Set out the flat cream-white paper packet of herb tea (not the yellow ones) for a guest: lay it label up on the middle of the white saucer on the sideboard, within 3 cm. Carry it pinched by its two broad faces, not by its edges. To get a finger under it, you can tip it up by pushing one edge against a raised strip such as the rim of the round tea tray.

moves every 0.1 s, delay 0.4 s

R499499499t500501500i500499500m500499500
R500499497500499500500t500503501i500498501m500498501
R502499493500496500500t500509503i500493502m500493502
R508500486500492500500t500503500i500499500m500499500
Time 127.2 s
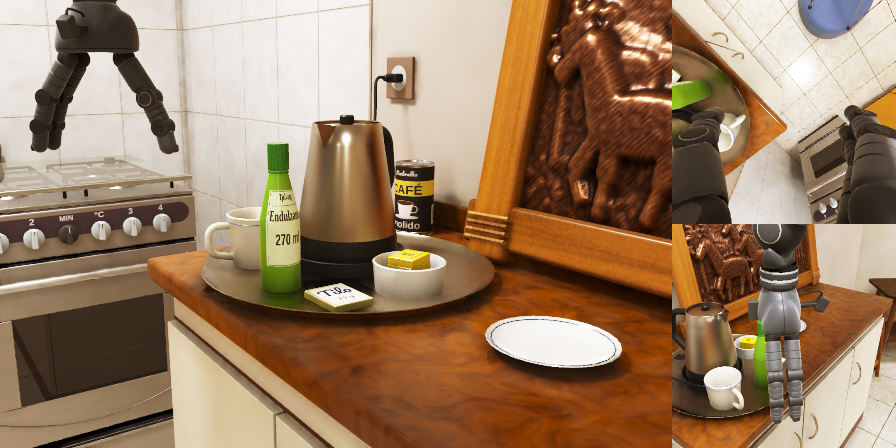C512 R426521482500600500402501520152t500408677i515590678m485590678e468417380

R514500478499487501500t500509503i500493502m500493502
R522501470499481501500t500499498i500500499m500500499
R530503463499476501500t500500498i500498499m500498499
R535505460498473502500t500499497
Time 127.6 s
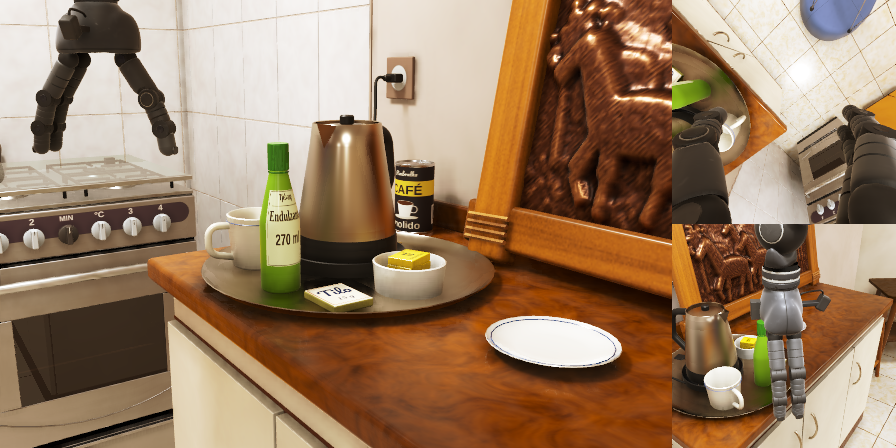C512 R428521480500600500401500516150t500414678i515586679m485586679e469418379

R536505462497473502500t500502499i500498499m500498499e501500461
R537506464497473501500t500504500i500497499m500497499e487487463
R537506465498473500500t500504500i500496499m500496499e479480465
R541507466498472500500t500503500i500496500m500496500e485487470
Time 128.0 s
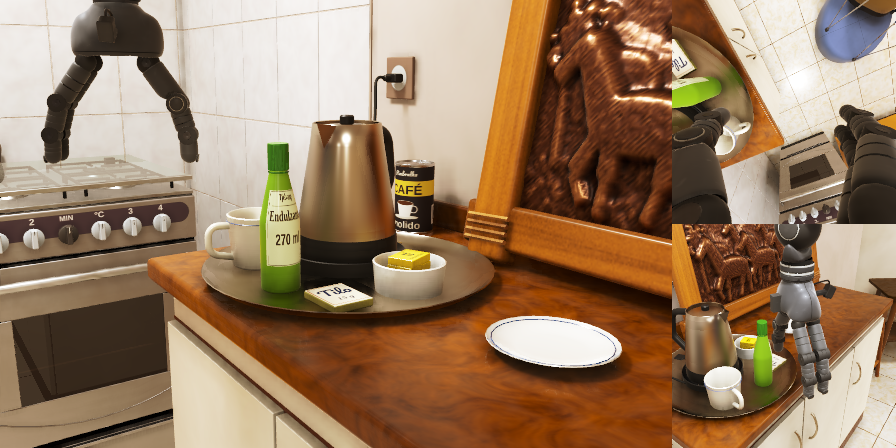C512 R438522467498600498401498487146t500415677i515584679m485584679e474422366

R544509467498472501500t500502500i500495500m500495500e494497475
R545511470498472501500t500502500i500495500m500495500
R546513472498472501500t500502500i500495500m500495500
R547514476498472500500t500509500i500495500m500495500
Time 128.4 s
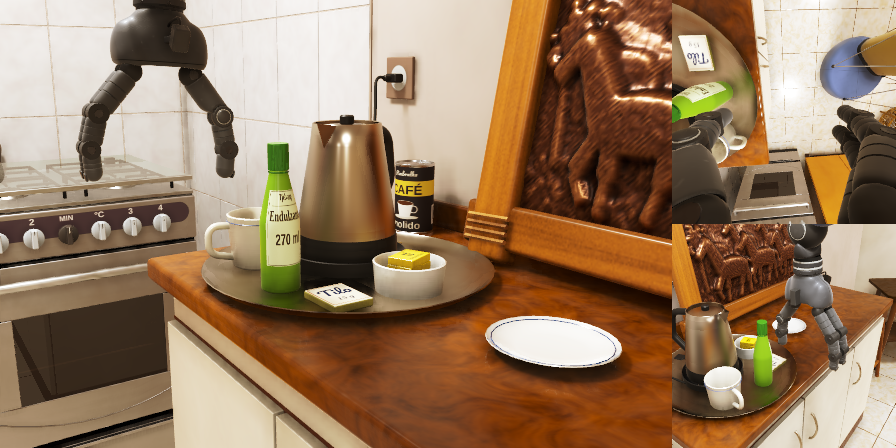C512 R455526452497600494414494449137t500420677i515579678m485579678e472419350

R547517480498472500500t500503500i500495500m500495500
R547520487498472500500t500508500i500495500m500495500
R547524495498472500500t500501500i500495500m500495500
R543528507498472500500t500502500
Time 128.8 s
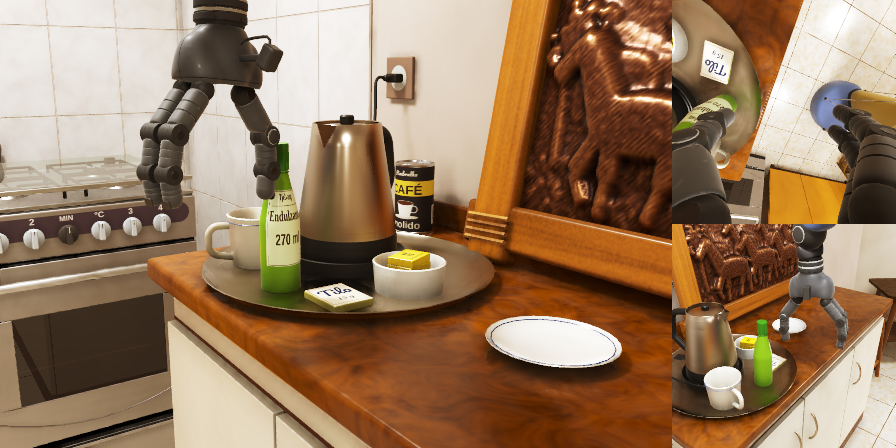C512 R474531440496600491442490419129t500423677i515574678m485574678e471420340

R534531520498472501500t500501500
R524530529499476500500
R514526533500484499500t500505501i500495501m500495501
R506519530500492499500t500502500i500499500m500499500
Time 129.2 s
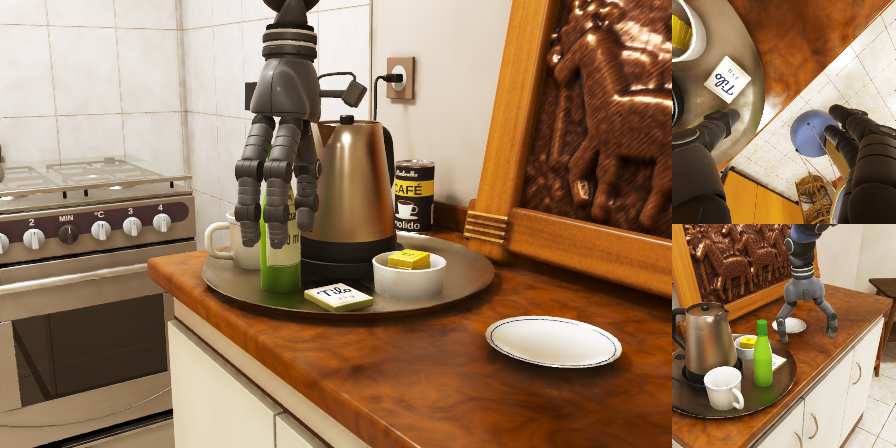C512 R494541436498599487479487403116t500429677i515568678m485568678e473421342

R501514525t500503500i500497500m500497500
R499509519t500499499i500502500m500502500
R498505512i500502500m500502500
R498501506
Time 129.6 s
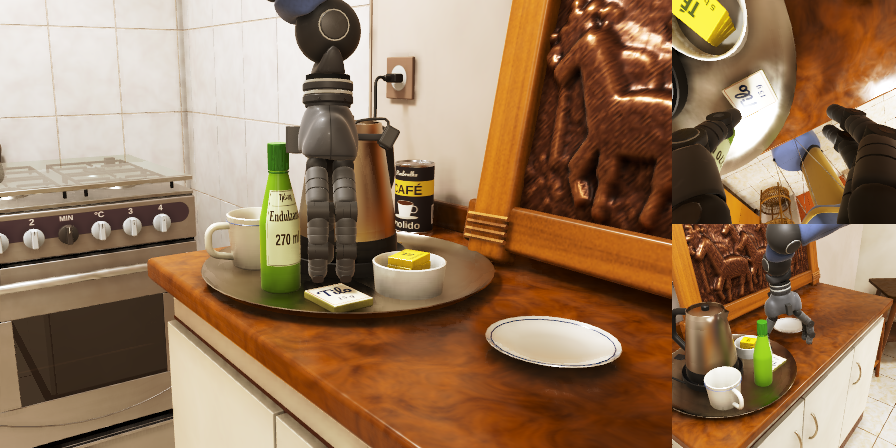C512 R504553448501599485509485402110t500432677i515565678m485565678e476423359

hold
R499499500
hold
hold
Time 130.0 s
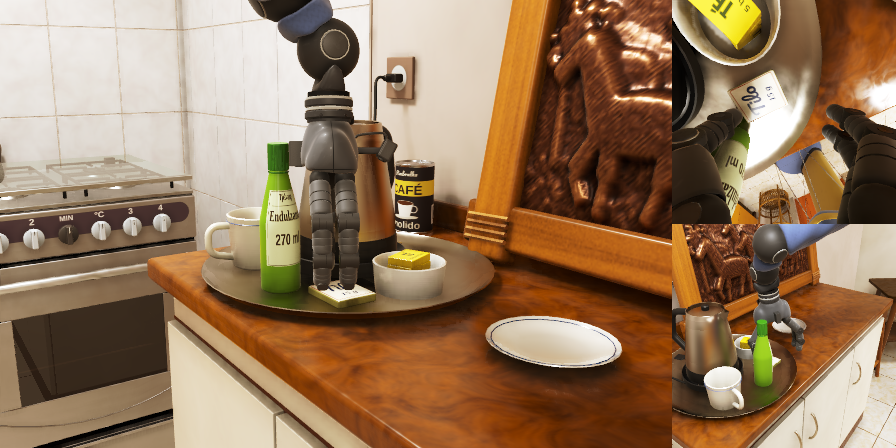C512 R504557455501599484510484402111t500432677i515566678m485566678e477425369

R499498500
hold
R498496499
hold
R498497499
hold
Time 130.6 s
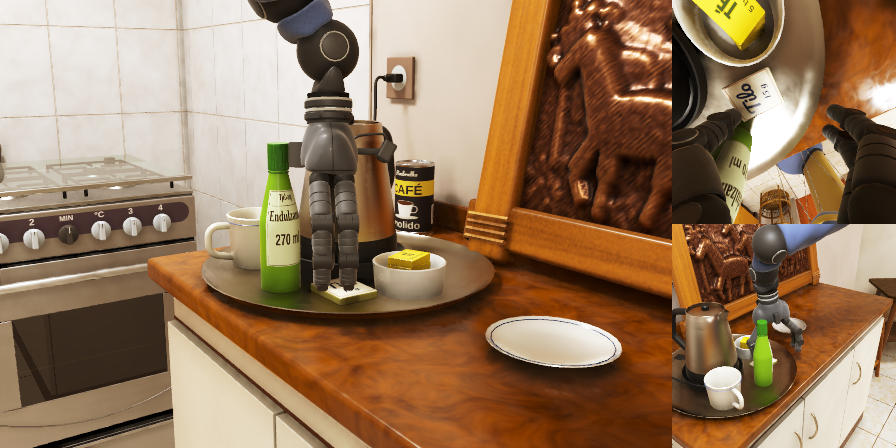C512 R504557456502599485510485402112t500432677i515566678m485566678e477425369

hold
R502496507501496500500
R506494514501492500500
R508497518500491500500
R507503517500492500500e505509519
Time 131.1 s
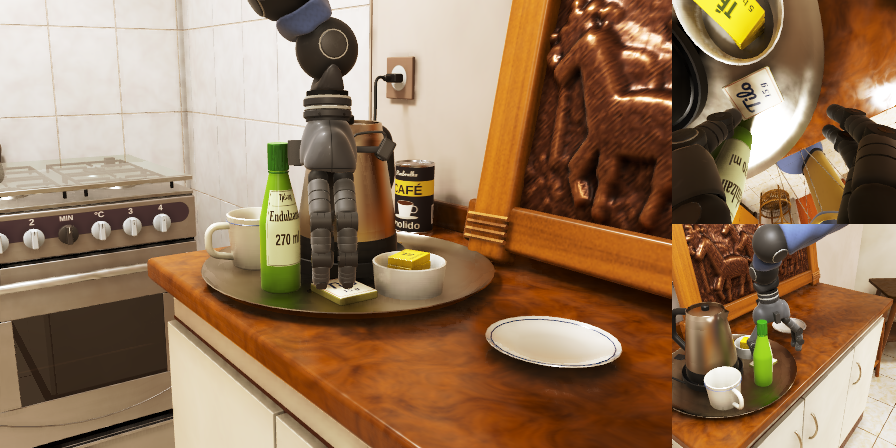C512 R503557456502599485510485402112t500432677i515566678m485566678e477425369

R504503510500495500500e509511510
Re507508503
hold
R498498499
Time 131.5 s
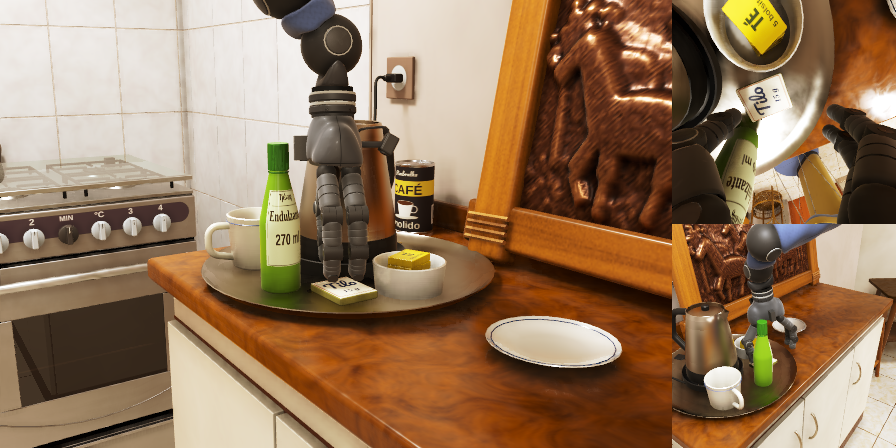C512 R506556461503599486518485403112t500432677i515566678m485566678e476424374

hold
R499501500501499500500
R499503500
R498504499
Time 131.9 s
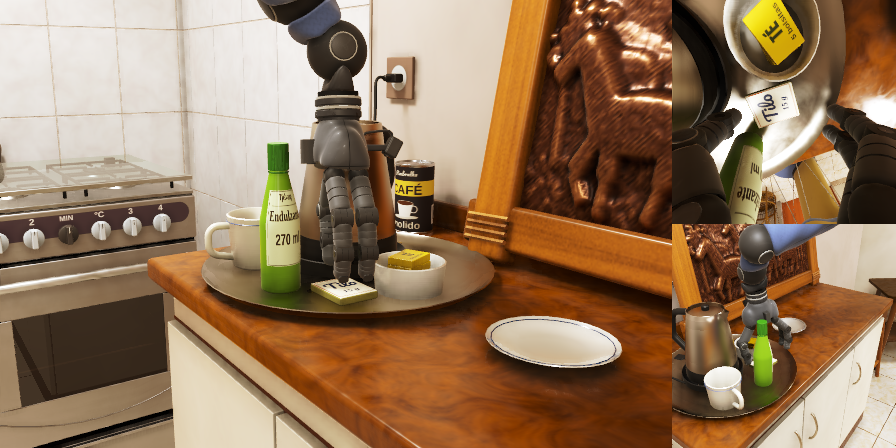C512 R507557463503599485522485404112t500432677i515566678m485566678e477426376

R498503499500500499500
R498503499
R499503500
R499504500
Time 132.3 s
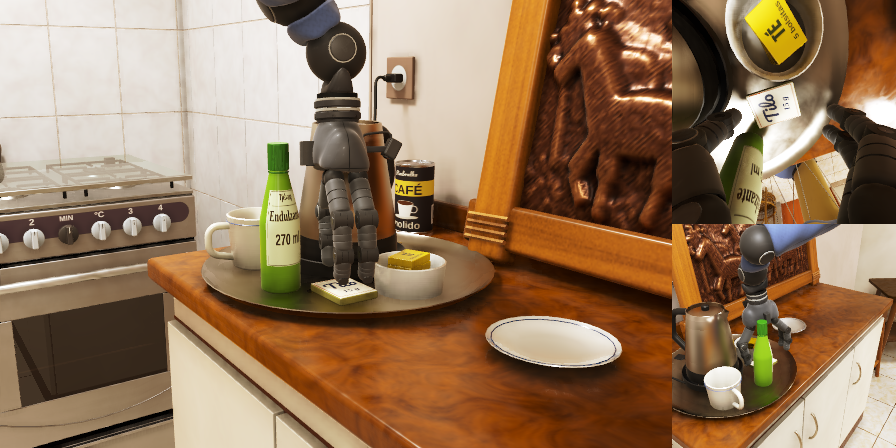C512 R507558463503599486523486404112t500432677i515566678m485566678e478427376

R499504499
R499504499
R499504499
R499504499
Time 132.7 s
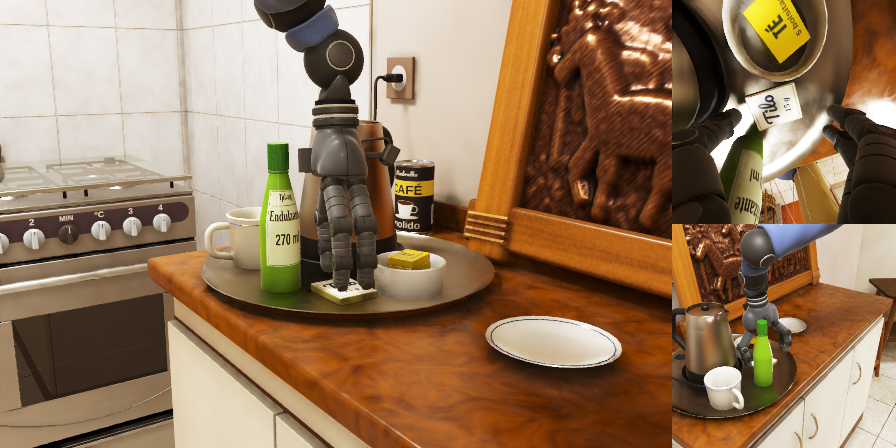C512 R507560464504599486523486404112t500432677i515566678m485566678e479428376

R499503499
R499503500
R499498499
hold
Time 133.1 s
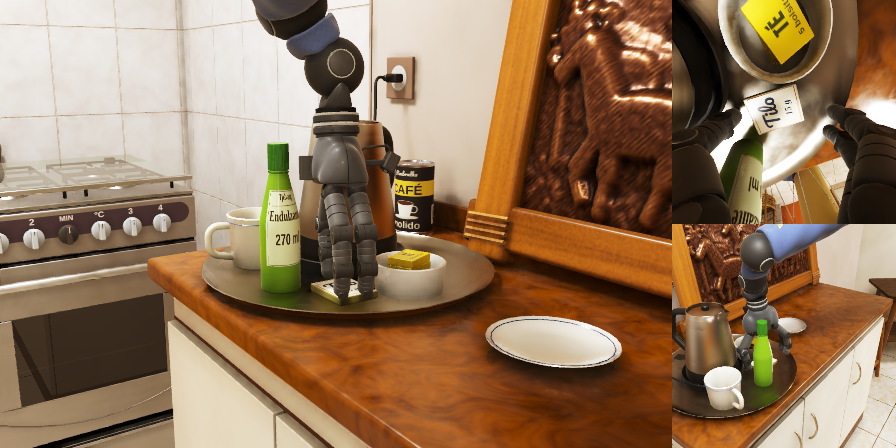C512 R507563464504599486523486404112t500432677i515566678m485566678e480429377

hold
hold
hold
hold
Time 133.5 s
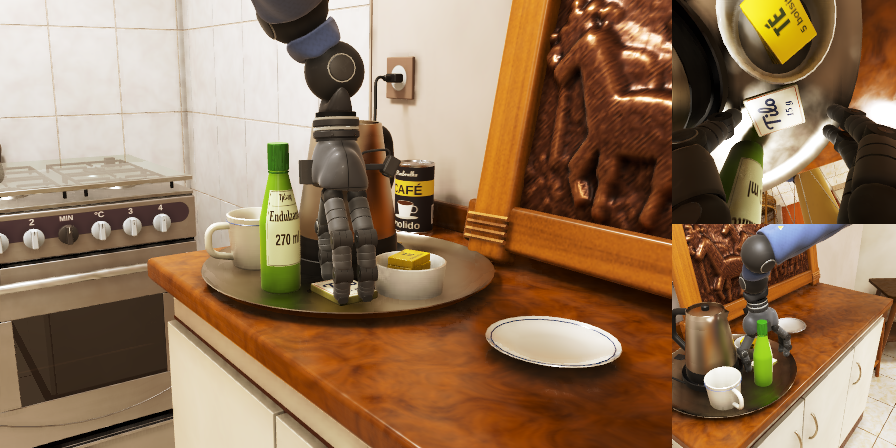C512 R507563463504599487523486404111t500432676i515566678m485566678e480430376

R500498498
R501497496
R504497494
R506498492
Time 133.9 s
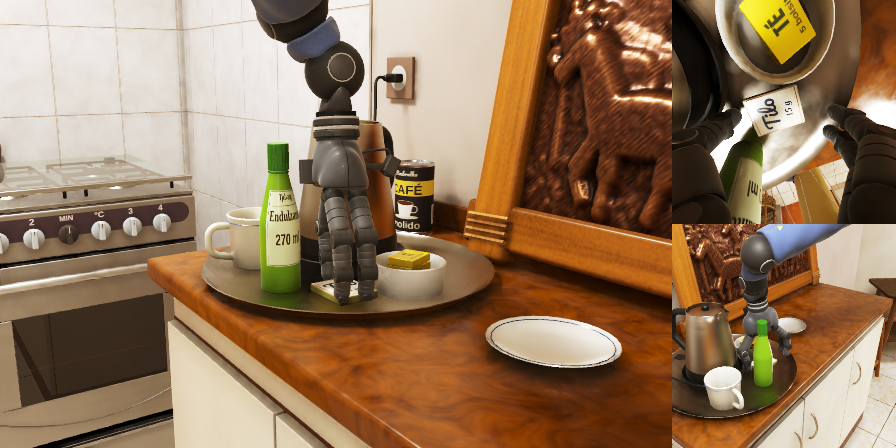C512 R507563463504599486523486404112t500432676i515566678m485566678e480429377

R507499491
R507499490
R507498490
R506498490
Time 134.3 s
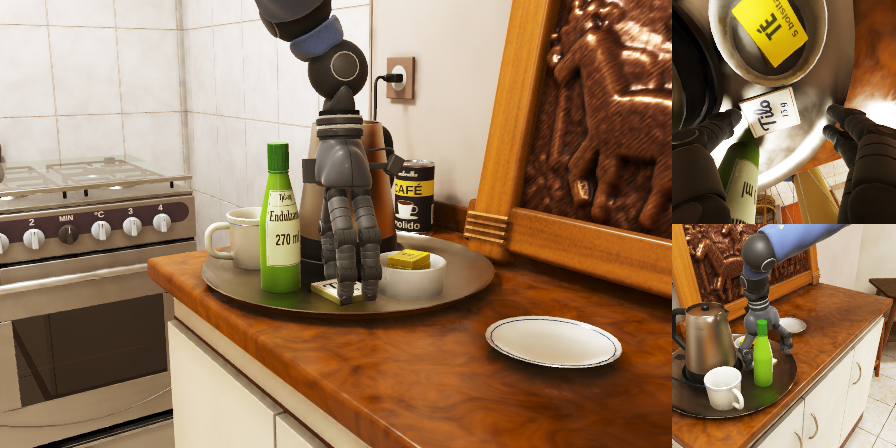C512 R509563462504599486523486404112t500432676i515566678m485566678e480429376

R506498489
R505499488501500500500
R505500488504500501500
R504502487507500501500
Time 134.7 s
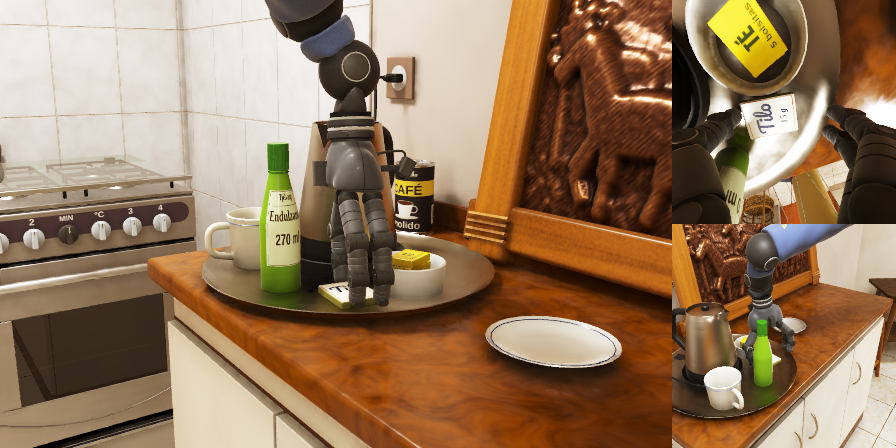C512 R512563458504599486523486404112t500432676i515566678m485566678e481430373

R502503490507500501500
R501501494504500501500
hold
hold
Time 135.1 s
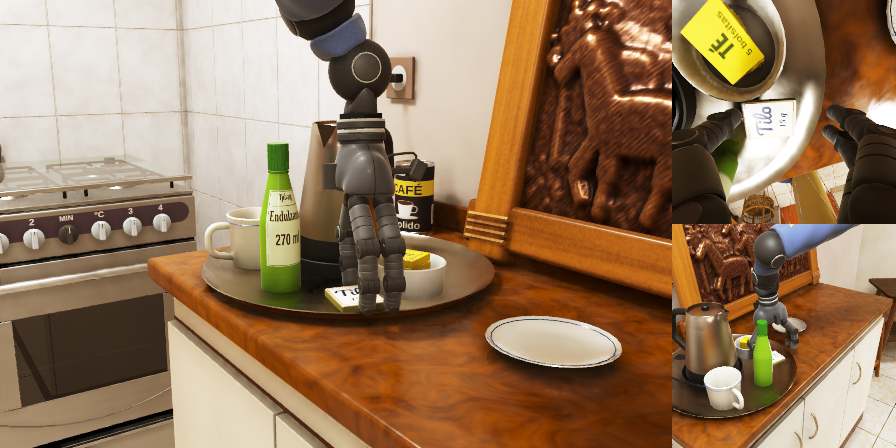C512 R515564454503599490523490403112t500432676i515566678m485566678e482431366

R498498499t500501500
hold
hold
R499499499
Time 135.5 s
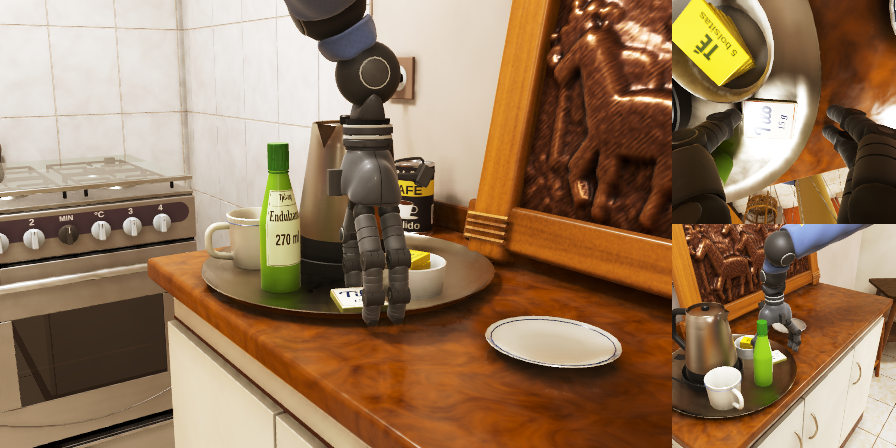C512 R515565452501600495523495403112t500431676i515566678m485566678e485434358

R499499499
R499499498
hold
hold
hold
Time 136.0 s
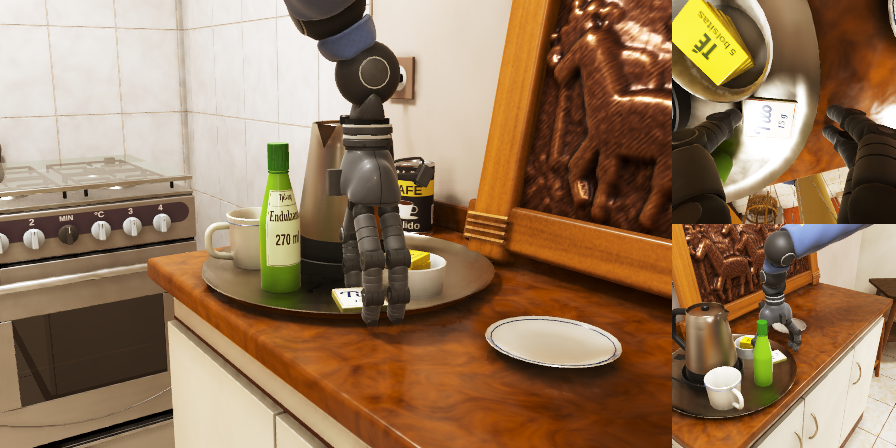C512 R515565452501600495523495403112t500432676i515566678m485566678e485434357

R502499499
R504498498t500501501
R502495498499501499500
R499492499497502499500
R497490500495502499500t500507500i500497500m500497500
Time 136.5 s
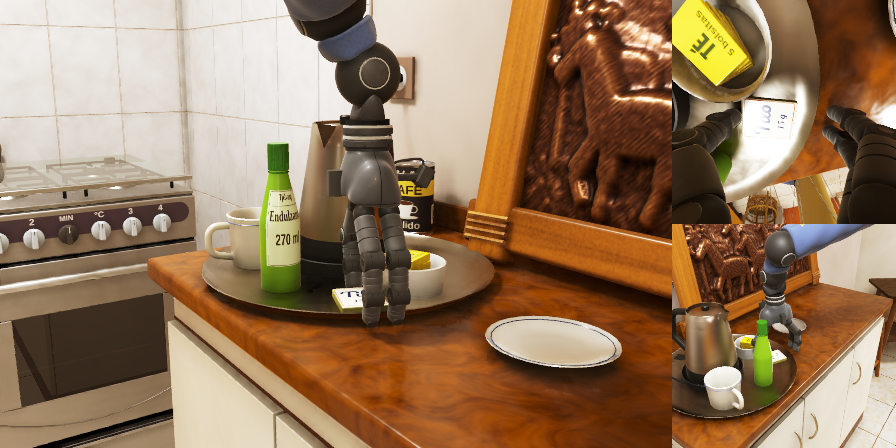C512 R515565451501600495523495403112t500431676i515566678m485566678e485435357

R497491501495502499500t500514500i500491500m500491500
R497491502495502499500t500523500i500484501m500484501
R498492500495502499500t500524499i500484500m500484500
R498492499495502499500t500523499i500487500m500487500
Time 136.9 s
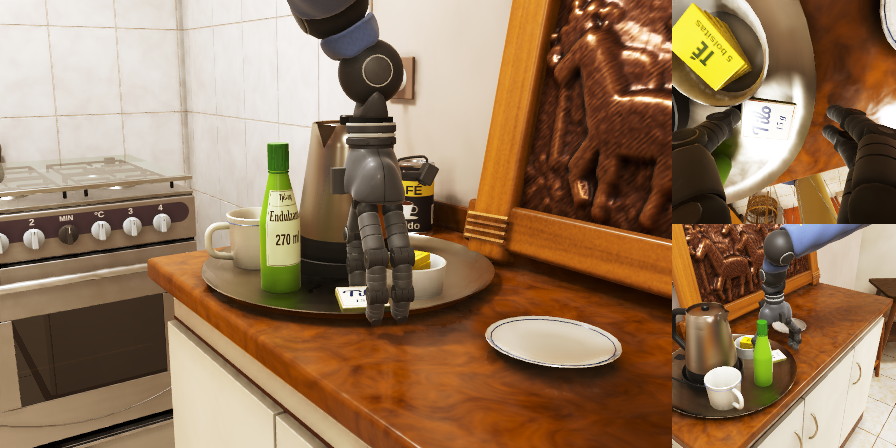C512 R517564451502600493522493403113t500431677i515566678m485566678e485433359

R498493498495502499500t500515500i500496500m500496500
R498493498495502499500t500497500i500508500m500508500
R498494497494502499500t500497500i500507500m500507500
R498494498494502499500t500498499i500505499m500505499
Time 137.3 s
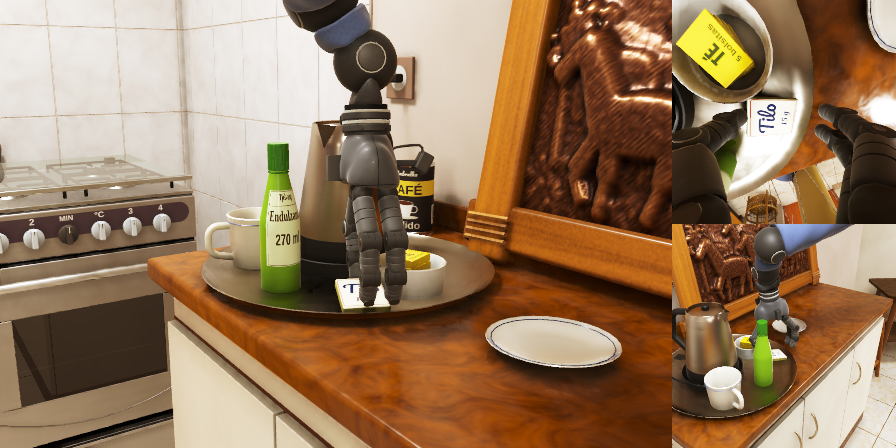C512 R516560452503599487519486403088t500442677i515552679m485552679e481429366

R498493500495502499500t500501499i500499499m500499499
R498493500495502499500t500506500i500495500m500495500
R497493500495502499500t500506500
R497493501495502499500t500507500i500496500m500496500
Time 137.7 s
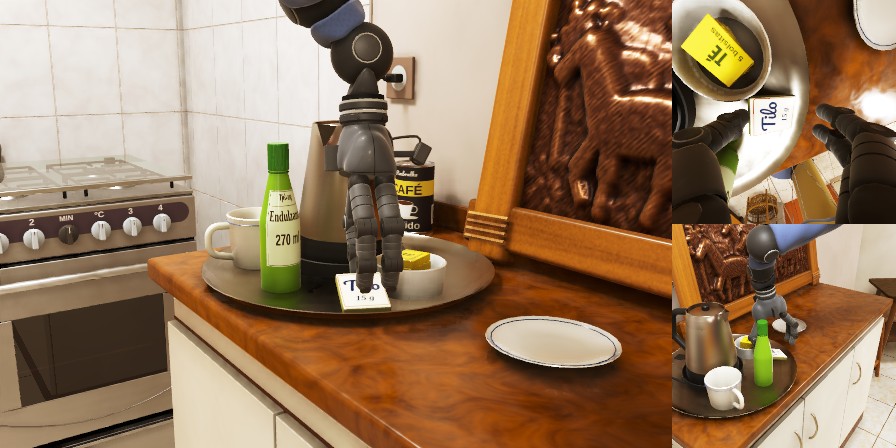C512 R515558452504598480516480403089t500441677i515553679m485553679e478426373

R498494500495502500500t500507500i500496500m500496500
R498494499495501500500t500506500i500496499m500496499
R499494499495500499500t500506500i500496500m500496500
R499494499495500499500t500506500i500496500m500496500
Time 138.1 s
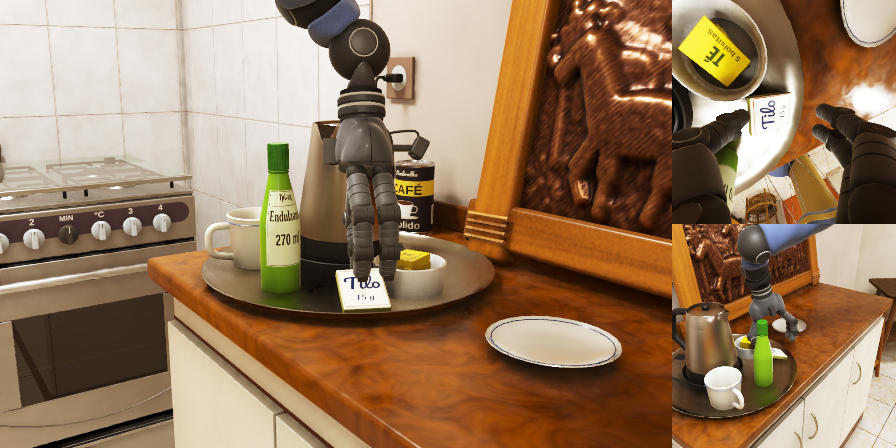C512 R515555452504596473513473405084t500444676i515550678m485550678e474424381

R498494499495500499500t500506500i500496500m500496500
R498495499495500500500t500506500i500496500m500496500
R498496499495500500500t500506500
R499496499495500499500i500498500m500498500
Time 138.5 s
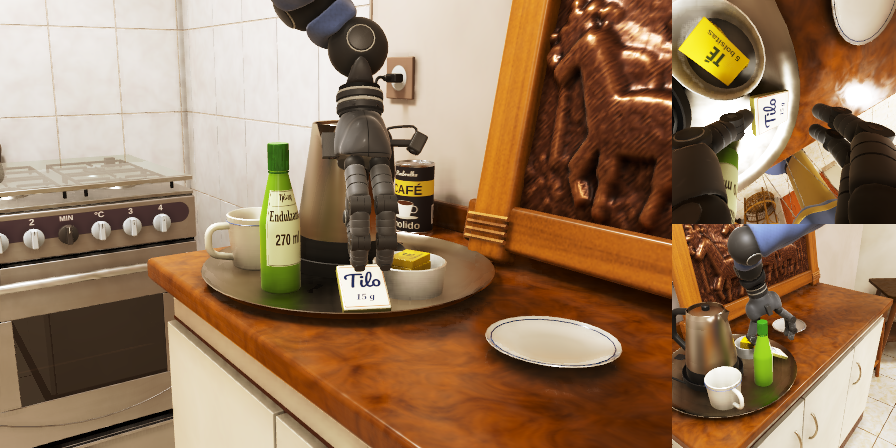C512 R515553453504594467511467406075t500448676i515546678m485546678e471422388

R499496498495500499500t500507500i500496500m500496500
R498496498494499499500t500507499i500495499m500495499
R499496498494500500500t500508499i500494499m500494499
R499497497494500500500
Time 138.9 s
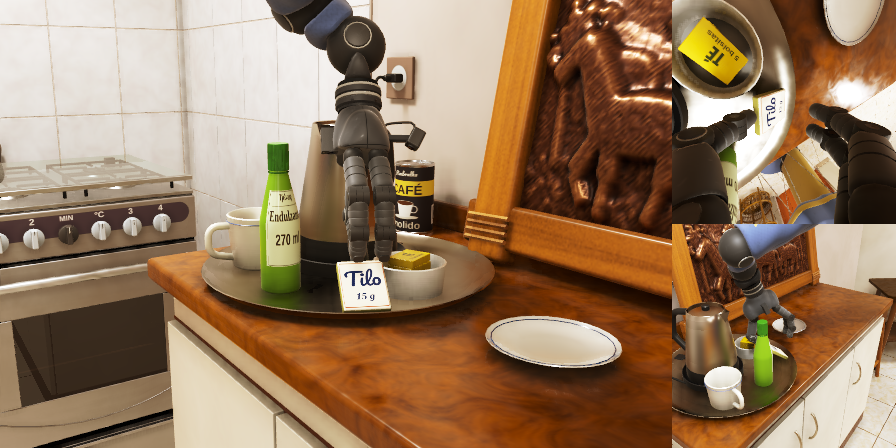C512 R515551453505592461511461409067t500452676i515542678m485542678e467421395

R499497497495500499500t500502500i500499500m500499500e497507520
R499498496495500499500e501509518
R499498496495500500500t500500501e503511517
R499498496495500500500e503512517
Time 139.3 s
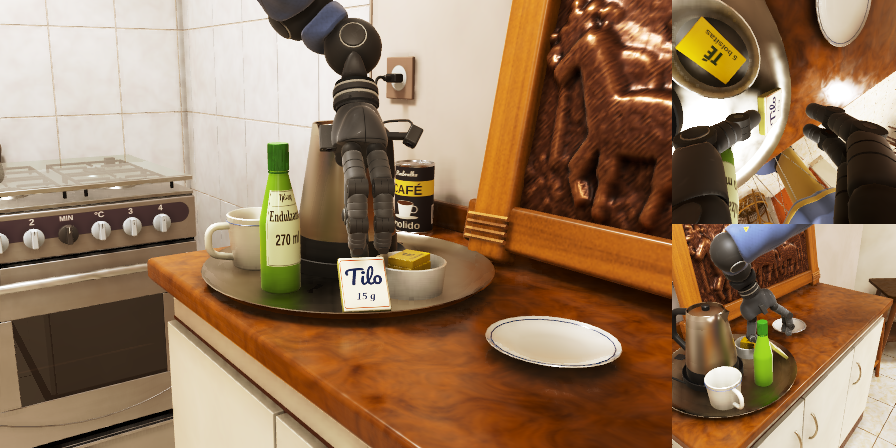C512 R515549453506589455511454412056t500459675i515537677m485537677e463420403

R499499497495500499500t500504500i500497500m500497500e503513516
R499500498498500499500t500505500i500496500m500496500
R499503499502500500500t500502501i500498501m500498501e505503498
R499507497506500501500t500508501i500497501m500497501e511502484
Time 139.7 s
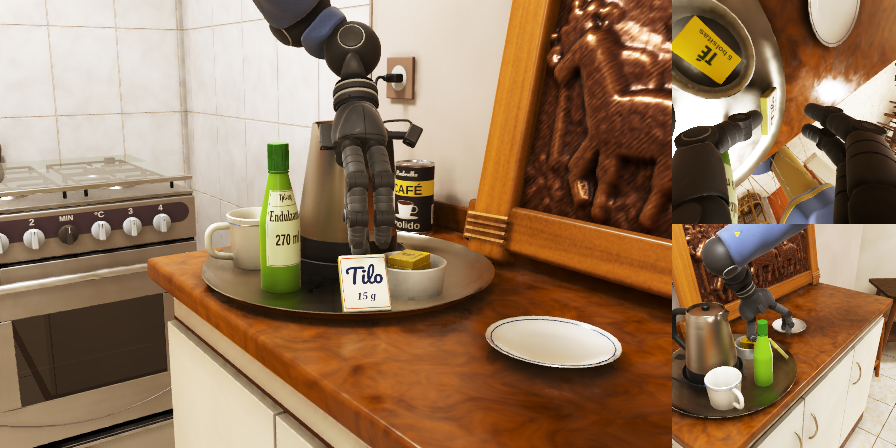C512 R515548452506586449510449415053t500460675i515536677m485536677e462421408

R499510497509500501500t500511501i500493501m500493501
R500511497511500501500t500503499i500497499m500497499
R499510499511500501500t500510497i500490498m500490498
R498507501509500501500t500505500i500494500m500494500
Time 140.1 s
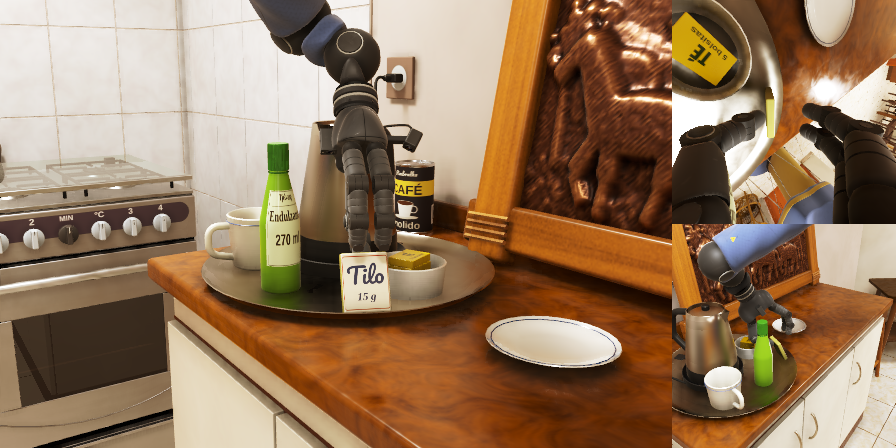C512 R515549452507585447510447416046t500464676i515533677m485533677e463423409

R498504502505500500500t500503501i500491501m500491501
Rt500502501i500498501m500498501
Rt500504500i500496500m500496500
Rt500510497i500494498m500494498
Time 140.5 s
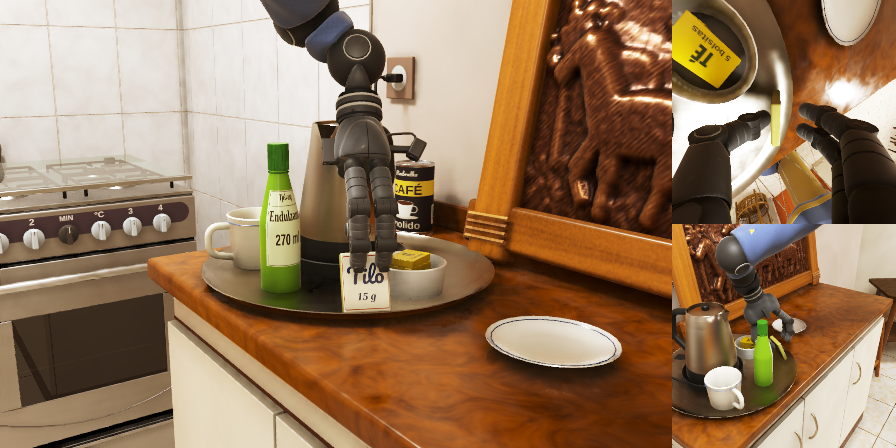C512 R515555451505591459511459410033t500472676i515527677m485527677e471424395

Rt500502500i500498500m500498500
Rt500505499i500495499m500496499
Rt500505499i500495499m500495499
Rt500498501i500501501m500501501
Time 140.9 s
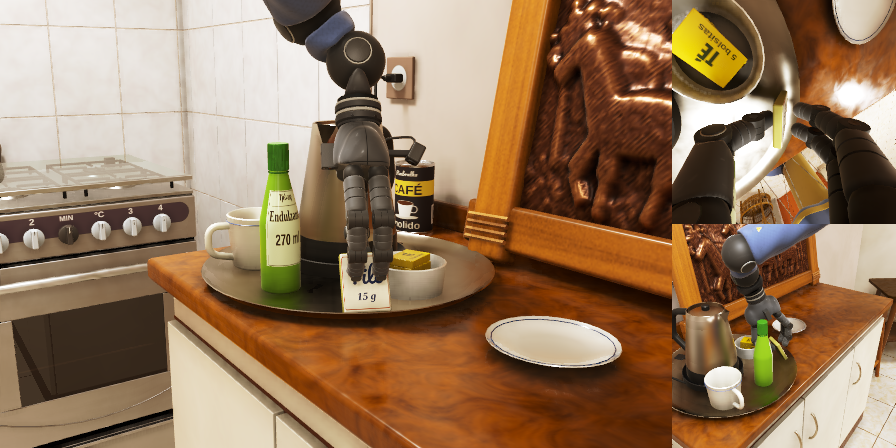C512 R515556452505593463511463408021t500478676i515521678m485521678e473425391

Ri500503501
Rt500495502i500504501m500503501
Rt500498501i500502500
Rm500501500
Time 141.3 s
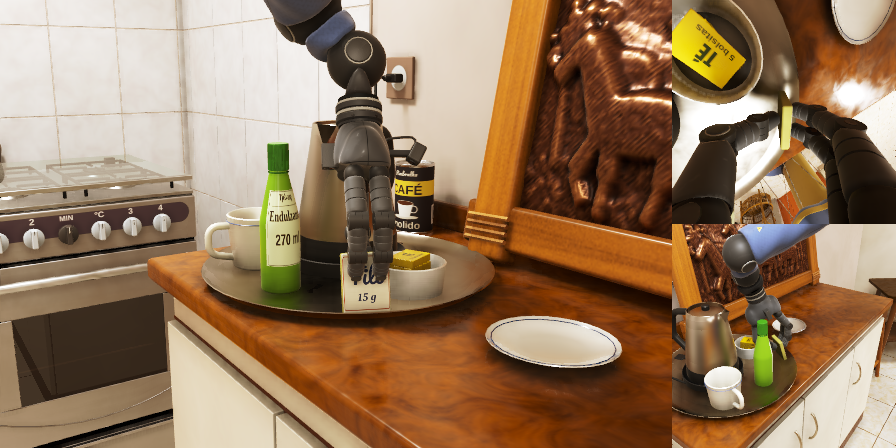C512 R515556452505593463511463408010t500484675i515516677m485516677e473425391

hold
hold
Rt500506500i500495500m500495500
hold
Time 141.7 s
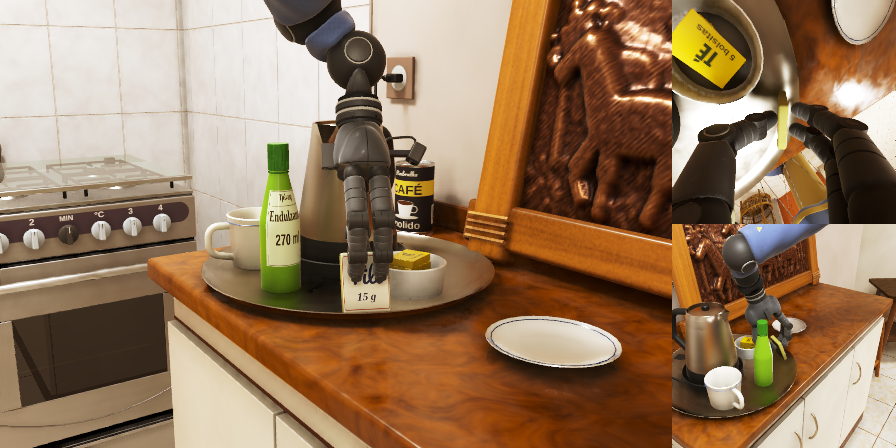C512 R515556452505593463511463408017t500479677i515519678m485518678e473425391

Rt500506500m500495500
Rt500501499i500495500m500499499
Rt500504498i500498499m500497499
R498498499t500506497i500497498m500495498
hold
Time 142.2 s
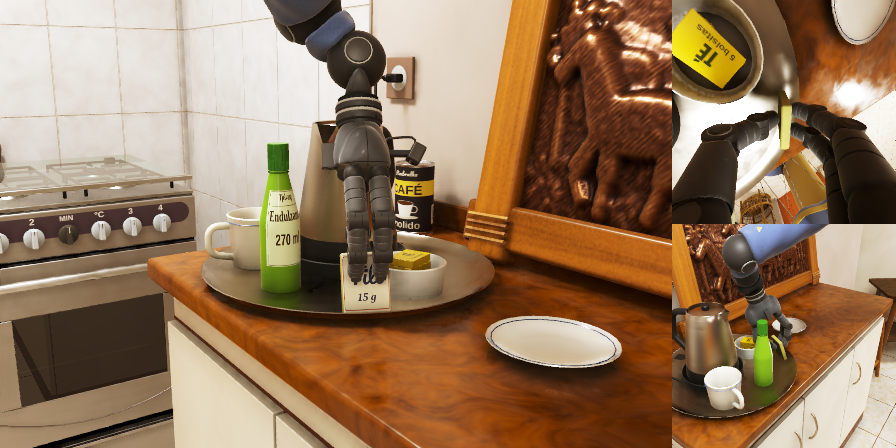C512 R515556452505593463511463408010t500483677i515516678m485516678e473425391

Rt500506498
R499496499
R500491498
R503484496
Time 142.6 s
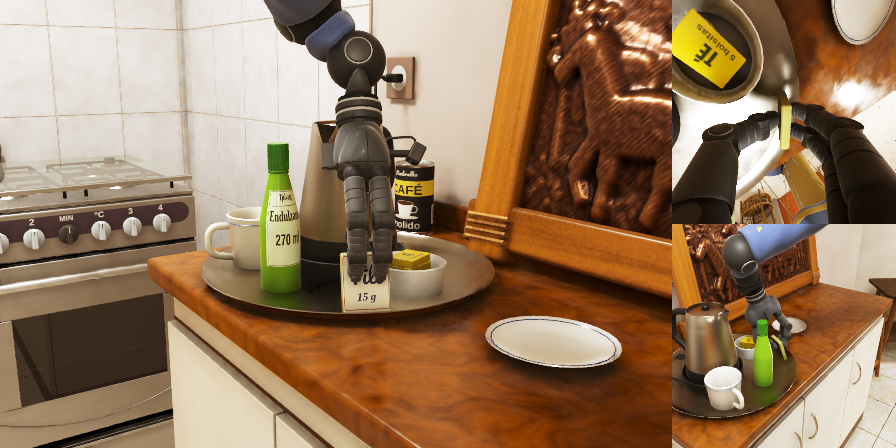C512 R515556452505593463511463408009t500484677i515515678m485515678e473425391

R507476492
R516471485499500500500
R527470478498500500500
R537475473497500500500
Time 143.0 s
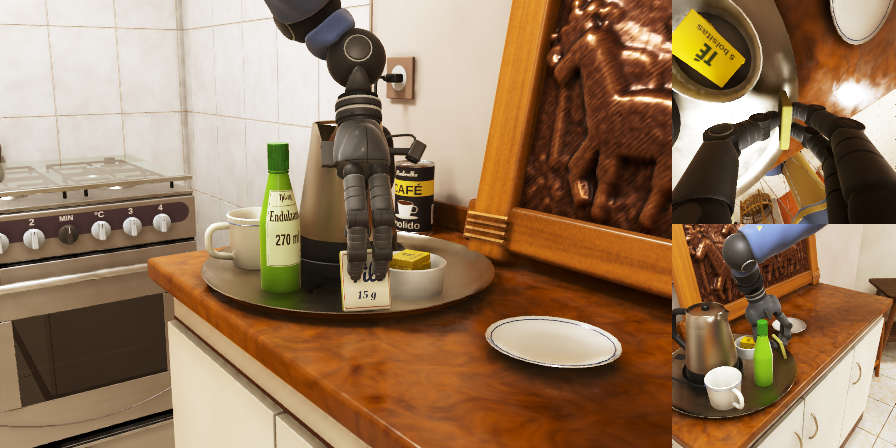C512 R515555452505593463511463408008t500484677i515515678m485515678e473425390

R543483471496500500500e488494519
R546490470495500499500e490498525
R545495470495500498500e500507521
R545502469496499499500e510516515
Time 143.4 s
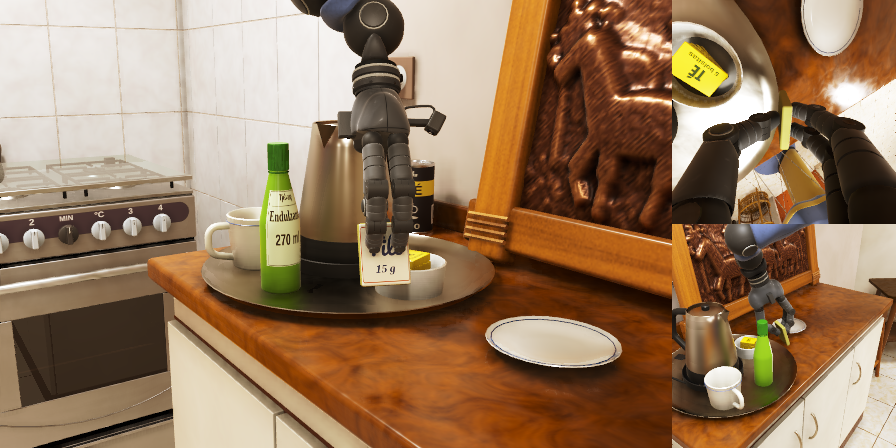C512 R522544446505592462511462408008t500484677i515515678m485515678e469420388

R545509468496499499500
R542514471496500498500
R534518477497500498500
R525519483498500499500
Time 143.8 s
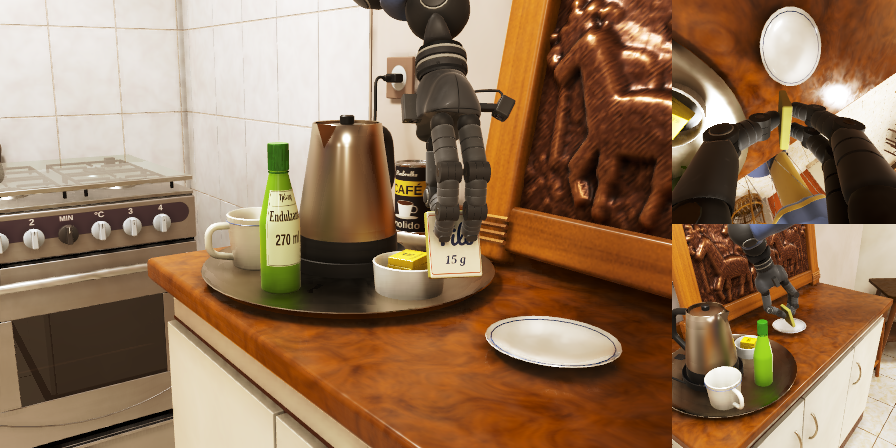C512 R541539434505590457511457410008t500484677i515515678m485515678e466419393

R517519487498499499500
R510516491
R504510495499500499500
R501504498
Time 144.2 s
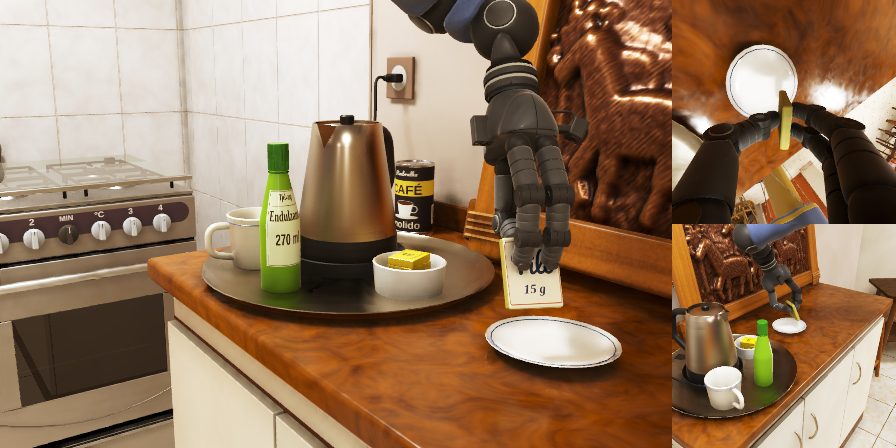C512 R559545423505588453511453413008t500484677i515515678m485515678e472426397

hold
hold
hold
R499500499
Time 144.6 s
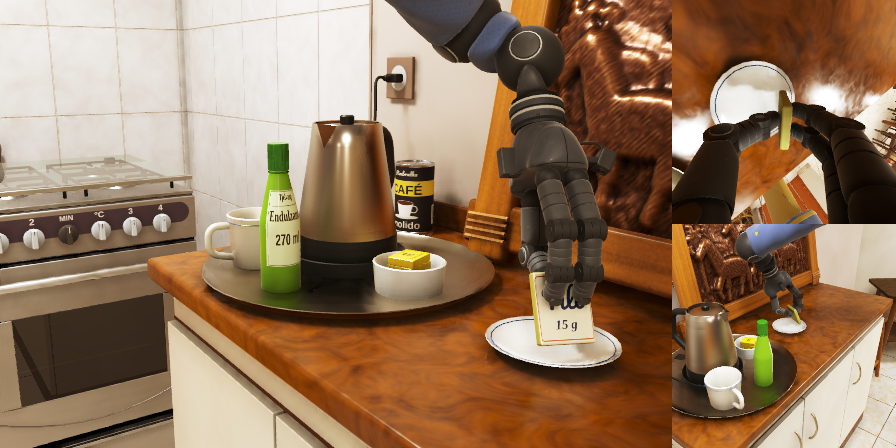C512 R564552419505587451511451414008t500484677i515515678m485515678e476432399

R499502498
R499503498
R500503498
R500503498
R499503497
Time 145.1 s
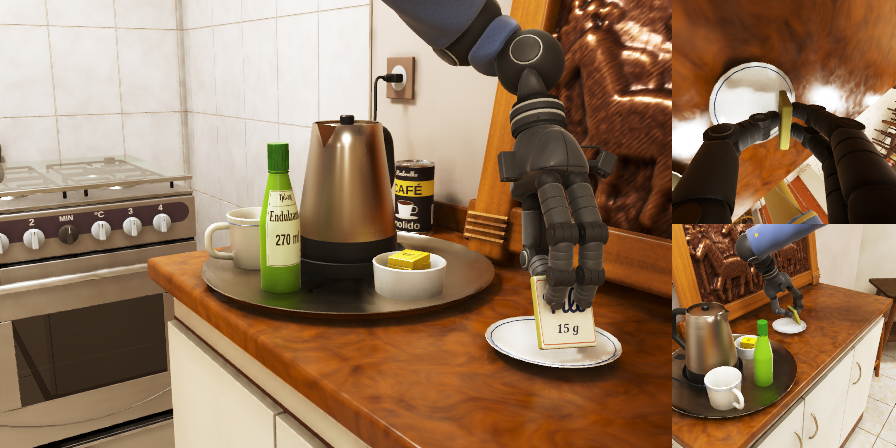C512 R565553419506587451511450414008t500484677i515515678m485515678e476432399

R499502498
R499497499
hold
hold
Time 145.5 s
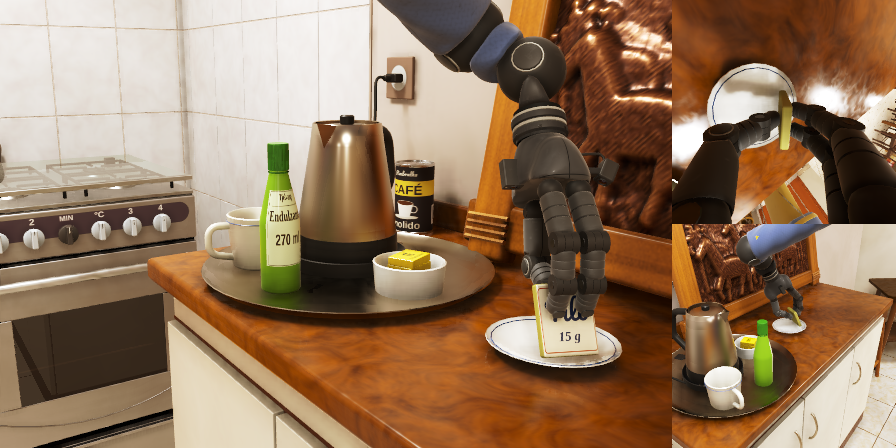C512 R565555418506587451511450414008t500484677i515515678m485515678e477433399

hold
hold
hold
R498499499502500500500t500503499i500498499m500497499
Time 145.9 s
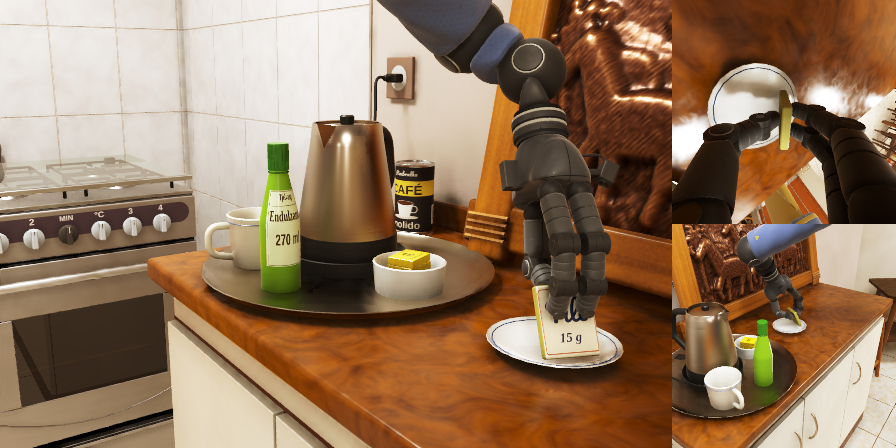C512 R565555418506587451511450414008t500485677i515515678m485515678e477433399

R498500500503500500500t500501500i500499500m500499500
R498502502504500500500t500499500i500501500m500501500
R498504505505500500500
R498505507505500501500t500498500i500502500m500502500
R498504507505500501500t500500499i500500499m500500499
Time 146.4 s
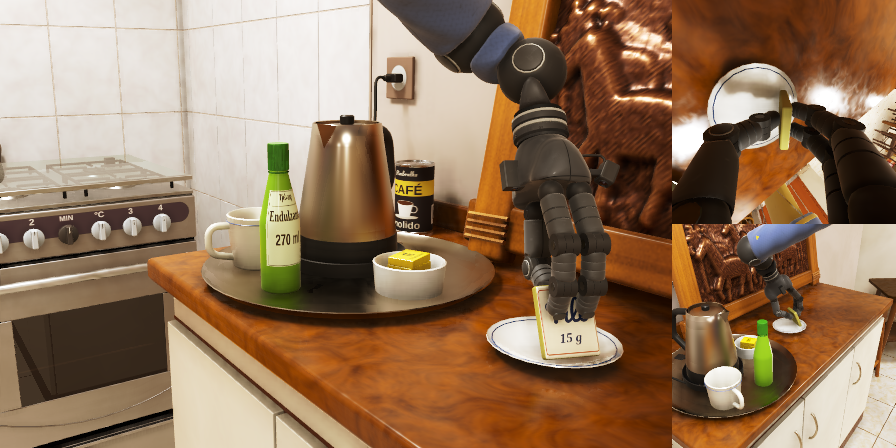C512 R565555418506587451511451413008t500484677i515515678m485515678e477433397

R498503507504500500500t500492500i500507500m500507500
R498502506504500500500t500494499i500506500m500504500
R498502507505500500500t500487499i500514500m500511500
R498502507505500500500t500496500i500504501m500504500
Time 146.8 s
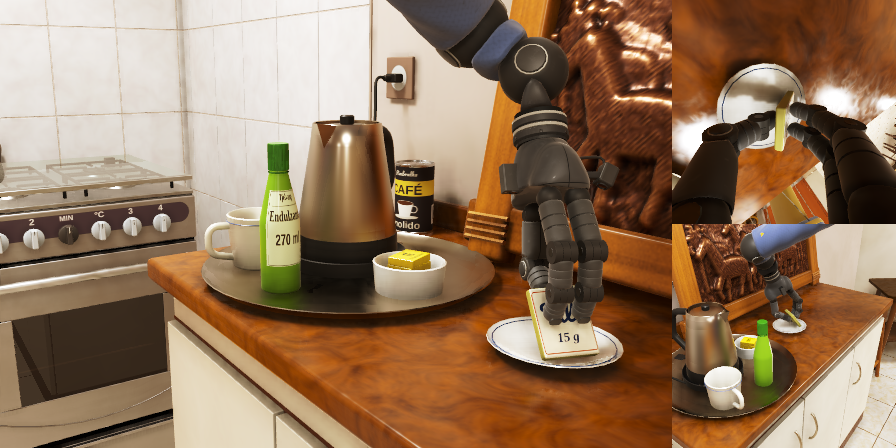C512 R565557420505590457511457411012t500482677i515517678m485517678e479433393

R498501505505500501500t500491500i500510500m500511500
R498499505505500501500t500496500i500504500m500506500
R498496505505500500500t500491500i500508500m500510500
R498492505504500500500t500497500i500503500m500504500
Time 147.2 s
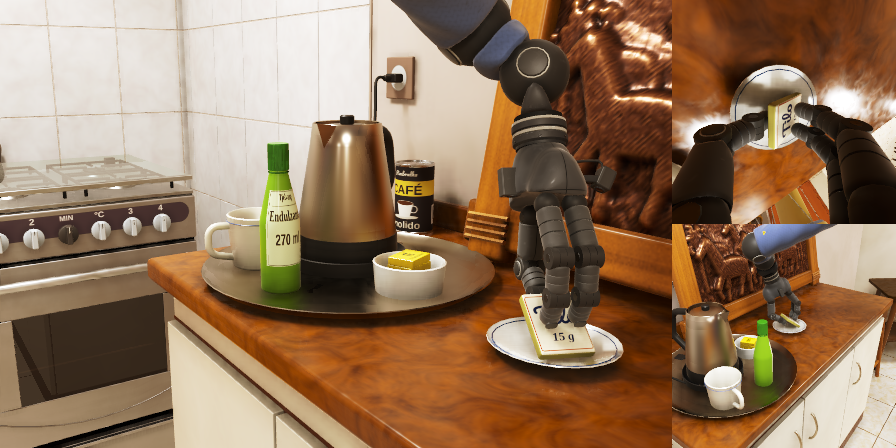C512 R564559424504593462511462408026t500475676i515524678m485522678e481434388

R498485502504500500500t500493500i500507500m500508500
R499479500505500500500t500496500i500504500m500504500
R499471497505500501500t500493500i500507500m500507500
R499465496505500501500t500496500i500504500m500504500
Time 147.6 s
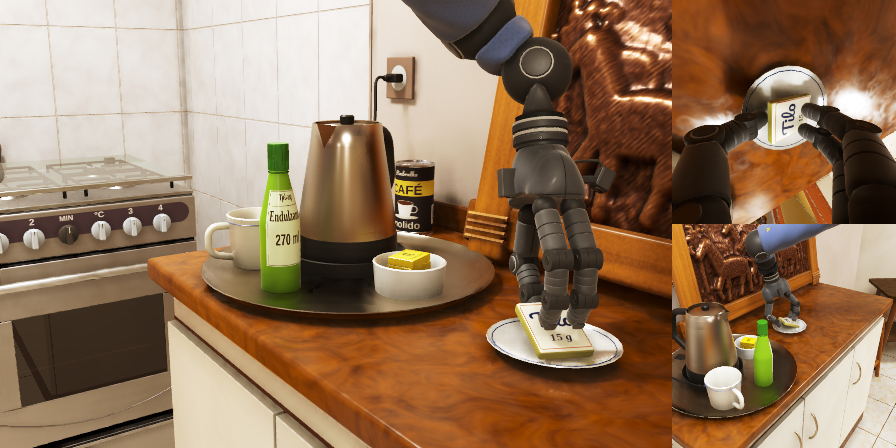C512 R564560426504595469511469406043t500466676i515532678m485532678e482434383

R499460495504500500500t500494500i500507500m500506500
R499458493504500500500t500496500i500504500
R500460493504500501500t500494500i500506500m500506500
R500464493504500501500t500496500m500504500
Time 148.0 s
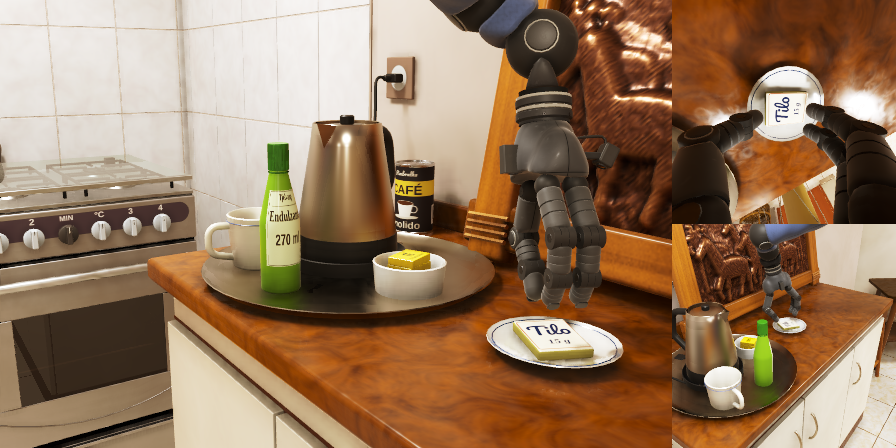C512 R564553427503597475512475404056t500460676i515539678m485539678e481431377

R500472493504500501500t500494500i500506500m500506500
R499480494504500500500
R499489496
R499495498501500500500
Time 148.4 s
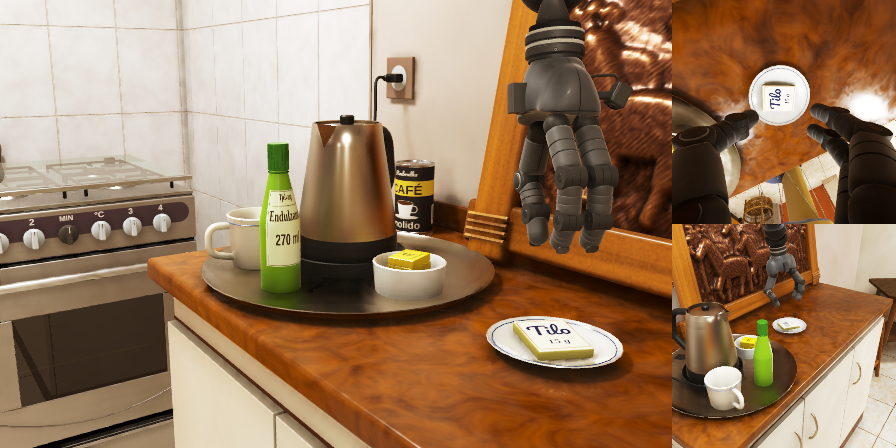C512 R564536425502598481512481403068t500454676i515544678m485544678e476423371

hold
hold
hold
hold
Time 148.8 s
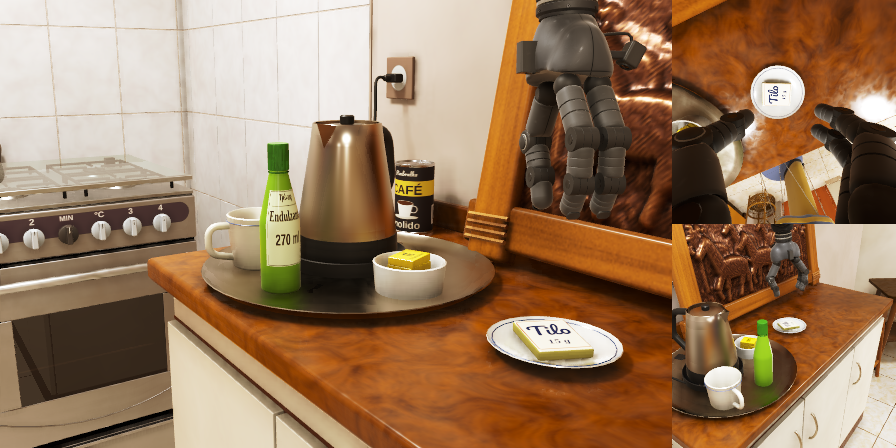C512 R565528423502599486512486402079t500448676i515550678m485550678e473420366

hold
hold
hold
hold
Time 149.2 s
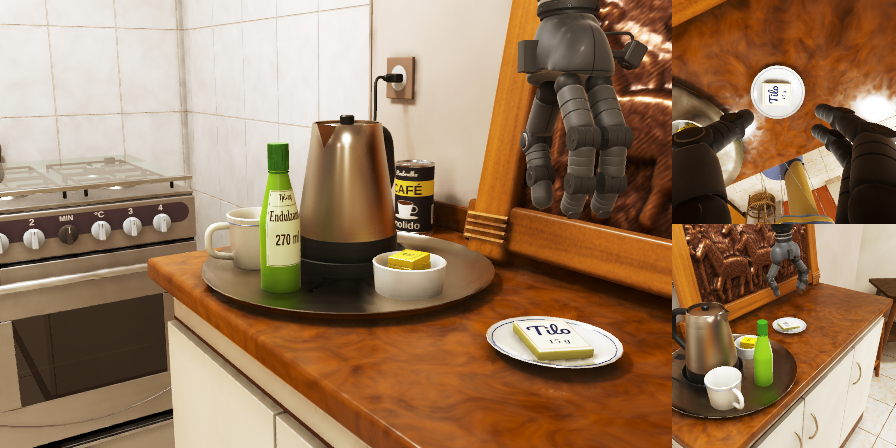C512 R565528423502599486512486402079t500448676i515550678m485550678e473420366

hold
hold
hold
hold
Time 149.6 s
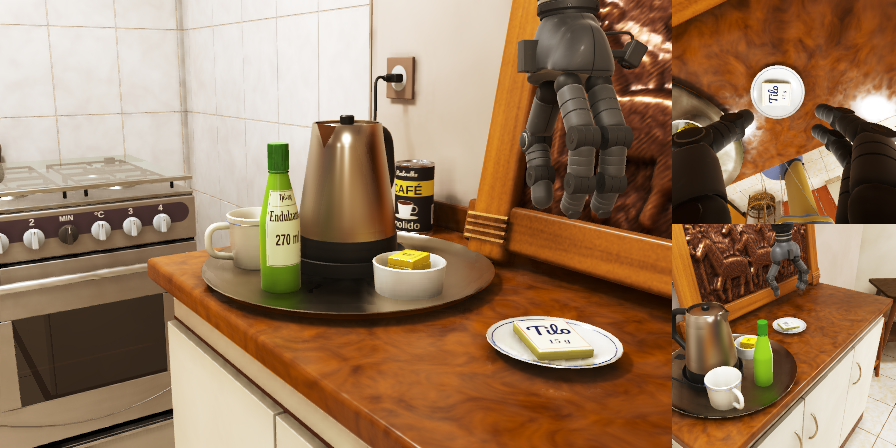C512 R565528423502599486512486402079t500448676i515550678m485550678e473420366

hold
hold
hold
hold
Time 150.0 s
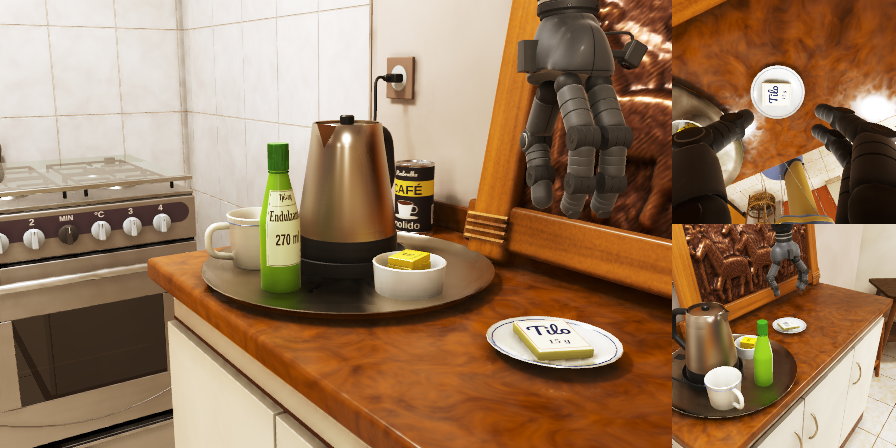C512 R565528423502599486512486402079t500448676i515550678m485550678e473420366

done
